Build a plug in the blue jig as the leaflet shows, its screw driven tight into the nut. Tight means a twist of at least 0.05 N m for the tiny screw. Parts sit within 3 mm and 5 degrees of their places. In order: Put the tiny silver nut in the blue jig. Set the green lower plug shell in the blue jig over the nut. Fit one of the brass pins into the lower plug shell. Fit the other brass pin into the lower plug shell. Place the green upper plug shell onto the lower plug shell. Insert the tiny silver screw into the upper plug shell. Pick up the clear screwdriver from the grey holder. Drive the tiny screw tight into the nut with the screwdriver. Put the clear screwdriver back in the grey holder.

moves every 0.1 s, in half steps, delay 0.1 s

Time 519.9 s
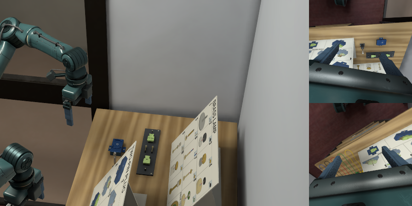C540 R422795475500600501539499592110e374751417 L447787569499600500540500592110e389739617

hold
B500502498
B501507494
B502515488
B502522483
B503528478
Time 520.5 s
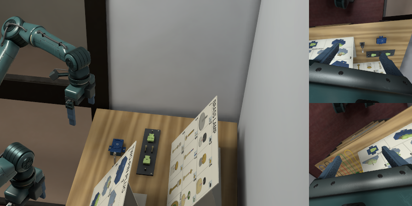C540 R424795477501600501542499591110e374751420 L452787570500600500543500590110e395739620

B503531475
B504533473
B504533473
B504532474
B503528477
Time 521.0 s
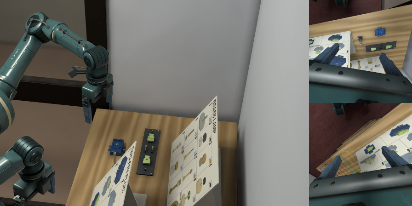C540 R429795482501600501551499586110e374751431 L466787573499600500551500586110e415739627

B502523481
B502517486
B501510491
hold
hold
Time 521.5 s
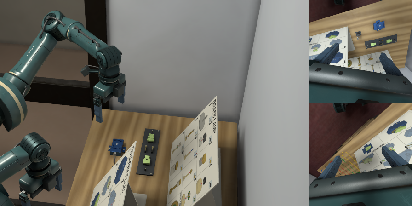C540 R431795484501600501555499584110e374751436 L472787573499600500555500583110e424739630

hold
hold
hold
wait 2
L501500503
L505500508
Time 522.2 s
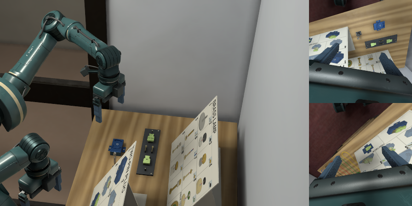C540 R431795484501600501555499584110e374751436 L472787573499600500555500583110e424740630

L510500514498500499500e495506509
L514500525495502496500e491508514
L521500534495502496500e487512518
L526504544493502495500e488516521
L529508554493504495500e486522525
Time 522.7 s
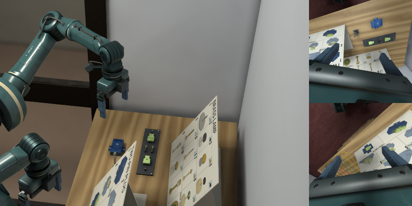C540 R431795484501600501555499584110e374751436 L478788582503600495556503582110e421743634

L530510561493506495500e486526527
L532516568493506495500e485530528
L532524572491508495500e484536530
L532532574491510495500e487540529
L531540576493512495500
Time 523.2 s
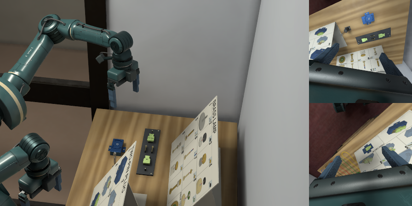C540 R431795484501600501555499584110e374751436 L485793599506599488562506578110e417752642

L529548575495514496500
L527556570495518496500e497550520
L524564565497522497500e502556518
L525570559499524497500e506556513
L524574550499526497500e512552507
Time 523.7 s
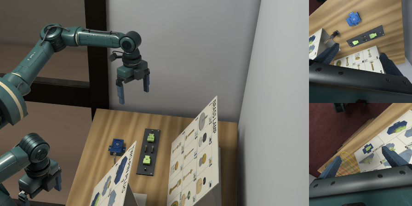C540 R431795484501600501555499584110e374751436 L493808617506598482575507565110e417765647

L521576540501528498500e514552503
L521574534503532497500e518544498
L522572526505534498500e519540494
L521568519507534498500e524538492
L521560512507534498500e528532489
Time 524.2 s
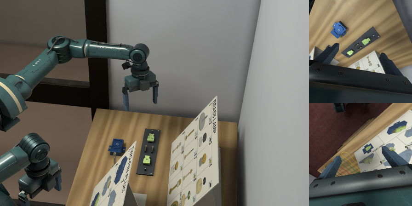C540 R431795484501600501555499584110e374751436 L498828625503598482591505541110e423777646

L522552510509536499500e527524487
L522546510510536497500e527518485
L521536508511532498500e523514483
L521528508511530498500
L521520508511528498500
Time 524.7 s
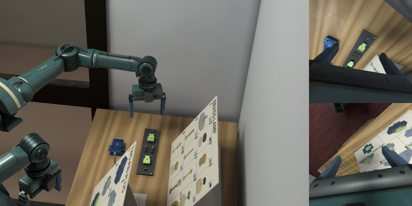C540 R431795484501600501555499584110e374751436 L504839627500600491599501510110e430782642

L519516507510526497500
L514510508509522499500e515500489
L512506507509518499500e512500490
L511504506507514498500e511502494
L509504505504510500500e508502497
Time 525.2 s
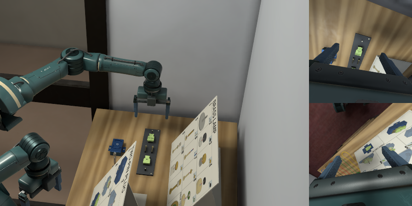C540 R431795484501600501555499584110e374751436 L508842629500600499600500491110e434783639

Le505500498
hold
hold
hold
hold
L500510500500500500460
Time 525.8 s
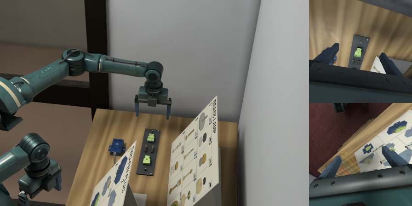C540 R431795484501600501555499584110e374751436 L509842630500600500599500489110e434783638

L500522500500500500460
L500534500500500500460
L503538499500500500460
L500538500500500500461
L500534500
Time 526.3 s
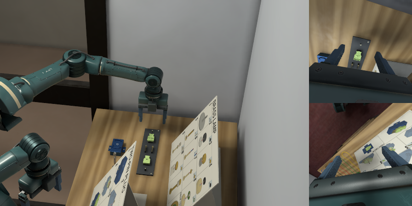C540 R431795484501600501555499584110e374751436 L509850630500600500599500489073e435785637

L500524500
L500514500
L500506500
hold
hold
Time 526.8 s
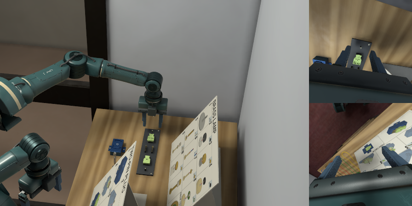C540 R431795484501600501555499584110e374751436 L509854630500600500599500489052e435785637

L501508498500502500464
L501520496
L501526496
L501526498
L500520500
L500514500
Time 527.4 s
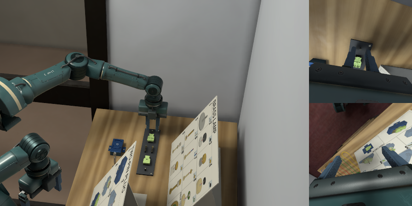C540 R431795484501600501555499584110e374751436 L509859629500600500599500488017e436787636

L500506500
L500502500
hold
L500500500501500498484
hold
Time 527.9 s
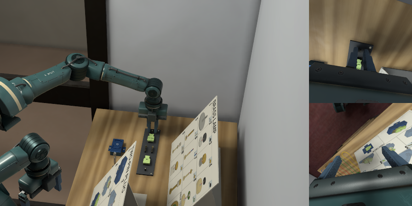C540 R431795484501600501555499584110e374751436 L509861629500600500599500488006e436787636

hold
hold
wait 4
L498492499
L495482496
L485468490
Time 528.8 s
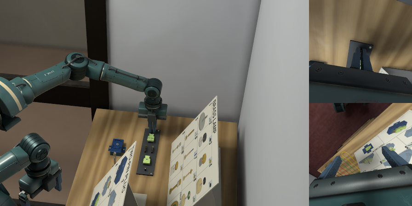C540 R431795485500600500555499584110e374751436 L509860629500600500599500488005e436786637

L469456480
L450476468
L434494455
L419500448
L414500444499500502500
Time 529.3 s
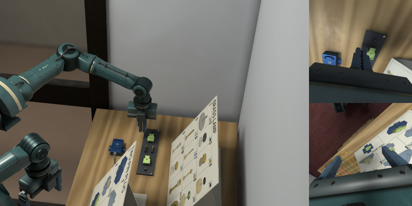C540 R431795484501600501555499584110e374751436 L494854619501600500599499488004e425780644

L417502447
L428502453
L443504463e476494512
L459508472
L474508484
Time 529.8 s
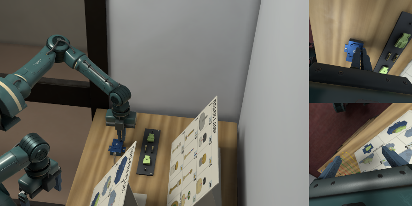C540 R431795484501600501555499584110e374751436 L477855608501600500599499488004e418776648

L484506492
L493504495
hold
L499502497
hold
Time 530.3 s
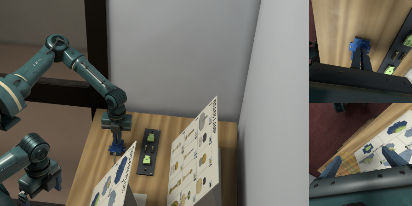C540 R431795484501600501555499584110e374751436 L475856607500600500599500488004e417775649

L500500500
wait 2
L501504498
L499508497
L499510497502500501500
L498510499
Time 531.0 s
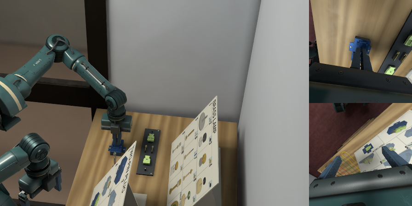C540 R431795484501600501555499584110e374751436 L475857606500600500599500488004e418776648

L500510500
L500508500
L500506500
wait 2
L500502500
L500500500500500500510
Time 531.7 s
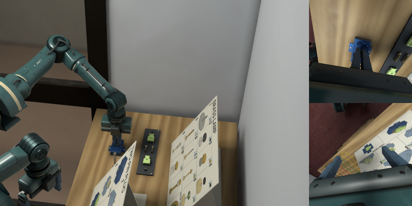C540 R431795484501600501555499584110e374751436 L475858606500600500599500488004e418776648

L500500500500500500505
hold
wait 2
L502494501
L507486503
L521478508
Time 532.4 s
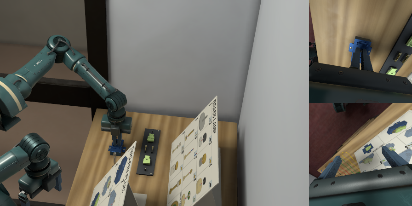C540 R431795484501600501555499584110e374751436 L475858607499600501599501488006e418776648

L540476513499500497536
L570476524
L574494526
L581500529
L583500529
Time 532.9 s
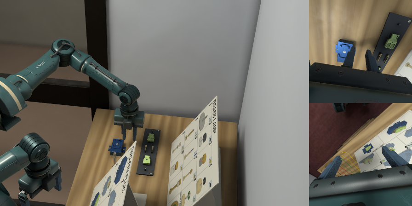C540 R431795484501600501555499584110e374751436 L491854612500600500599500488038e425780644

L577500529
L565502525
L549506519
L532508512
L519508507
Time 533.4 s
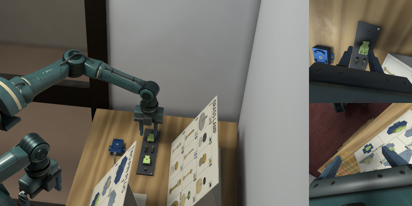C540 R431795484501600501555499584110e374751436 L506856618500600500599500488042e435785637

L511506504
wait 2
L500500500
hold
L500502500500500500496
L501508498
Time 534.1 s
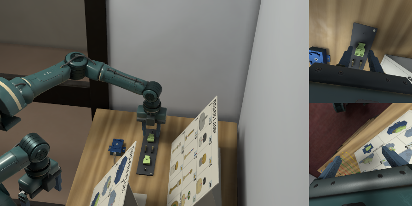C540 R431795484501600501555499584110e374751436 L508856619500600500599500488042e436786636

L500516500500498500500
L500516500
L500512500
L500506500
hold
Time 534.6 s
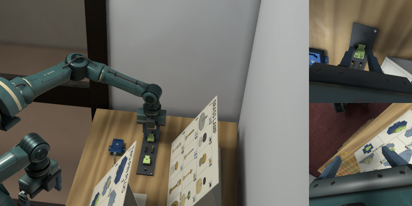C540 R431795484501600501555499584110e374751436 L508860619500600500599500489038e436787636

L500502500
L500500500500500500462
L500500500
hold
hold
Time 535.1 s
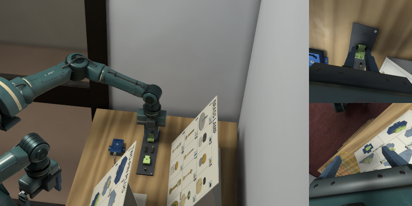C540 R431795484501600501555499584110e374751436 L508860619500600500599500489025e436787636

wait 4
L498492499
L494484498
L483476494
L468474488
L447482482
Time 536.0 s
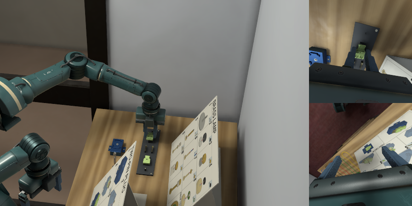C540 R431795484501600501555499584110e374751436 L504855617501600500599500489025e433784639

L430494476
L419500471
L415500470
L422500475499502502500
L433502479
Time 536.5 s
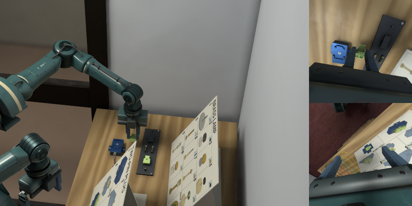C540 R431795484501600501555499584110e374751436 L486854611501600500599499488025e421777647

L451504483e473492513
L466504487
L481502493
L489502496
hold
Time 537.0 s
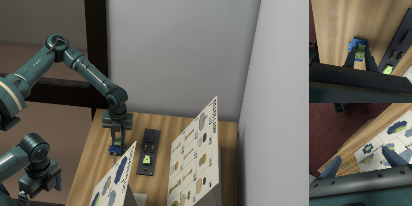C540 R431795484501600501555499584110e374751436 L475855607500600500599500488025e417775649

L498500499
hold
hold
L500504500
L499508502
L499512502
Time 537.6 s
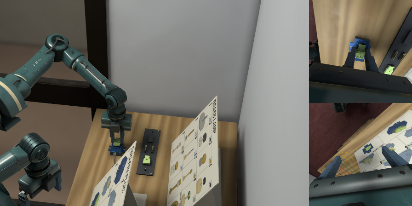C540 R431795484501600501555499584110e374751436 L475856607500600500599500488025e417775649

L500512500
L501510498
L500508500
L500504500
hold
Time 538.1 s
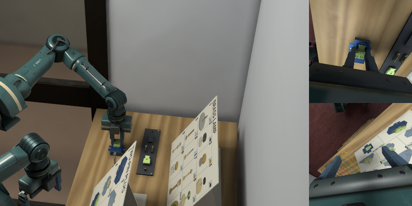C540 R431795484501600501555499584110e374751436 L475858607500600500599500488025e418775648

hold
hold
L500500500500502500510
L500500500500502500507
hold
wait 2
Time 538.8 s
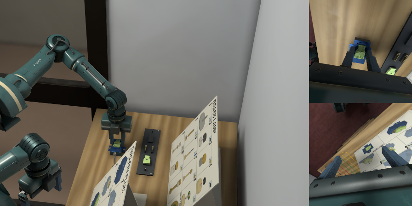C540 R431795484501600501555499584110e374751436 L475858607500600500599500487032e418775648

L504492500
L514484497
L535486492
L556490487500498500484
L579496483
L593498480
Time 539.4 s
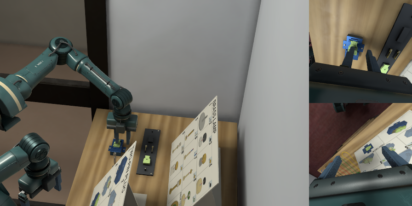C540 R431795484501600501555499584110e374751436 L484855605500600500599500488025e425780644

L594500478
L586500481
L568504485
L549508491
L530508494
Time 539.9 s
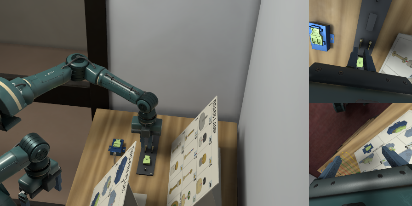C540 R431795484501600501555499584110e374751436 L505856600499600500599501488016e440788633

L516506498
hold
L502502501
hold
hold
L500508500500500500496
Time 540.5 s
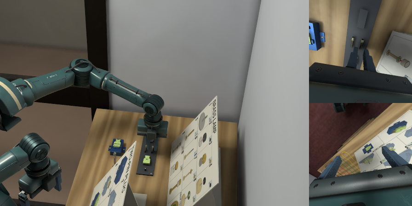C540 R431795484501600501555499584110e374751436 L509857600500600500599500488016e441789631

L500516500
L500516500
L500512500
hold
L500504500
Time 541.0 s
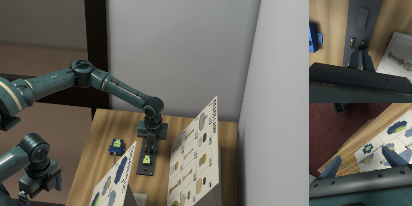C540 R431795484501600501555499584110e374751436 L509860600500600500599500488012e441790630

L500502500500500500488
L500500500
hold
hold
hold
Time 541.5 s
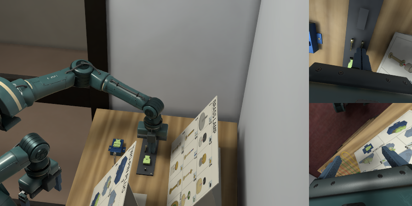C540 R431795484501600501555499584110e374751436 L509860600500600500599500488000e441790630

hold
L498492499
L496484499
L487476499
L472474500
L449480500
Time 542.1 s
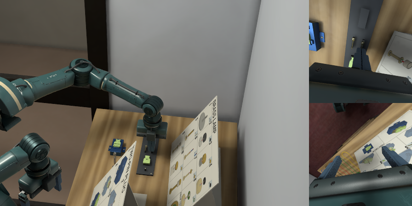C540 R431795484501600501555499584110e374751436 L507856600500600500599500488000e439788633

L430490499
L415498498
L410500496
L416502496
L430502497
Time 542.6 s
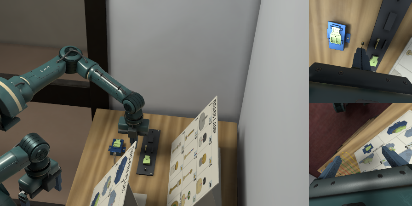C540 R431795484501600501555499584110e374751436 L486854599500600500599500488000e427780644

L449502498
L464504499
L477504498
L487502499
hold
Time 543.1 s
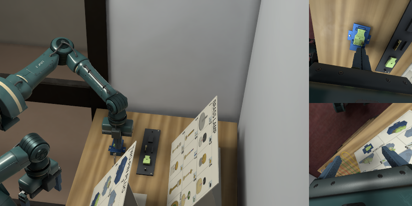C540 R431795484501600501555499584110e374751436 L475855599500600500599500488000e422777646

hold
L500500500
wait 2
L500504500
L499508502
L499508502
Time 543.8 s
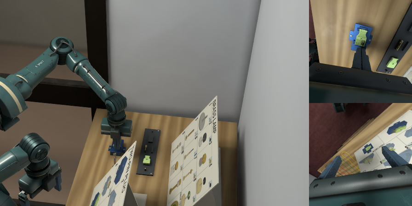C540 R431795484501600501555499584110e374751436 L475856599500600500599500488000e422777646

L500506500
hold
L503502499
hold
L503502499
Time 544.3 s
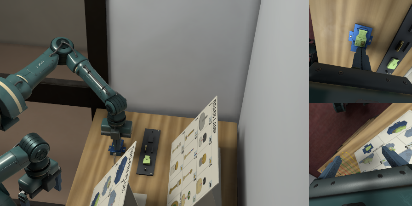C540 R431795484501600501555499584110e374751436 L475856599500600500599500488000e422777646

L503502499
hold
hold
L500502500
L497504501
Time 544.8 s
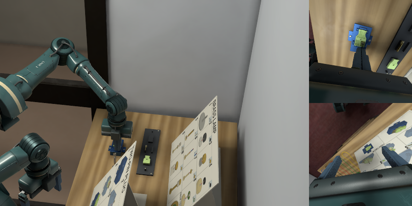C540 R431795484501600501555499584110e374751436 L475857599500600500599500488000e422777646

hold
L499500502
L500496500
hold
hold
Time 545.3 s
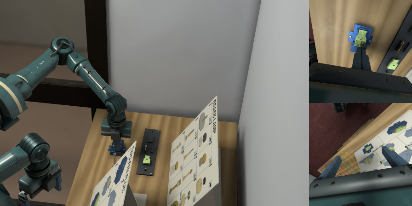C540 R431795484501600501555499584110e374751436 L475857599500600500599500488000e422777646

hold
L500502500
L500504500500500500510
L500502500500500500509
hold
L500500500
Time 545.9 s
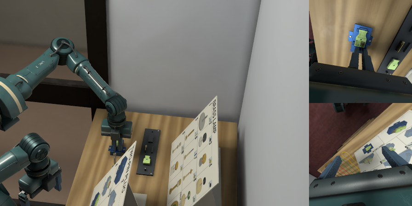C540 R431795484501600501555499584110e374751436 L475857599500600500599500488009e422777646

L500500500
L502494501
L508486501
L527486502
L546490503500500500508
L565496503
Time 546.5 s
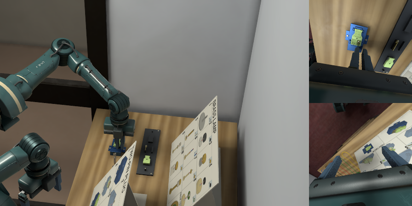C540 R431795484501600501555499584110e374751436 L480854599500600500599500488012e424778645

L578498504
L577502506
L569504505
L552506505
L537510503
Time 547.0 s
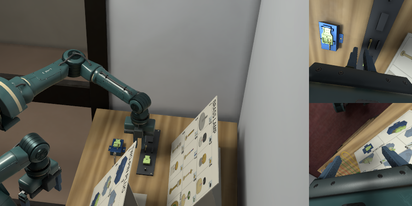C540 R431795484501600501555499584110e374751436 L499855600499600500599501488017e435786637

L523510502
L513508501
hold
hold
hold
L500508500500500500496
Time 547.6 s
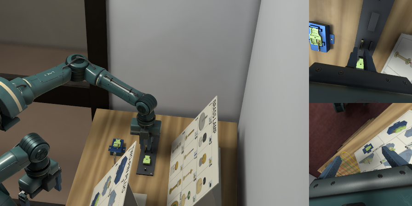C540 R431795484501600501555499584110e374751436 L502857601500600500599500488017e437788635

L500516500
L501516498
L501512498
hold
hold
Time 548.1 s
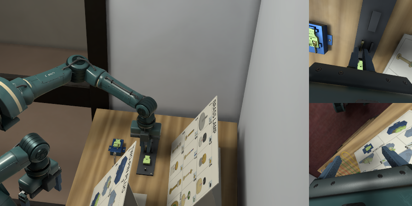C540 R431795484501600501555499584110e374751436 L502860600500600500599500488013e437788635

L499500502500500500488
hold
hold
hold
hold
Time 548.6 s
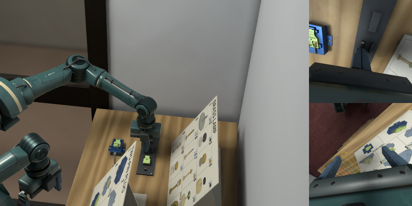C540 R431795484501600501555499584110e374751436 L502860601500600500599500488000e437788635

hold
L498492499
L494482498
L479474498
L460472498
L435482497
L416494496
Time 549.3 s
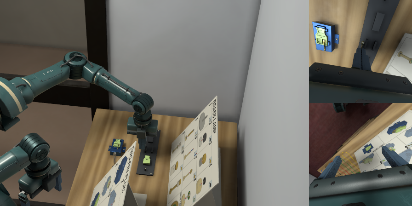C540 R431795484501600501555499584110e374751436 L496855600500600500599500488000e432784640

L410500496
L416500496e452474531
L433502496
L452502497500500500500
L470504499
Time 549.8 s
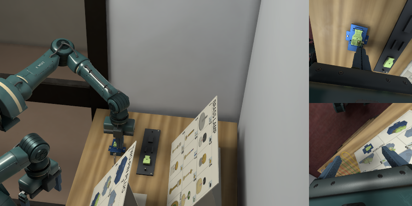C540 R431795484501600501555499584110e374751436 L475854599500600500599500488000e420777647

L485504501
L494502500
hold
hold
hold
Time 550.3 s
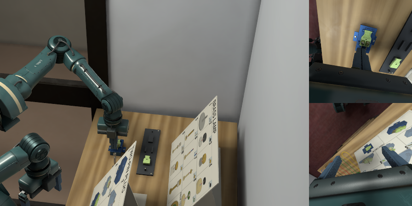C540 R431795484501600501555499584110e374751436 L472855599500600500599500488000e419776648

L500504500
L500506500
L500508500
L500506500
L500504500
L502504501
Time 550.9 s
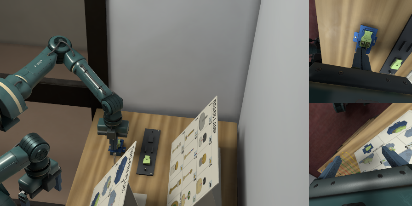C540 R431795484501600501555499584110e374751436 L472856599500600500599500488000e420776647

hold
L504504500
hold
hold
hold
L500500500
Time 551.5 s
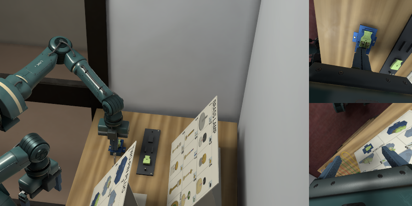C540 R431795484501600501555499584110e374751436 L472857599500600500599500488000e420776647

L500502500
L500504500
L498500499
L500496500
L500496500
hold
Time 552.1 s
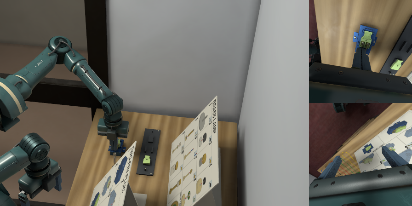C540 R431795484501600501555499584110e374751436 L472856599500600500599500488000e420776647

hold
hold
L500502500
L500504500500500500510
L500504500500500500506
hold
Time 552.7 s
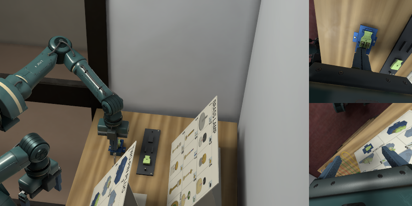C540 R431795484501600501555499584110e374751436 L472857599500600500599500488003e420776647

hold
hold
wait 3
L499500491
L498498482
L498494478
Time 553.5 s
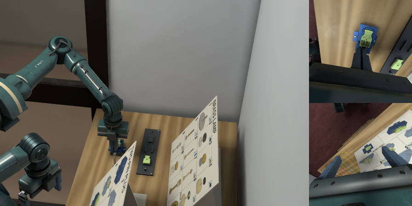C540 R431795484501600501555499584110e374751436 L472857597500600500599500488003e421777647

L503490480
L524488481
L551490483500500500540
L578494481
L593498475
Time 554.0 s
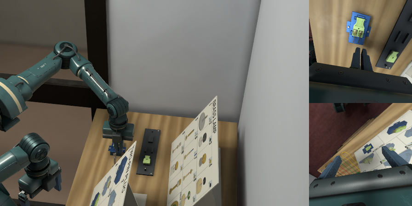C540 R431795484501600501555499584110e374751436 L484854591500600500599500488019e429782642

L593500475e563532451
L585500479
L567504483
L545510487
L528508494
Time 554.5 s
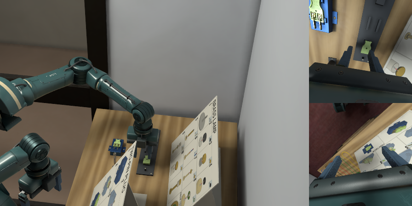C540 R431795484501600501555499584110e374751436 L502856586500600500599500488043e442789630

L516506498
hold
L502502501
hold
hold
L500510500500498500495
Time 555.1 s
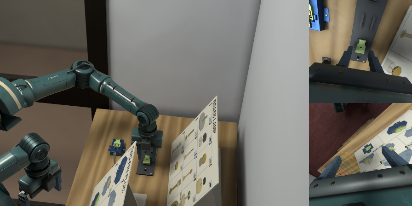C540 R431795484501600501555499584110e374751436 L504856586500600500599500488043e443790629

L500518500
L500518500
L500512500
L500508500
hold
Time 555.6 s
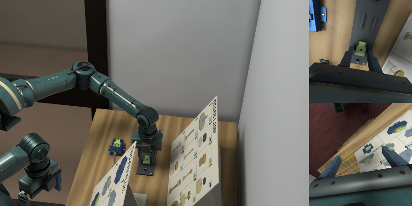C540 R431795484501600501555499584110e374751436 L504860586500600500599500489038e443791629

hold
L500500500500500500462
hold
hold
hold
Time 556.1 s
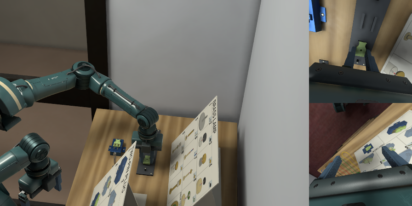C540 R431795484501600501555499584110e374751436 L504860586500600500599500488026e443791629

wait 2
L497492501
L495482502
L488472508
L477468515
L458476527
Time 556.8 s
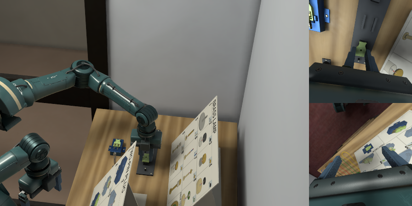C540 R431795484501600501555499584110e374751436 L502856587500600500599500489025e440789632

L438488540
L426498549
L422500552
L429500546
L438500539
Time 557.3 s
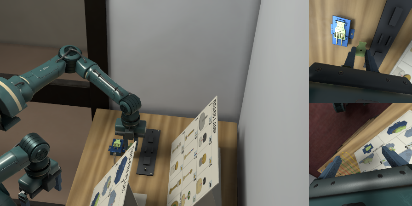C540 R431795484501600501555499584110e374751436 L483853600501600500599499489025e425779645

L454502530e457480524
L469504520
L481502512
L488502508
hold
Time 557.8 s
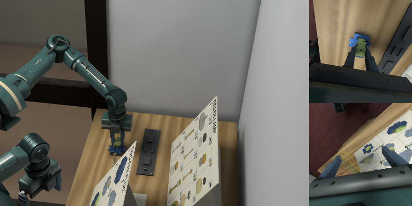C540 R431795484501600501555499584110e374751436 L475854605500600500599500489025e417775648

hold
hold
L500504500
L498508499
L498510499
L500508500
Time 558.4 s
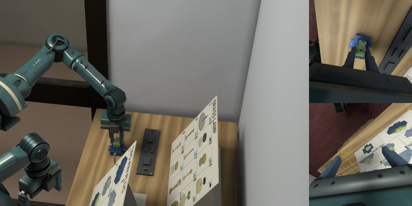C540 R431795484501600501555499584110e374751436 L474855605500600500599500489025e418775648

hold
L502502501
hold
L504504500
hold
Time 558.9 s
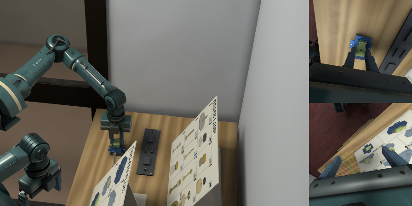C540 R431795484501600501555499584110e374751436 L474855605500600500599500488025e418775648

hold
hold
L500502500
L500504500
L500504500
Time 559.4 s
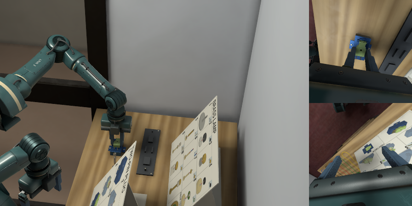C540 R431795484501600501555499584110e374751436 L475856605500600500599500488025e418775648

L500502500
L500498500
L500496500
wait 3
L500502500
L500504500500502500510
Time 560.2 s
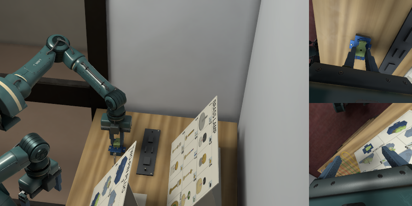C540 R431795484501600501555499584110e374751436 L475856605500600500599500488025e418775648

L500504500500502500509
hold
hold
hold
hold
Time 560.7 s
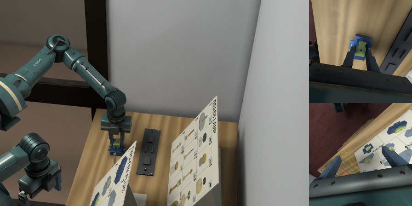C540 R431795484501600501555499584110e374751436 L475856605500600500599500488034e418775648

L500498500
L501492498
L505484493
L518486481
L533492470500500500474
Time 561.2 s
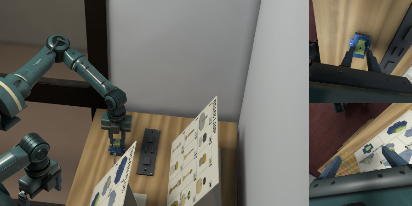C540 R431795484501600501555499584110e374751436 L476854603500600500599500488034e419776648

L552496453
L565498441
L574500434
L576500430
L565500431500500500500
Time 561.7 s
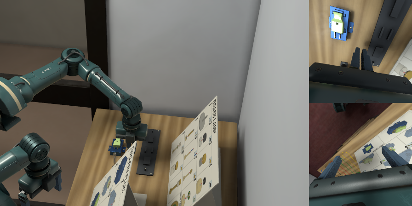C540 R431795484501600500555499584110e374751436 L495853586500600500599500488007e436786636

L549502433
L534508449
L522514465
L513514482
L508510490
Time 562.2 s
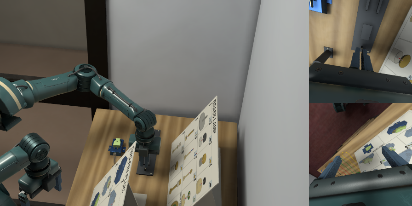C540 R431795484501600501555499584110e374751436 L502856576500600500599500488007e446792625

hold
hold
hold
L500506500
L500512500
L500514500
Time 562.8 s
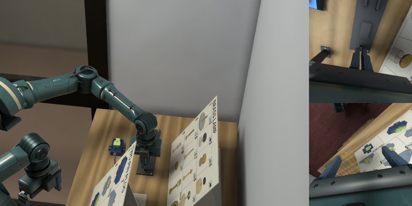C540 R431795484501600501555499584110e374751436 L502858575500600500599500488007e446793624

L500512500
L500508500
L500506500
L500504500
hold
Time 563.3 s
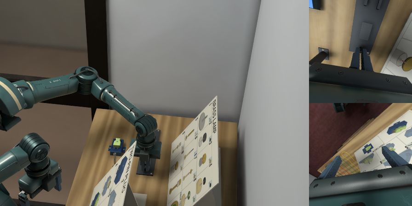C540 R431795484501600501555499584110e374751436 L502860575500600500599500488007e446793624

L500502500500500500494
hold
hold
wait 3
L500496500
L500488500
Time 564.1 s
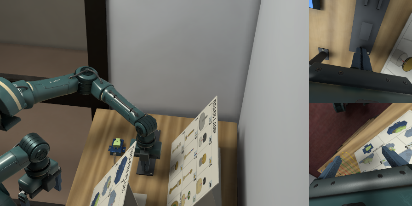C540 R431795484501600501555499584110e374751436 L502859575500600500599500488003e446793624

L499482502
L496478505
L488474515
L480470529
L469480554
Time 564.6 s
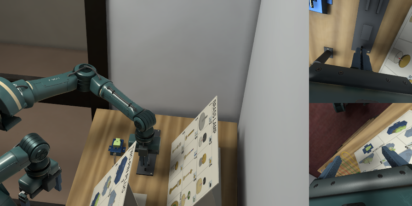C540 R431795484501600501555499584110e374751436 L499852580500600500599500488003e443791628

L457492574
L438498577
L425500572
L423500563
L433500553e434464543
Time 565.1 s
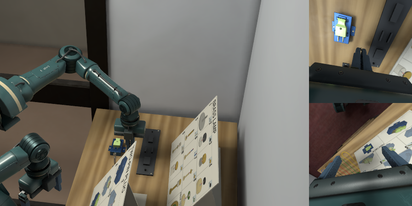C540 R431795484501600501555499584110e374751436 L482852599500600500599500488003e426780644

L448500542
L465500530
L478500519
L489500511
L495500507
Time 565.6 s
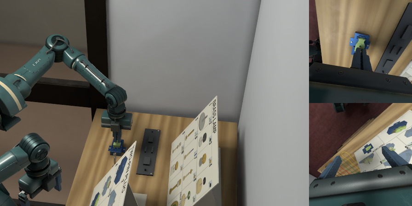C540 R431795484501600501555499584110e374751436 L475852605500600500599500488003e417775649

L497500503
hold
hold
hold
L500504500
L500508500
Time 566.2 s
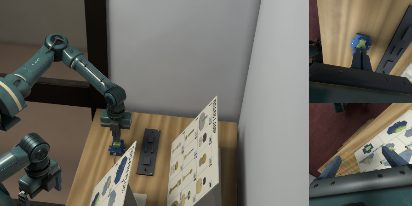C540 R431795484501600501555499584110e374751436 L474852605500600500599500488003e417775649

L500510500
L500508500
L502504501
L502502501
L503502499
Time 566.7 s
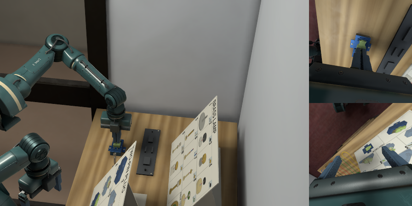C540 R431795484501600501555499584110e374751436 L475854605500600500599500488003e417775649

L503502499
hold
L502500501
L502502501
L500502500
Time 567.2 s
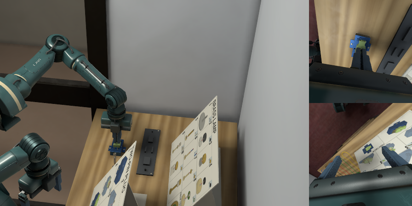C540 R431795484501600501555499584110e374751436 L475854605500600500599500488003e418775648

L497502501
L497502501
L496502500
hold
L500504500
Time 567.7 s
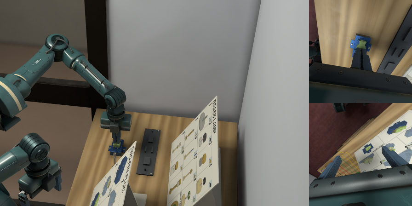C540 R431795484501600501555499584110e374751436 L474854605500600500599500488003e417775649

L502504501
L502504501
hold
L500502500
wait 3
L500500500500500500510
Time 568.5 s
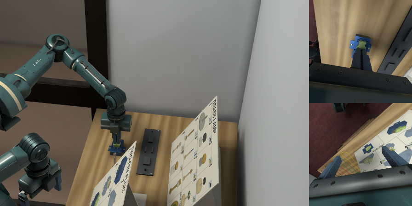C540 R431795484501600501555499584110e374751436 L474855606500600500599500488003e418775648

L500500500500500500509
hold
hold
hold
L501492498
L500482496
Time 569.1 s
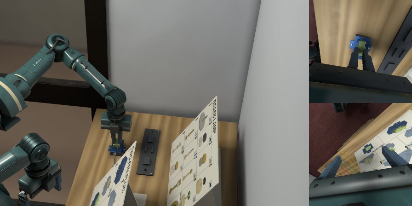C540 R431795484501600501555499584110e374751436 L474854605500600500599500488012e417775648

L500468489
L501458481
L500446466
L500436449500500500518
L500430438
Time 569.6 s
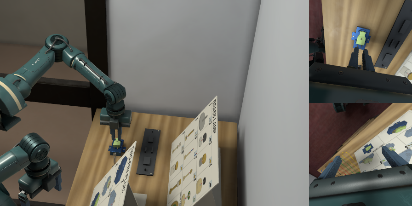C540 R431795484501600501555499584110e374751436 L474842598500600500599500488013e419776648

L502430432
L501436423
L501448419
L500470421
L502490428
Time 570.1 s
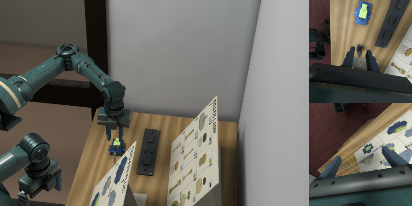C540 R431795484501600501555499584110e374751436 L475827576500600500599500488030e432782640

L502500443
L501502458
L499502474
L499500485
hold
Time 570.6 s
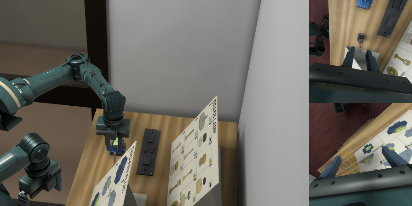C540 R431795484501600501555499584110e374751436 L475827568500600500599500488030e439785633

hold
hold
L502510501500500500496
L502520501
L502532501
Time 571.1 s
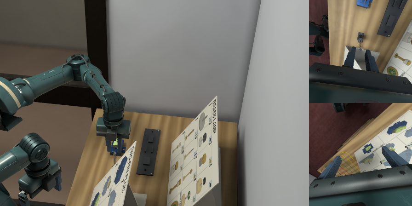C540 R431795484501600501555499584110e374751436 L475829568500600500599500488026e439786633

L500542500
L500548500
L500548500
L500540500
L500528500
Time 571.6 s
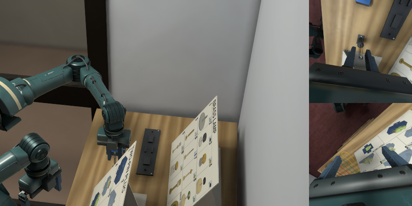C540 R431795484501600501555499584110e374751436 L475841568500600500599500488026e439787634

L500518500
L500510500
L501506498
hold
hold
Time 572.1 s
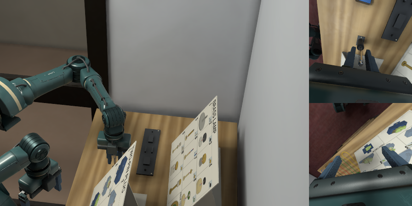C540 R431795484501600501555499584110e374751436 L475843568500600500599500488026e439788634

L500500500500500500493
hold
hold
L500500500500500500493
hold
L500500500500500500496
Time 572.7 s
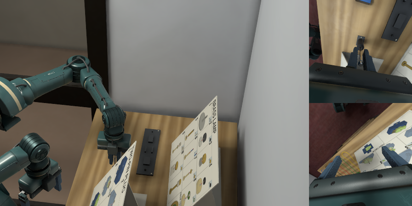C540 R431795484501600501555499584110e374751436 L475844568500600500599500488012e439788634

hold
L500500500500500500496
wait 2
L500490500
L500478500
L500462500
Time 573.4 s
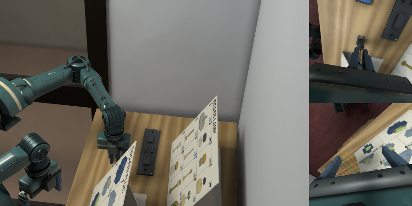C540 R431795484501600501555499584110e374751436 L475841568500600500599500488011e439787634

L499450502
L499444502
L500446506
L499460530
L499478559
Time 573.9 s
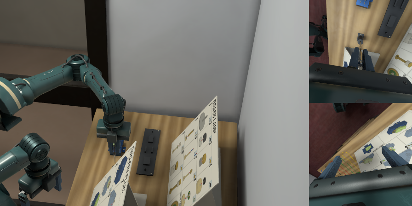C540 R431795484501600501555499584110e374751436 L475828572500600500599500488011e438785635

L498492583
L498498595
L496500599e430470548
L497502597
L498510583
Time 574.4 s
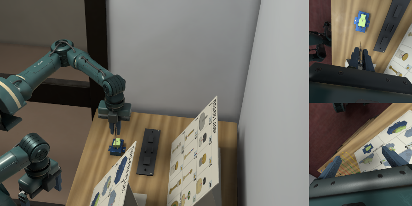C540 R431795484501600501555499584110e374751436 L475827595500600500599500488011e421777647

L500518568
L500524545
L499526525
L499520513
L500512506
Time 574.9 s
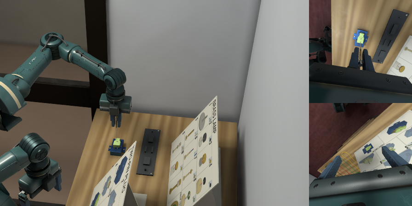C540 R431795484501600501555499584110e374751436 L474833606500600500599500488011e414774650

L501506503
hold
hold
hold
L499502502500496500500
L500506504500492500500
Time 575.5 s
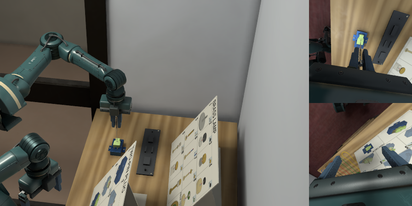C540 R431795484501600501555499584110e374751436 L475834606500600500599500489011e414774650

L500508504500490500500
L501508503500492500500
L500506500500496500500
L500506500
hold
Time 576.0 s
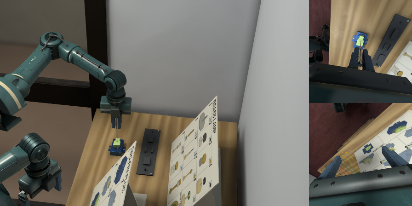C540 R431795484501600501555499584110e374751436 L475836607500600500600500494011e413774650

L500506500
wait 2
L500510500
L500516500500506500500
L500516500500544500500
L500516500499588502500
L500516500499608502500
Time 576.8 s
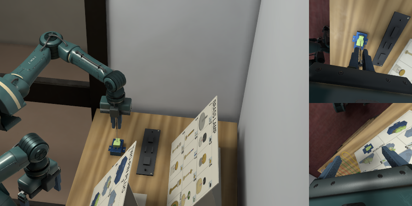C540 R431795484501600501555499584110e374751436 L475836607501600500596500473011e413773650

L500516500500612500500e503506499
L500516500500614500500e503508499
L500516500500614500500e503506499
L500516500500614500500
L500514500500606500500
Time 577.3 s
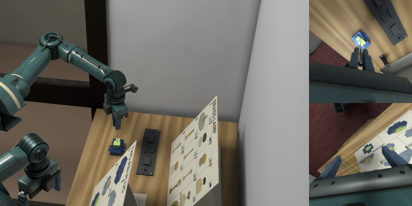C540 R431795484501600501555499584110e374751436 L475836607501600500528500404011e413774650

L500506500499568502500
L500498500499520502500
L500496500500460500500
L500496500500416500500
L500498500500396500500
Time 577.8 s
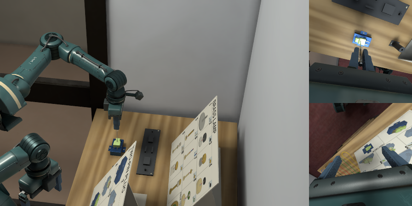C540 R431795484501600501555499584110e374751436 L475835607500600500520500402011e413774650

L500500500500392500500
L500500500500390500500e503502499
L500500500499390502500
L500500500499390502500
L500500500500392500500
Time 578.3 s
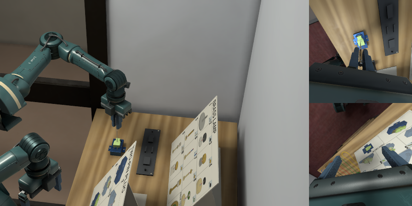C540 R431795484501600501555499584110e374751436 L475835607500600500589500455011e413773650

L501500498500392500500e503504499
L500500500500390500500
L500500500500390500500
L500500500500390500500
L500500500500390500500
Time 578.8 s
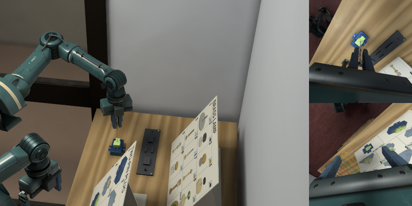C540 R431795484501600501555499584110e374751436 L475835607500600500586500551011e413773650

L500500500500390500500
L500500500498392499500e500504500
L500500500498392499500
L500500500499390502500
L500500500499390502500
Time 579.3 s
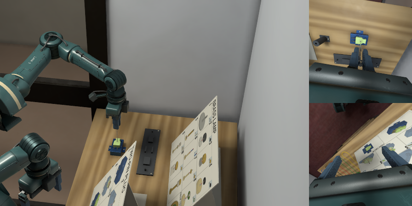C540 R431795484501600501555499584110e374751436 L475835607500600500502500600011e413773650

L501500498500390500500
L500500500500390500500
L500500500500390500500e497504503
L500500500500390500500
L500500500500392500500
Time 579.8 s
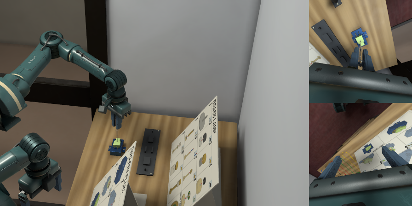C540 R431795484501600501555499584110e374751436 L475835607500600500416500555011e413773650

L500502500500398500500
L500504500500436500500
L498506499500476500500
hold
hold
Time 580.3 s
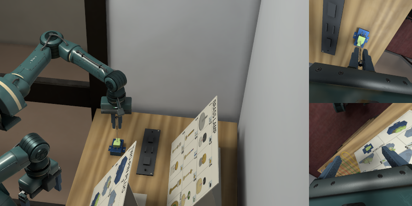C540 R431795484501600501555499584110e374751436 L475836607500600500400500499011e413772650

hold
L500510500
L500514500500508500500
L500516500500546500500
L500516500499586502500
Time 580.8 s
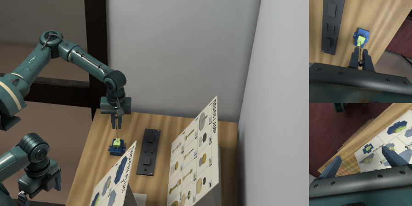C540 R431795484501600501555499584110e374751436 L475836607501600500400501505011e413772650

L500516500499606502500
L500516500500610500500e503508499
L500516500500612500500e503508499
L500516500501612503500e502506501
L500516500502612501500e505504498
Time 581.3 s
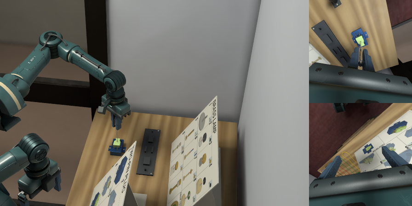C540 R431795484501600501555499584110e374751436 L475836607500600500455500589011e413773650

L500516500500612500500
L499516502500612500500
L501516503501612503500
L502516501502612501500
L500516500502612501500
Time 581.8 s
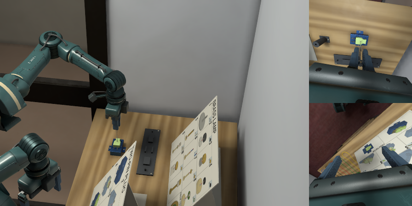C540 R431795484501600501555499584110e374751436 L475836607500600500551500586011e413773650

L500516500500612500500
L500516500499612502500e502508501
L500516500500612500500
L500516500500612500500
L500516500500612500500
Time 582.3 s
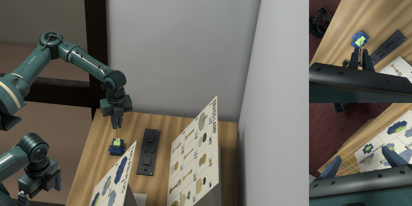C540 R431795484501600501555499584110e374751436 L475836607501600500599499512011e413773650

L500516500502612501500
L500516500502612501500
L500516500499612502500
L500516500499612502500e505508498
L500516500500612500500e503506499
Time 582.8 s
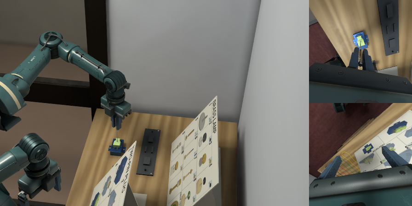C540 R431795484501600501555499584110e374751436 L475836607500600500555500417011e413773650

L500516500500612500500e503504499
L500514500500606500500e503504499
L500506500499568502500
L500498500499520502500
L500496500499462502500
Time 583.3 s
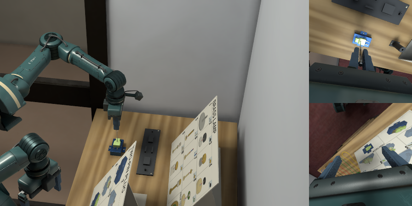C540 R431795484501600501555499584110e374751436 L475836607500600500490500400011e413774650

L500496500500416500500
L500498500500394500500
L500500500500390500500
L500500500500390500500
L500500500500390500500
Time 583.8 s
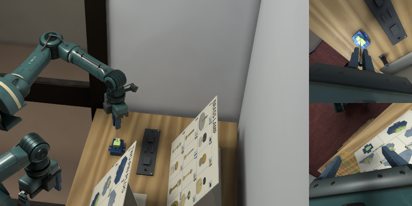C540 R431795484501600501555499584110e374751436 L475835607500600500565500424011e413773650

L500500500500390500500e503504499
L500500500499390502500
L500500500499390502500
L500500500500390500500
L501500498500390500500
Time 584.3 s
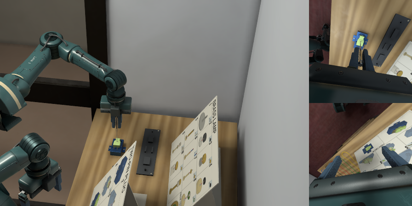C540 R431795484501600501555499584110e374751436 L475835607500600500599500515011e413773650

L500500500500390500500
L500500500500390500500e503504499
L500500500500390500500
L500502500500390500500
L500502500500390500500
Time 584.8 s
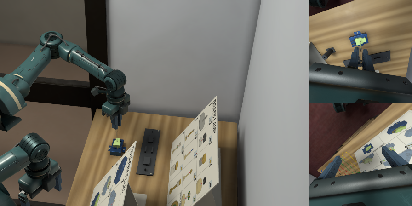C540 R431795484501600501555499584110e374751436 L475835607500600500540500592011e413773650

L500500500498390499500
L500500500498390499500e500504500
L500500500499390502500
L500500500499390502500
L500500500500390500500
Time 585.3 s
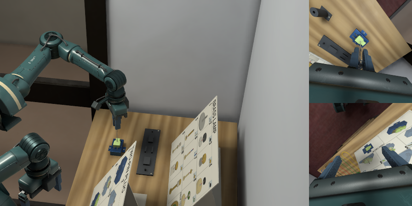C540 R431795484501600501555499584110e374751436 L475835607499600500435500576011e413773650

L500500500500390500500
L500500500500390500500
L500500500500396500500
L500502500500434500500
L500506500
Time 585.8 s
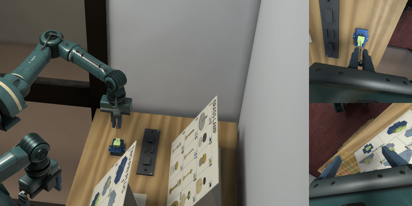C540 R431795484501600501555499584110e374751436 L475835607500600500400500501011e413772650

hold
L500502500500500500500
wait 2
L500510500
L500514500500508500500e499508502
L500516500500546500500
L500516500500586500500
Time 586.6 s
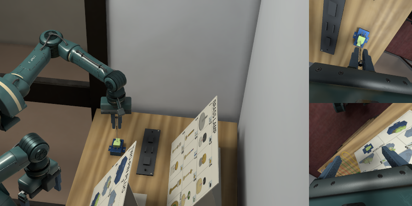C540 R431795484501600501555499584110e374751436 L475836607500600500400500509011e413772650

L500516500500606500500
L500516500500612500500
L500516500502614501500
L500516500502612501500
L500516500501612503500e502506501
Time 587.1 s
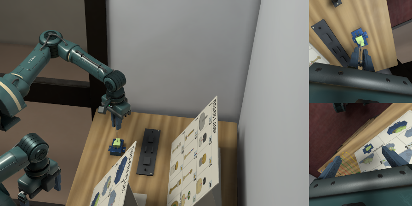C540 R431795484501600501555499584110e374751436 L475836607501600500453500588011e413772650

L500516500499612502500e502510501
L500516500499612502500
L500516500500614500500
L500516500502614501500
L500516500502612501500
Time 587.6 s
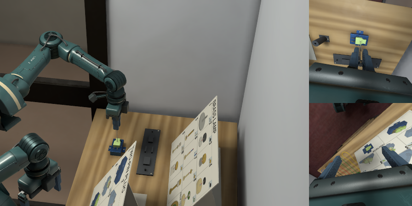C540 R431795484501600501555499584110e374751436 L475836607501600500541500591011e413773650

L500516500502612501500
L500516500499612502500
L500516500499612502500e502510501
L500516500500614500500
L500516500502614501500
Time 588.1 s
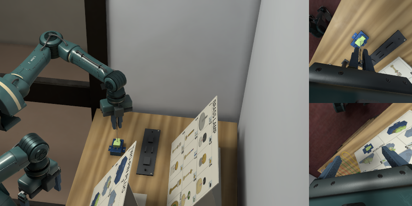C540 R431795484501600501555499584110e374751436 L475836607501600500600499503011e413774650

L500516500502612501500
L500516500502612501500
L499516502500612500500
L499516502499612502500
L500516500501614503500
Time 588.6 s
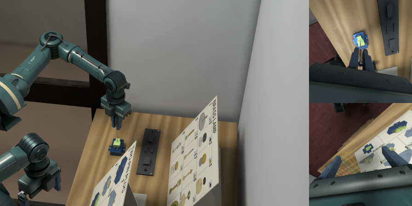C540 R431795484501600501555499584110e374751436 L475836607501600500564499423011e413773650

L500516500502614501500e502508501
L500514500500606500500
L499506502500566500500
L500498500500520500500
L500496500500462500500
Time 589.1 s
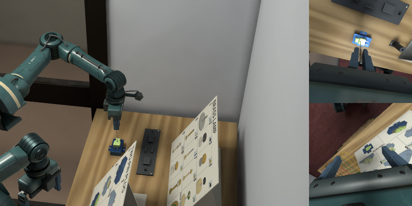C540 R431795484501600501555499584110e374751436 L475836607500600500490500400011e413774650

L500496500500416500500
L500498500499396502500
L500500500499392502500
L500500500500392500500
L500500500500392500500e500504500
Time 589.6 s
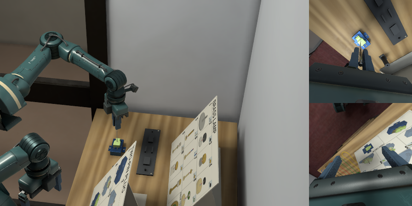C540 R431795484501600501555499584110e374751436 L475835607500600500564500423011e413773650

L500500500500392500500
L500500500500390500500
L500500500500390500500
L500500500500392500500
L500502500499392502500
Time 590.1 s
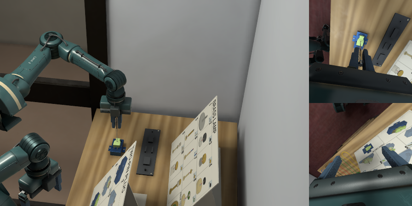C540 R431795484501600501555499584110e374751436 L475835607500600500599500512011e413773650

L500500500499390502500e499506502
L500500500500392500500
L500500500500392500500
L500502500500392500500
L500500500500390500500
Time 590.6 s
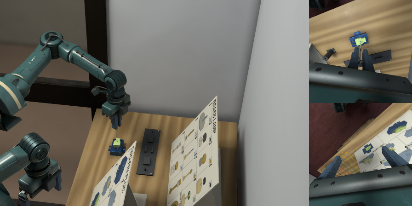C540 R431795484501600501555499584110e374751436 L475835607500600500543500590011e413773650

L500500500500390500500
L500500500500392500500
L500500500500392500500
L500500500498392499500e500506500
L500500500498392499500
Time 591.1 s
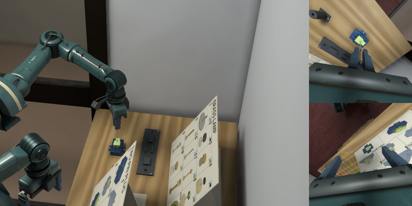C540 R431795484501600501555499584110e374751436 L475835607500600500447500585011e413772650

L500500500500390500500
L500500500500390500500
L500500500500398500500
L500502500500436500500
L500506500
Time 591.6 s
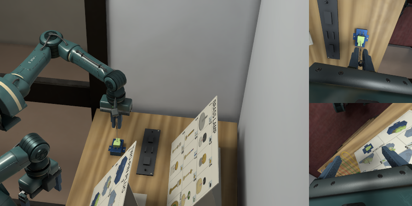C540 R431795484501600501555499584110e374751436 L475835607500600500400500504011e413772650

L500506500500496500500
hold
hold
L500510500
L500516500500508500500
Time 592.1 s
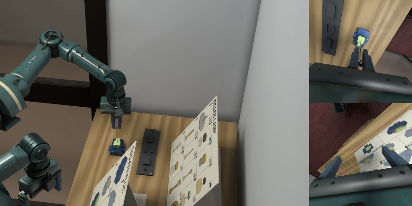C540 R431795484501600501555499584110e374751436 L475836607500600500400500502011e413772650

L500516500500546500500
L500516500499586502500
L500516500499606502500
L500516500500610500500e503506499
L498516499502612501500e502510501
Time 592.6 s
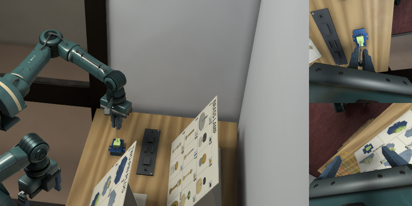C540 R431795484501600501555499584110e374751436 L475836607501600500425501566011e413772650

L500516500502612501500
L500516500501612503500
L500516500499612502500
L500516500499612502500
L500516500502612501500
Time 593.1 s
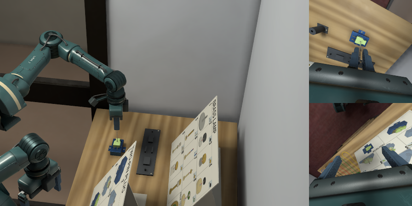C540 R431795484501600501555499584110e374751436 L475836607500600500516500599011e413772650

L500516500502612501500
L500516500502612501500e499508502
L500516500499610502500
L500516500499610502500
L500516500500612500500
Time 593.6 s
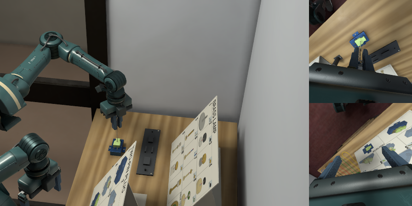C540 R431795484501600501555499584110e374751436 L475836607500600500595500531011e414773650

L500516500502612501500
L500516500502612501500
L500516500500612500500
L499516502500612500500e500506500
L500516500500612500500
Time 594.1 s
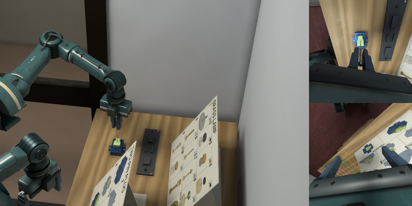C540 R431795484501600501555499584110e374751436 L475836607501600500583499444011e413773650

L500516500502612501500
L500516500502612501500
L500516500500612500500
L502514501500604500500
L502506501499566502500
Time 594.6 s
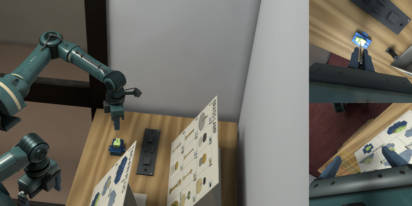C540 R431795484501600501555499584110e374751436 L475836607500600500493500400011e413773650

L500498500499520502500
L500496500500462500500
L500496500501416498500e500502500
L500498500500396500500
L500500500500392500500
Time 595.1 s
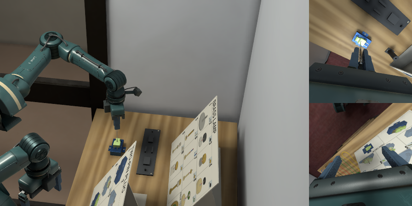C540 R431795484501600501555499584110e374751436 L475835607500600500538500408011e413773650

L500500500500392500500
L500500500500392500500
L500500500499390502500e499506502
L500502500499390502500
L500502500500392500500
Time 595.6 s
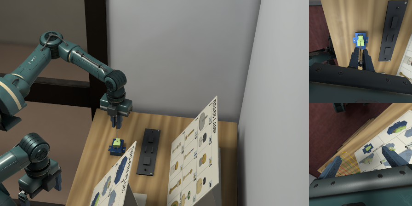C540 R431795484501600501555499584110e374751436 L475835607500600500599500483011e413773650

L500500500500392500500
L500498500500392500500
L500500500500390500500
L500502500500390500500
L500500500500392500500e503504499
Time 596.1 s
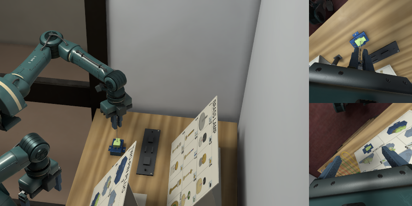C540 R431795484501600501555499584110e374751436 L475836607500600500567500574011e413772650

L500500500500392500500
L500500500498390499500
L500500500498390499500
L500500500500392500500
L500500500499392502500
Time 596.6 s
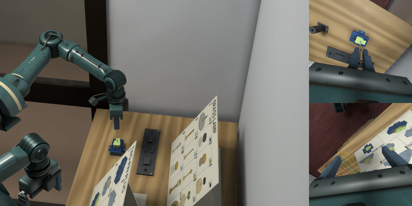C540 R431795484501600501555499584110e374751436 L475835607500600500474500597011e413772650

L500500500499390502500e499506502
L500500500500390500500
L501500498500392500500
L500500500500392500500
L500500500500398500500
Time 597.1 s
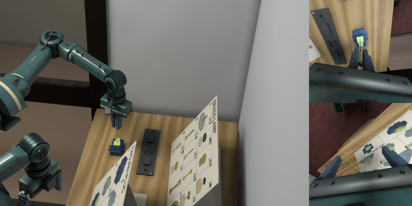C540 R431795484501600501555499584110e374751436 L475835607500600500405500530011e413772650

L500504500500434500500
L500506500
L500504500
hold
L500502500500500500500
hold
L500504500
L500510500
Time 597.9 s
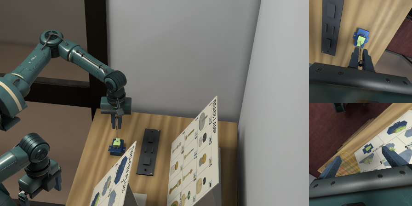C540 R431795484501600501555499584110e374751436 L475836607500600500400500501011e414771650

L500516500500508500500
L500516500500544500500
L500516500500586500500
L500516500500606500500e503506499
L500516500500610500500e499510502
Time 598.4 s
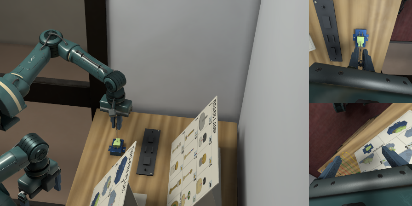C540 R431795484501600501555499584110e374751436 L475836607501600500418501558011e413772650

L500516500502612501500
L500516500502612501500
L500516500501610503500
L500516500499610502500
L500516500499612502500
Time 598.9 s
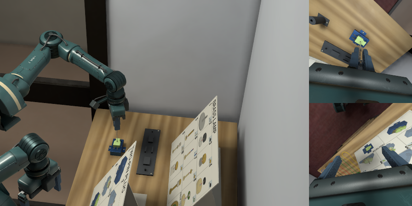C540 R431795484501600501555499584110e374751436 L475836607500600500495500600011e414772650

L500516500500612500500
L500516500500612500500
L500516500500610500500e503506499
L500516500500610500500e503508499
L500516500502612501500e505506498
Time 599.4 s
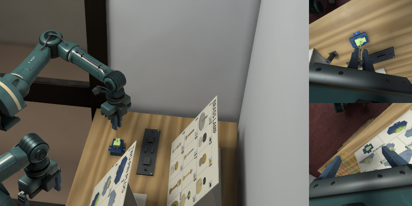C540 R431795484501600501555499584110e374751436 L475836607501600500587500549011e413773650

L500516500502612501500e505504498
L500516500499612502500
L500516500499612502500
L500516500500610500500
L500516500500610500500
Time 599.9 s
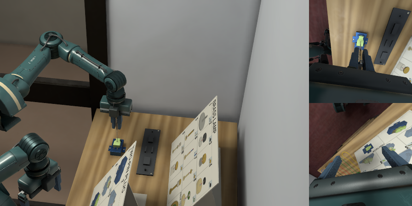C540 R431795484501600501555499584110e374751436 L475836607501600500592499462011e413773650

L500516500502612501500
L500516500502612501500
L500516500500612500500e499508502
L500516500499610502500
L500514500501604503500
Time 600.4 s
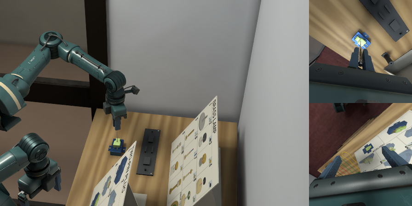C540 R431795484501600501555499584110e374751436 L475836607501600500518500402011e413774650

L500506500502568501500
L500498500500520500500
L500496500499460502500
L500496500500416500500
L500500500500396500500
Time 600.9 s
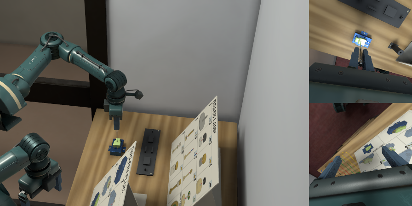C540 R431795484501600501555499584110e374751436 L475836607500600500529500404011e414773650

L499500502500392500500
L500500500500390500500
L500500500500392500500e503504499
L500500500500392500500
L500500500500392500500
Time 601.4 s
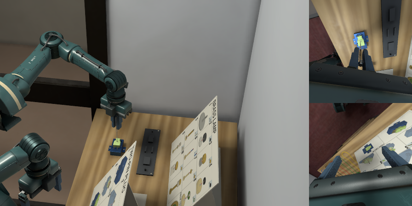C540 R431795484501600501555499584110e374751436 L475836607500600500593500463011e413773650

L500500500500390500500
L500500500500390500500
L500500500500392500500
L500500500498392499500e500504500
L500500500498390499500
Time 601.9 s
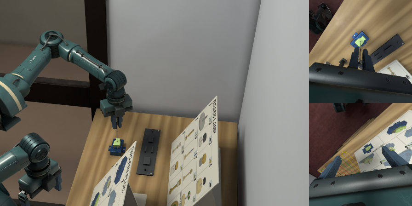C540 R431795484501600501555499584110e374751436 L475836607500600500581500559011e413772650

L500500500500390500500
L498502499499392502500
L500502500499392502500
L500500500500390500500
L501500498500392500500e503504499
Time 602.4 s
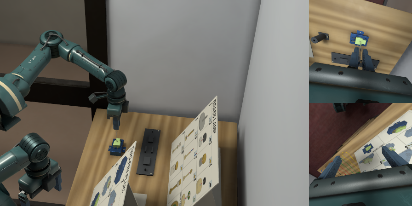C540 R431795484501600501555499584110e374751436 L475836607500600500494500600011e414772650

L500500500500392500500
L500500500500392500500
L500500500500390500500
L500500500500390500500
L502500501500392500500
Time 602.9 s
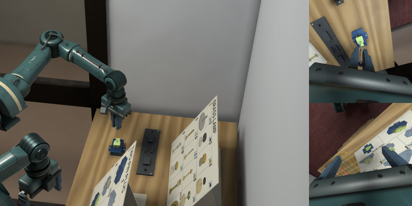C540 R431795484501600501555499584110e374751436 L475836607500600500412500548011e414771650

L500500500500400500500e497504503
L500502500500436500500
L500506500500476500500
L500506500500496500500
hold
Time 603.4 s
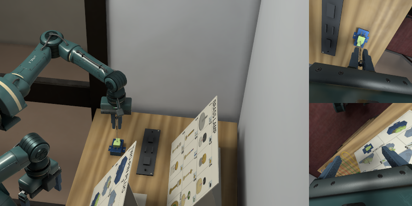C540 R431795484501600501555499584110e374751436 L475836607500600500400500502011e414772650

hold
L500510500
L500514500500508500500
L501516498500544500500
L501516498500586500500
L500516500500608500500
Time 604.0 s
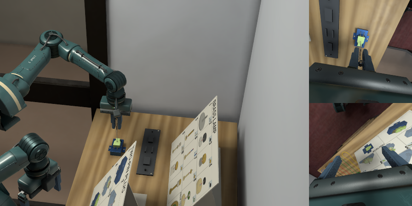C540 R431795484501600501555499584110e374751436 L475836607500600500405500532011e414772650

L500516500500612500500
L500516500500612500500
L500516500499612502500
L500516500499612502500e499508502
L500516500500612500500
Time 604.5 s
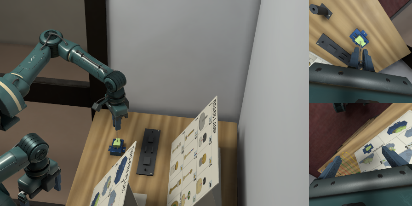C540 R431795484501600501555499584110e374751436 L475836607500600500476500597011e413772650

L498516499500612500500
L500516500502612501500
L500516500502612501500
L500516500501612503500
L500516500499610502500
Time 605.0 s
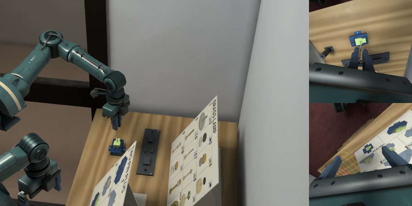C540 R431795484501600501555499584110e374751436 L475836607500600500576500565011e414772650

L500516500499610502500e499508502
L500516500500612500500
L500516500500612500500
L500516500502612501500
L500516500502612501500
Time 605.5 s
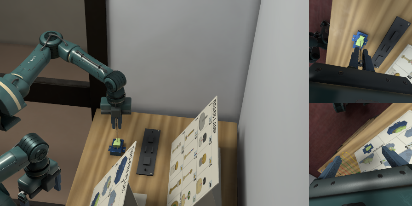C540 R431795484501600501555499584110e374751436 L475836607500600500598500481011e413773650

L500516500500612500500
L499516502500612500500
L499516502500612500500e503506499
L500516500502612501500e502510501
L500516500502612501500
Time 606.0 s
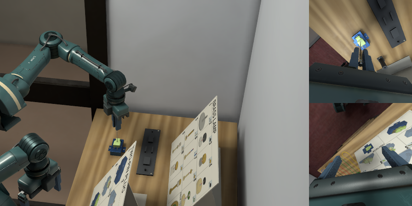C540 R431795484501600501555499584110e374751436 L475836607500600500537500407011e413773650

L500514500502604501500
L500506500500568500500
L499498502500520500500
L499496502500462500500
L500496500500416500500
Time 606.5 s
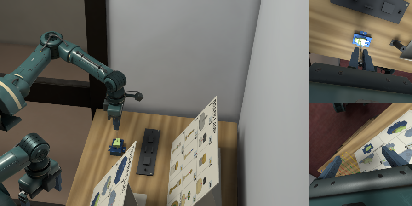C540 R431795484501600501555499584110e374751436 L475836607500600500510500400011e413773650

L500498500499396502500
L502500501499390502500
L500500500500390500500
L498500499500392500500e500504500
L500500500500392500500
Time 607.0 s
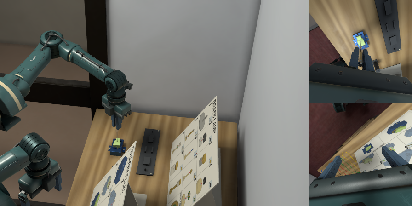C540 R431795484501600501555499584110e374751436 L475835607500600500584500446011e413772650

L500500500500390500500
L500500500500390500500
L500500500500390500500
L500500500500390500500
L500502500500390500500e499506502
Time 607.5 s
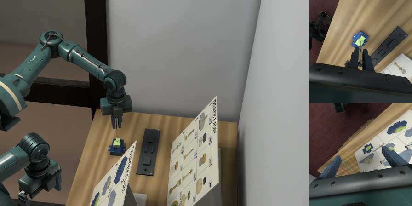C540 R431795484501600501555499584110e374751436 L475835607500600500590500543011e413772650

L498502499500390500500
L501500498498390499500
L500500500498392499500
L500500500499392502500
L500500500499390502500
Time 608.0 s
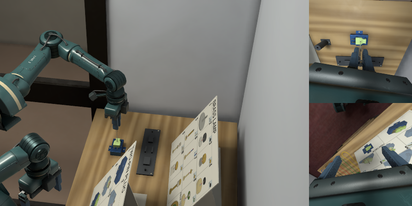C540 R431795484501600501555499584110e374751436 L475836607500600500512500599011e413772650

L501500498500390500500
L500500500500390500500
L500500500500390500500e500504500
L502500501500390500500
L500500500500392500500
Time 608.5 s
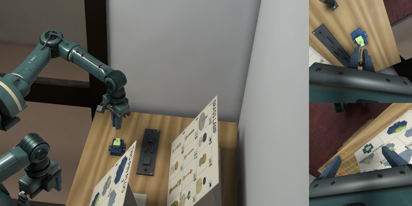C540 R431795484501600501555499584110e374751436 L475836607500600500422500563011e414772650

L500500500500390500500
L500500500500398500500
L500504500500436500500
L500506500500476500500
hold
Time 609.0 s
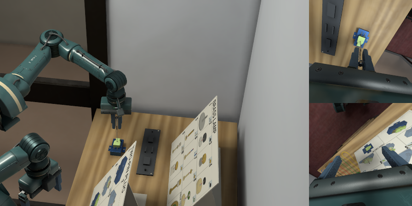C540 R431795484501600501555499584110e374751436 L475836607500600500400500499011e414771650

L500502500
hold
hold
L500510500
L500516500500508500500
L500516500500544500500
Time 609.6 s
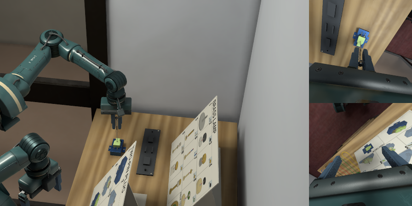C540 R431795484501600501555499584110e374751436 L475836607500600500400500499011e414771650

L500516500500586500500
L500516500500606500500e499508502
L500516500500612500500
L500516500500612500500
L500516500500612500500
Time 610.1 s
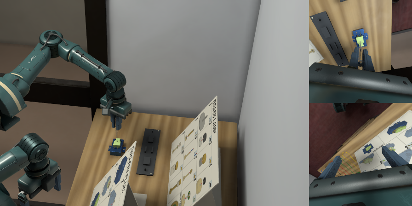C540 R431795484501600501555499584110e374751436 L475836607500600500438500578011e413771650

L500516500500612500500
L500516500502612501500
L500516500502612501500
L500516500499612502500e502510501
L500516500499612502500
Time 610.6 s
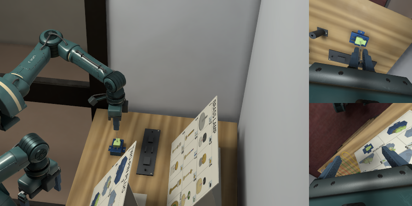C540 R431795484501600501555499584110e374751436 L475836607501600500524500597011e413772650

L500516500500612500500
L500516500500612500500
L500516500499612502500
L500516500501612503500
L500516500502612501500
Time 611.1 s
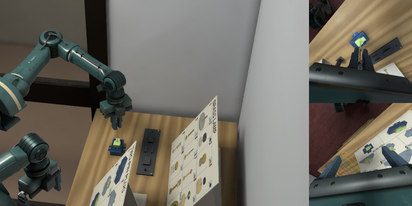C540 R431795484501600501555499584110e374751436 L475836607500600500595500532011e413772650

L500516500500612500500
L500516500499612502500e499508502
L500516500501612503500
L500516500502612501500
L500516500500612500500
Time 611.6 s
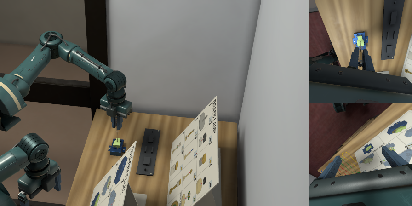C540 R431795484501600501555499584110e374751436 L475836607500600500577500437011e414773650

L500516500500612500500
L500516500502612501500
L500514500502604501500
L500506500499568502500
L499498502499520502500
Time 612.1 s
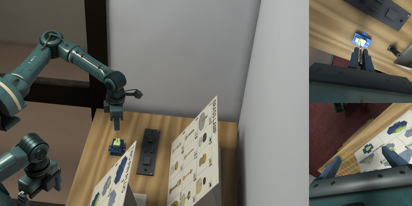C540 R431795484501600501555499584110e374751436 L475836607500600500493500400011e414772650

L500496500500460500500e497506503
L500496500500416500500
L500500500500396500500
L500502500500390500500
L500500500500390500500
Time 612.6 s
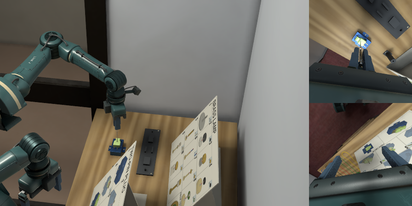C540 R431795484501600501555499584110e374751436 L475836607500600500557500418011e413773650

L500498500499390502500
L500500500499390502500
L498502499500390500500e500504500
L498500499500390500500
L500500500500390500500
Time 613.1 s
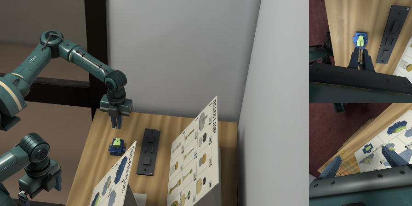C540 R431795484501600501555499584110e374751436 L475836607500600500600500494011e413772650

L500500500500390500500
L500500500500390500500
L500500500500390500500
L500500500500390500500
L500500500498390499500e500504500
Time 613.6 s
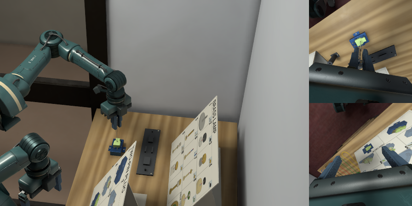C540 R431795484501600501555499584110e374751436 L475836607500600500558500582011e413771650

L500500500498390499500
L501500498500390500500
L501500498499390502500
L500500500500390500500
L500500500500390500500
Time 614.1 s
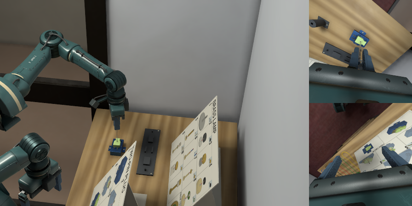C540 R431795484501600501555499584110e374751436 L475836607500600500461500592011e414771650

L500500500500390500500e503504499
L502500501500388500500
L502500501500390500500
L500500500500398500500
L500504500500434500500
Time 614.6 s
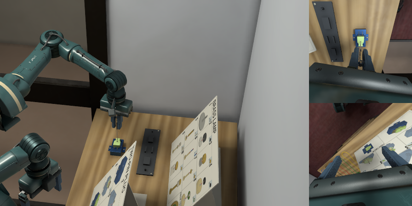C540 R431795484501600501555499584110e374751436 L475836607500600500401500516011e414771650

L500506500
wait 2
L500502500500500500500
hold
L500506500
L500512500
L500516500500524500500
L500516500500568500500
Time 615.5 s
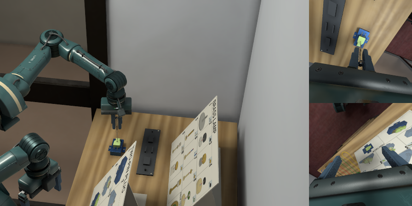C540 R431795484501600501555499584110e374751436 L475836607500600500400500498011e414771649

L500516500500600500500
L500516500500610500500e499510502
L500516500500612500500
L500516500500612500500
L500516500502612501500
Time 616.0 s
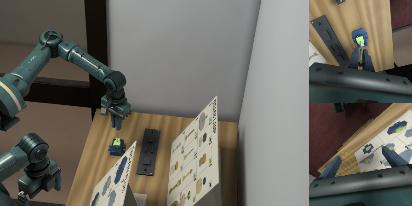C540 R431795484501600501555499584110e374751436 L475836607501600500437501577011e413772650

L500516500502612501500
L500516500501612503500
L499516502499612502500
L499516502500612500500
L500516500500612500500
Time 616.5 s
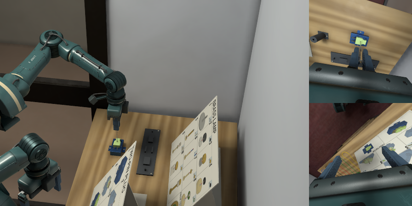C540 R431795484501600501555499584110e374751436 L475836607500600500532500595011e413771650

L500516500502614501500e502508501
L502516501502614501500e502510501
L500516500500612500500
L500516500499612502500
L500516500499612502500
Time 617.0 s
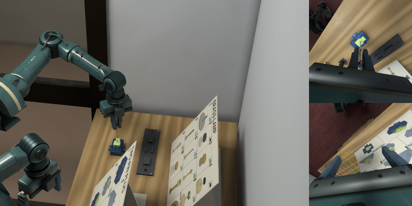C540 R431795484501600501555499584110e374751436 L475836607501600500597499523011e413772650

L500516500500612500500
L500516500500612500500
L500516500502612501500
L500516500502612501500
L500516500500614500500e499508502
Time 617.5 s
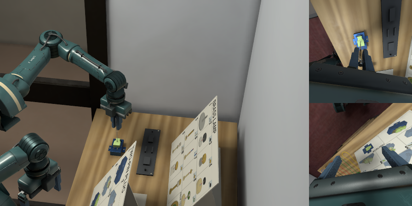C540 R431795484501600501555499584110e374751436 L475836607501600500564500423011e413772650

L500516500499614502500
L500516500501612503500
L500510500501588503500
L500502500500546500500
L500496500499490502500
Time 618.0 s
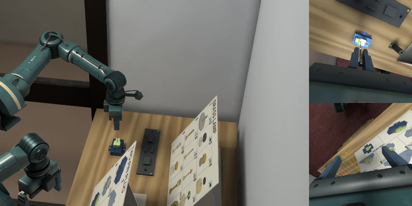C540 R431795484501600501555499584110e374751436 L475836607500600500490500400011e413773650

L500496500499434502500
L500498500500400500500
L500500500500388500500
L500500500500388500500e503504499
L500500500500388500500
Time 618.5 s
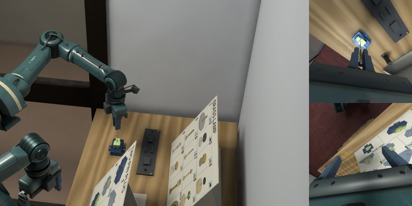C540 R431795484501600501555499584110e374751436 L475836607500600500566500425011e413772650

L500500500500388500500
L498500499500386500500
L500500500500386500500
L500500500500388500500
L500500500500388500500e503504499
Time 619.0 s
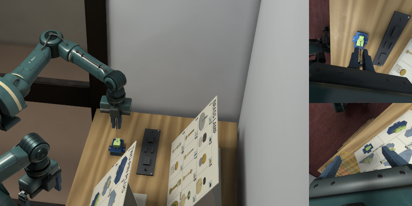C540 R431795484501600501555499584110e374751436 L475836607500600500600500509011e413771650

L500500500500388500500
L500500500498388499500
L500500500498386499500
L500500500499388502500
L500500500499388502500
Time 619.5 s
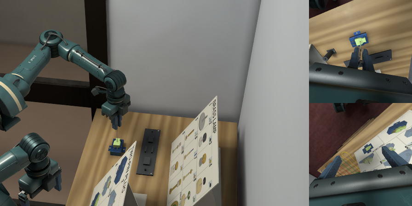C540 R431795484501600501555499584110e374751436 L475836607500600500543500590011e413771650

L501502498500388500500e499506502
L500500500500388500500
L500500500500388500500
L500500500500386500500
L501500498500386500500
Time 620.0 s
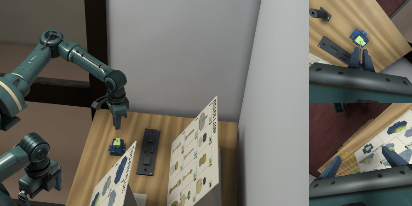C540 R431795484501600501555499584110e374751436 L475836607500600500445500583011e413771650

L500500500500388500500
L500500500500388500500
L500500500500388500500
L500502500500412500500e497504503
L500506500500456500500
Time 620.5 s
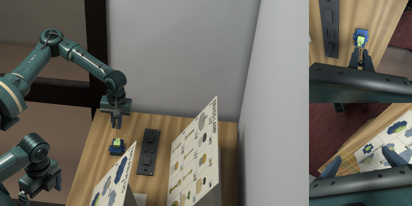C540 R431795484501600501555499584110e374751436 L475836607500600500400500496011e414771650

L500506500500488500500
hold
hold
L500510500
L500516500500508500500
L500516500500546500500
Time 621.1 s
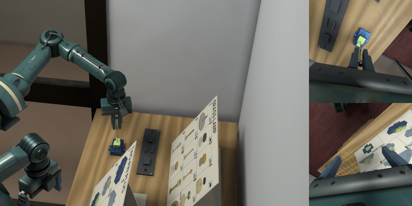C540 R431795484501600501555499584110e374751436 L475836607500600500401500485011e414771650

L500516500500588500500
L500516500499610502500
L500516500500616500500
L500516500500616500500
L500516500502616501500
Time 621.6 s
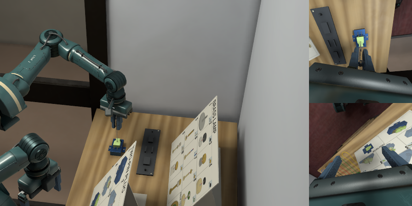C540 R431795484501600501555499584110e374751436 L475836607501600500430501571011e413770650

L500516500502614501500e502510501
L500516500500614500500
L500516500499616502500
L500516500501616503500
L500516500502616501500
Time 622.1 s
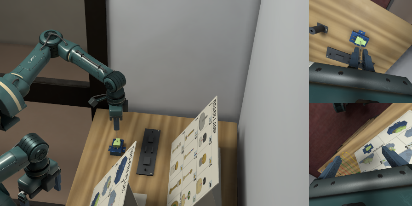C540 R431795484501600501555499584110e374751436 L475836607500600500515500599011e414771650

L500516500500616500500
L500516500499616502500
L500516500499614502500
L500516500500614500500e499510502
L500516500500616500500e499510502
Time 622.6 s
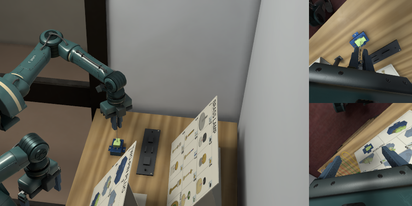C540 R431795484501600501555499584110e374751436 L475836607500600500593500538011e413772650

L500516500500616500500
L500516500500616500500
L500516500502616501500
L500516500502616501500
L500516500501616503500
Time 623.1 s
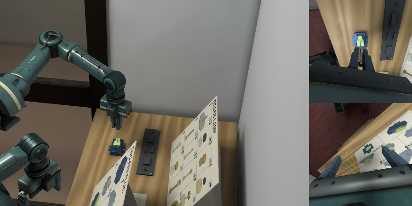C540 R431795484501600501555499584110e374751436 L475836607501600500579500439011e413772650

L500516500499616502500
L500516500500614500500
L500514500500606500500e499510502
L500506500502570501500e499508502
L500498500499522502500
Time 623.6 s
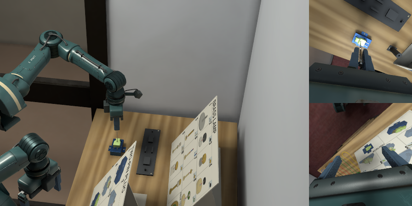C540 R431795484501600501555499584110e374751436 L475836607500600500491500400011e413773650

L500496500499462502500
L500496500500416500500
L500498500500396500500
L500500500500392500500
L500502500500390500500
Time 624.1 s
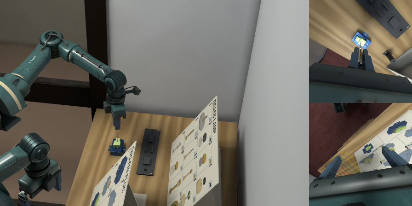C540 R431795484501600501555499584110e374751436 L475836607500600500547500412011e413772650

L500500500500390500500
L500500500500392500500e503504499
L500500500500392500500
L500500500500390500500
L500500500500390500500
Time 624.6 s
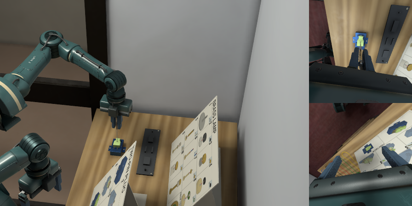C540 R431795484501600501555499584110e374751436 L475836607500600500600500503011e413772650

L498502499499390502500
L500500500498392499500
L500500500500392500500e497506503
L500500500500390500500
L501500498500390500500
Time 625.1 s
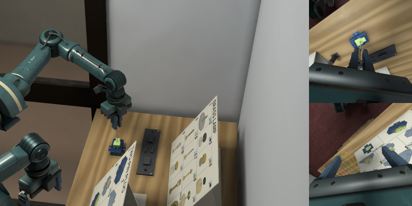C540 R431795484501600501555499584110e374751436 L475836607500600500551500586011e413772650

L500500500500398500500
L500504500500436500500
L500506500498476499500
hold
L500502500500500500500
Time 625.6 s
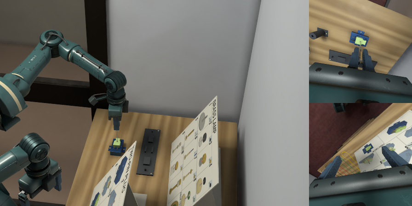C540 R431795484501600501555499584110e374751436 L475836607500600500504500600011e413771650

hold
hold
L500510500
L500516500500508500500
L500516500500546500500
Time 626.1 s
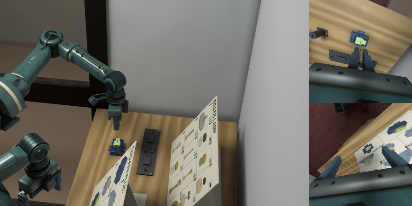C540 R431795484501600501555499584110e374751436 L475836607500600500510500600011e414771650

L500516500500586500500
L499516502500606500500
L500516500500610500500
L502516501502610501500
L502516501502612501500e504510500
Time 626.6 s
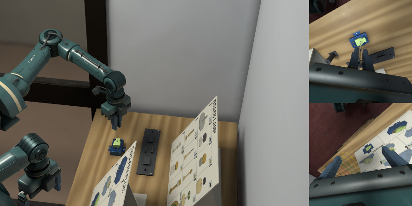C540 R431795484501600501555499584110e374751436 L475836607500600500587500550011e413771650

L500516500500612500500
L500516500500612500500
L500516500500612500500
L500516500502612501500
L500516500502610501500
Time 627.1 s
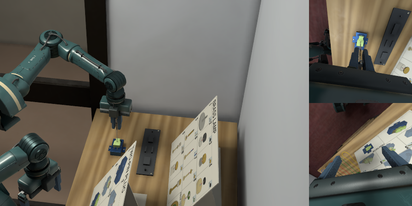C540 R431795484501600501555499584110e374751436 L475836607501600500592500462011e413772650

L500516500499610502500
L502516501499612502500
L500516500500612500500e503506499
L500516500500612500500e499512502
L500514500500604500500e503506499
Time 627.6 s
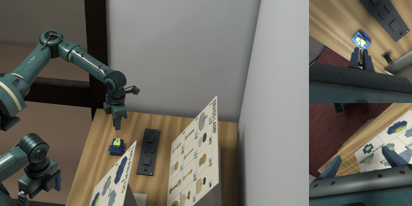C540 R431795484501600501555499584110e374751436 L475836607500600500517500402011e413773650

L500506500500566500500
L500498500500520500500
L500496500500462500500
L500496500500416500500
L500498500500396500500
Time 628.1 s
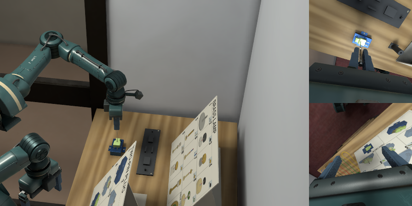C540 R431795484501600501555499584110e374751436 L475836607500600500519500402011e413772650

L500500500500394500500
L500502500499392502500
L500500500500392500500e499506502
L500500500500392500500
L500500500500392500500
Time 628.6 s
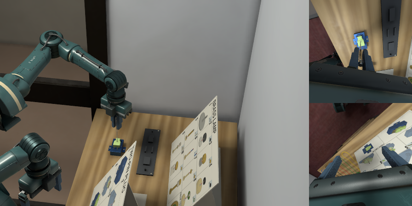C540 R431795484501600501555499584110e374751436 L475836607500600500593500462011e413772650

L500502500500392500500
L500500500500392500500
L500500500500392500500
L500500500500392500500
L500500500498392499500
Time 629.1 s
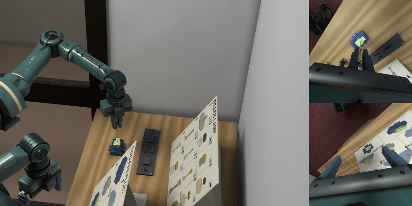C540 R431795484501600501555499584110e374751436 L475836607500600501582500557011e414771650

L500500500498392499500e497500501
L500500500499392502500
L500500500499392502500
L500500500500392500500
L500500500500392500500
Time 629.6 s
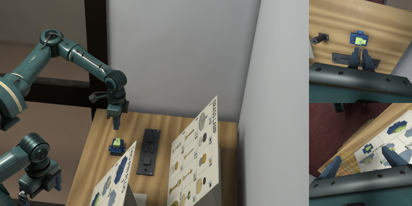C540 R431795484501600501555499584110e374751436 L475836607500600500497500600011e413770650

L500500500500392500500e503504499
L500500500500392500500
L500500500500394500500
L500500500500392500500
L500500500500392500500
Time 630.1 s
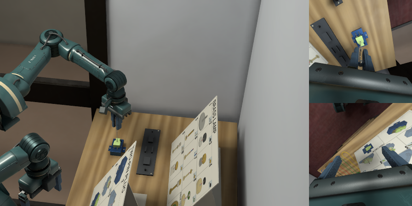C540 R431795484501600501555499584110e374751436 L475836607500600500414500552011e414770650

L500500500500400500500
L500502500500436500500
L500506500
L500506500500496500500
hold
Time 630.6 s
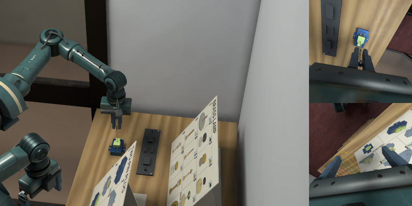C540 R431795484501600501555499584110e374751436 L475836607500600500400500506011e414770649

hold
L500500500500506500500
L501498498500510500500
L501500498e499508502
L500504500
L500510500
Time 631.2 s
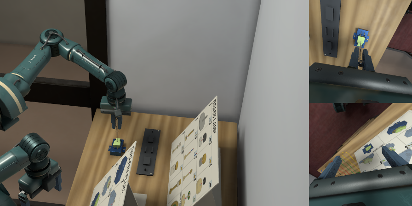C540 R431795484501600501555499584110e374751436 L475836607500600500400500510011e414771650

L500516500500508500500
L500516500500542500500
L500516500500580500500
L500516500500600500500
L500516500499604502500
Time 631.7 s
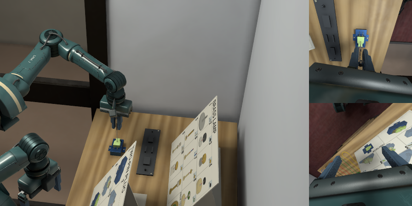C540 R431795484501600501555499584110e374751436 L475836607501600500411500547011e414770650

L500516500499606502500
L500516500500606500500
L500516500500604500500e499508502
L500516500500604500500
L500516500502604501500
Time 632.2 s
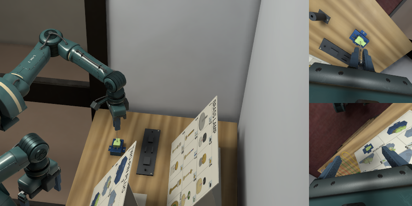C540 R431795484501600501555499584110e374751436 L475836607500600500496500600011e413771650

L500516500502606501500
L500516500500606500500
L502516501499604502500
L502516501499604502500
L500516500500598500500
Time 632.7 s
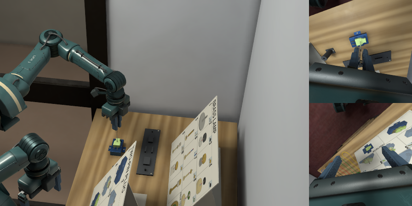C540 R431795484501600501555499584110e374751436 L475837607500600500572500569012e414771650

L499514502500564500500
L499514502502526501500
hold
hold
hold
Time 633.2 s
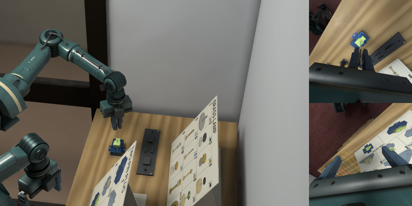C540 R431795484501600501555499584110e374751436 L475837607500600500593500538011e414771650

hold
L499506502
L500500500
L500496500
L500490500
L501482498
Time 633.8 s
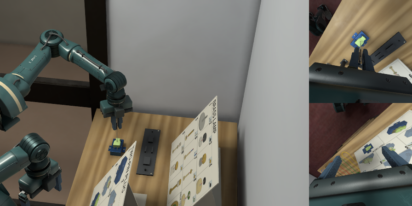C540 R431795484501600501555499584110e374751436 L475836607500600500593500537011e414771650

L500476494e502508501
L500474483500506500500
L501478470500512500500
L500484451500522500500
L502488434500530500500
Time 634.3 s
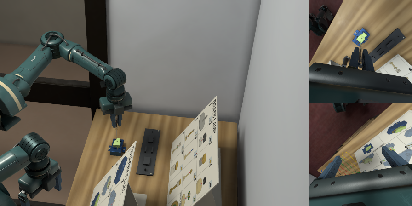C540 R431795484501600501555499584110e374751436 L475830600500600500596500529011e417773649

L501492423500534500500
L500494421500534500500
L501492423500534500500
L501492425500534500500
L502496434499528502500
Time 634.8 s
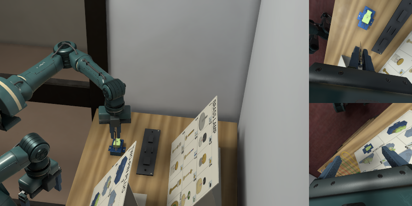C540 R431795484501600500555499584110e374751436 L475828580500600500600500498011e431781640

L502500445500520500500
L500504455498512499500
L499506463
L501504475500500500500
L501504485
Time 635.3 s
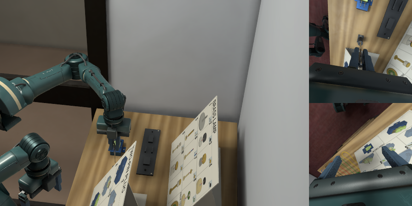C540 R431795484501600501555499584110e374751436 L475828568500600500599500488011e439786633

L500502494
hold
hold
L500508500
L500518500
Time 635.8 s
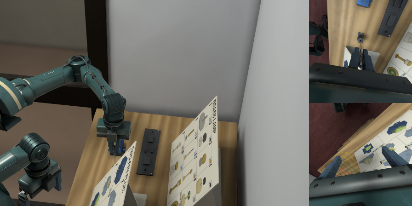C540 R431795484501600501555499584110e374751436 L475829567500600500599500488011e440787633

L500528500
L500534500
L500532500
L500522500
L500510500
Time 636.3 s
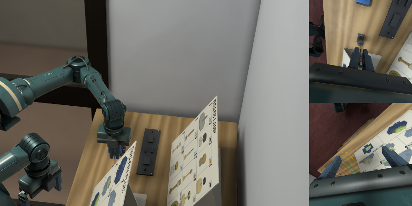C540 R431795484501600501555499584110e374751436 L475837567500600500599500488011e439788633

hold
hold
L500510500
L500520500
L500528500
L500530500
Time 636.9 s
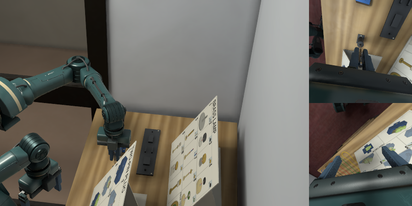C540 R431795484501600501555499584110e374751436 L475841567500600500599500488011e439788633

L500524500
L500514500
L500506500
L500502500500500500521
hold
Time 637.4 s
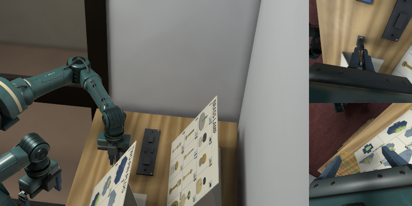C540 R431795484501600501555499584110e374751436 L475844568500600500599500488013e439789634

hold
hold
hold
hold
L500498500
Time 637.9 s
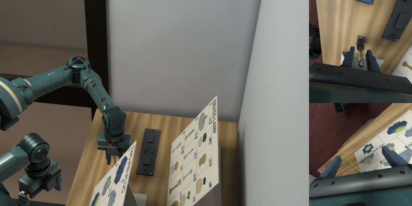C540 R431795484501600501555499584110e374751436 L475844568500600500599500488032e439789634

L500490500
L500478500
L500462500
L500446500
L498432499
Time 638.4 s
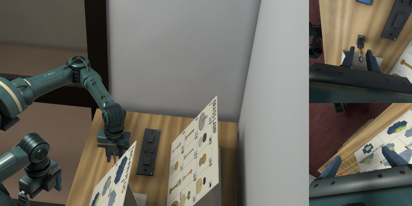C540 R431795484501600501555499584110e374751436 L475836568500600500599500488032e439788633

L497424501
L487430506
L479442511
L473462513
L474478512
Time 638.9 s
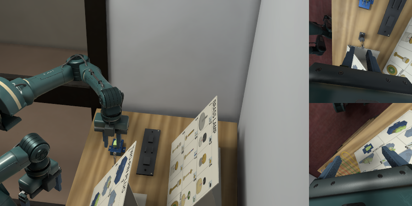C540 R431795484501600501555499584110e374751436 L471820569500600500599500488032e438785634

L481490510
L489494506
hold
hold
hold
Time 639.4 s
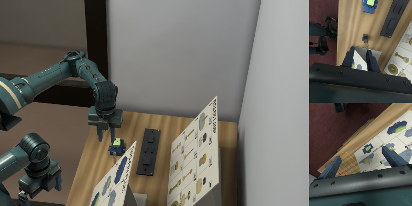C540 R431795484501600501555499584110e374751436 L468818571500600500599500488032e436784636

hold
hold
hold
hold
hold
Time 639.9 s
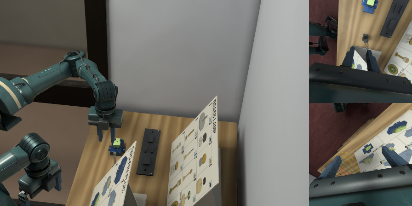C540 R431795484501600501555499584110e374751436 L468818571500600500599500488032e437784636

hold
hold
hold
hold
hold
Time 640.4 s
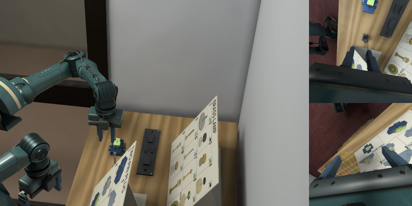C540 R431795484501600501555499584110e374751436 L468818571500600500599500488032e437784636

done
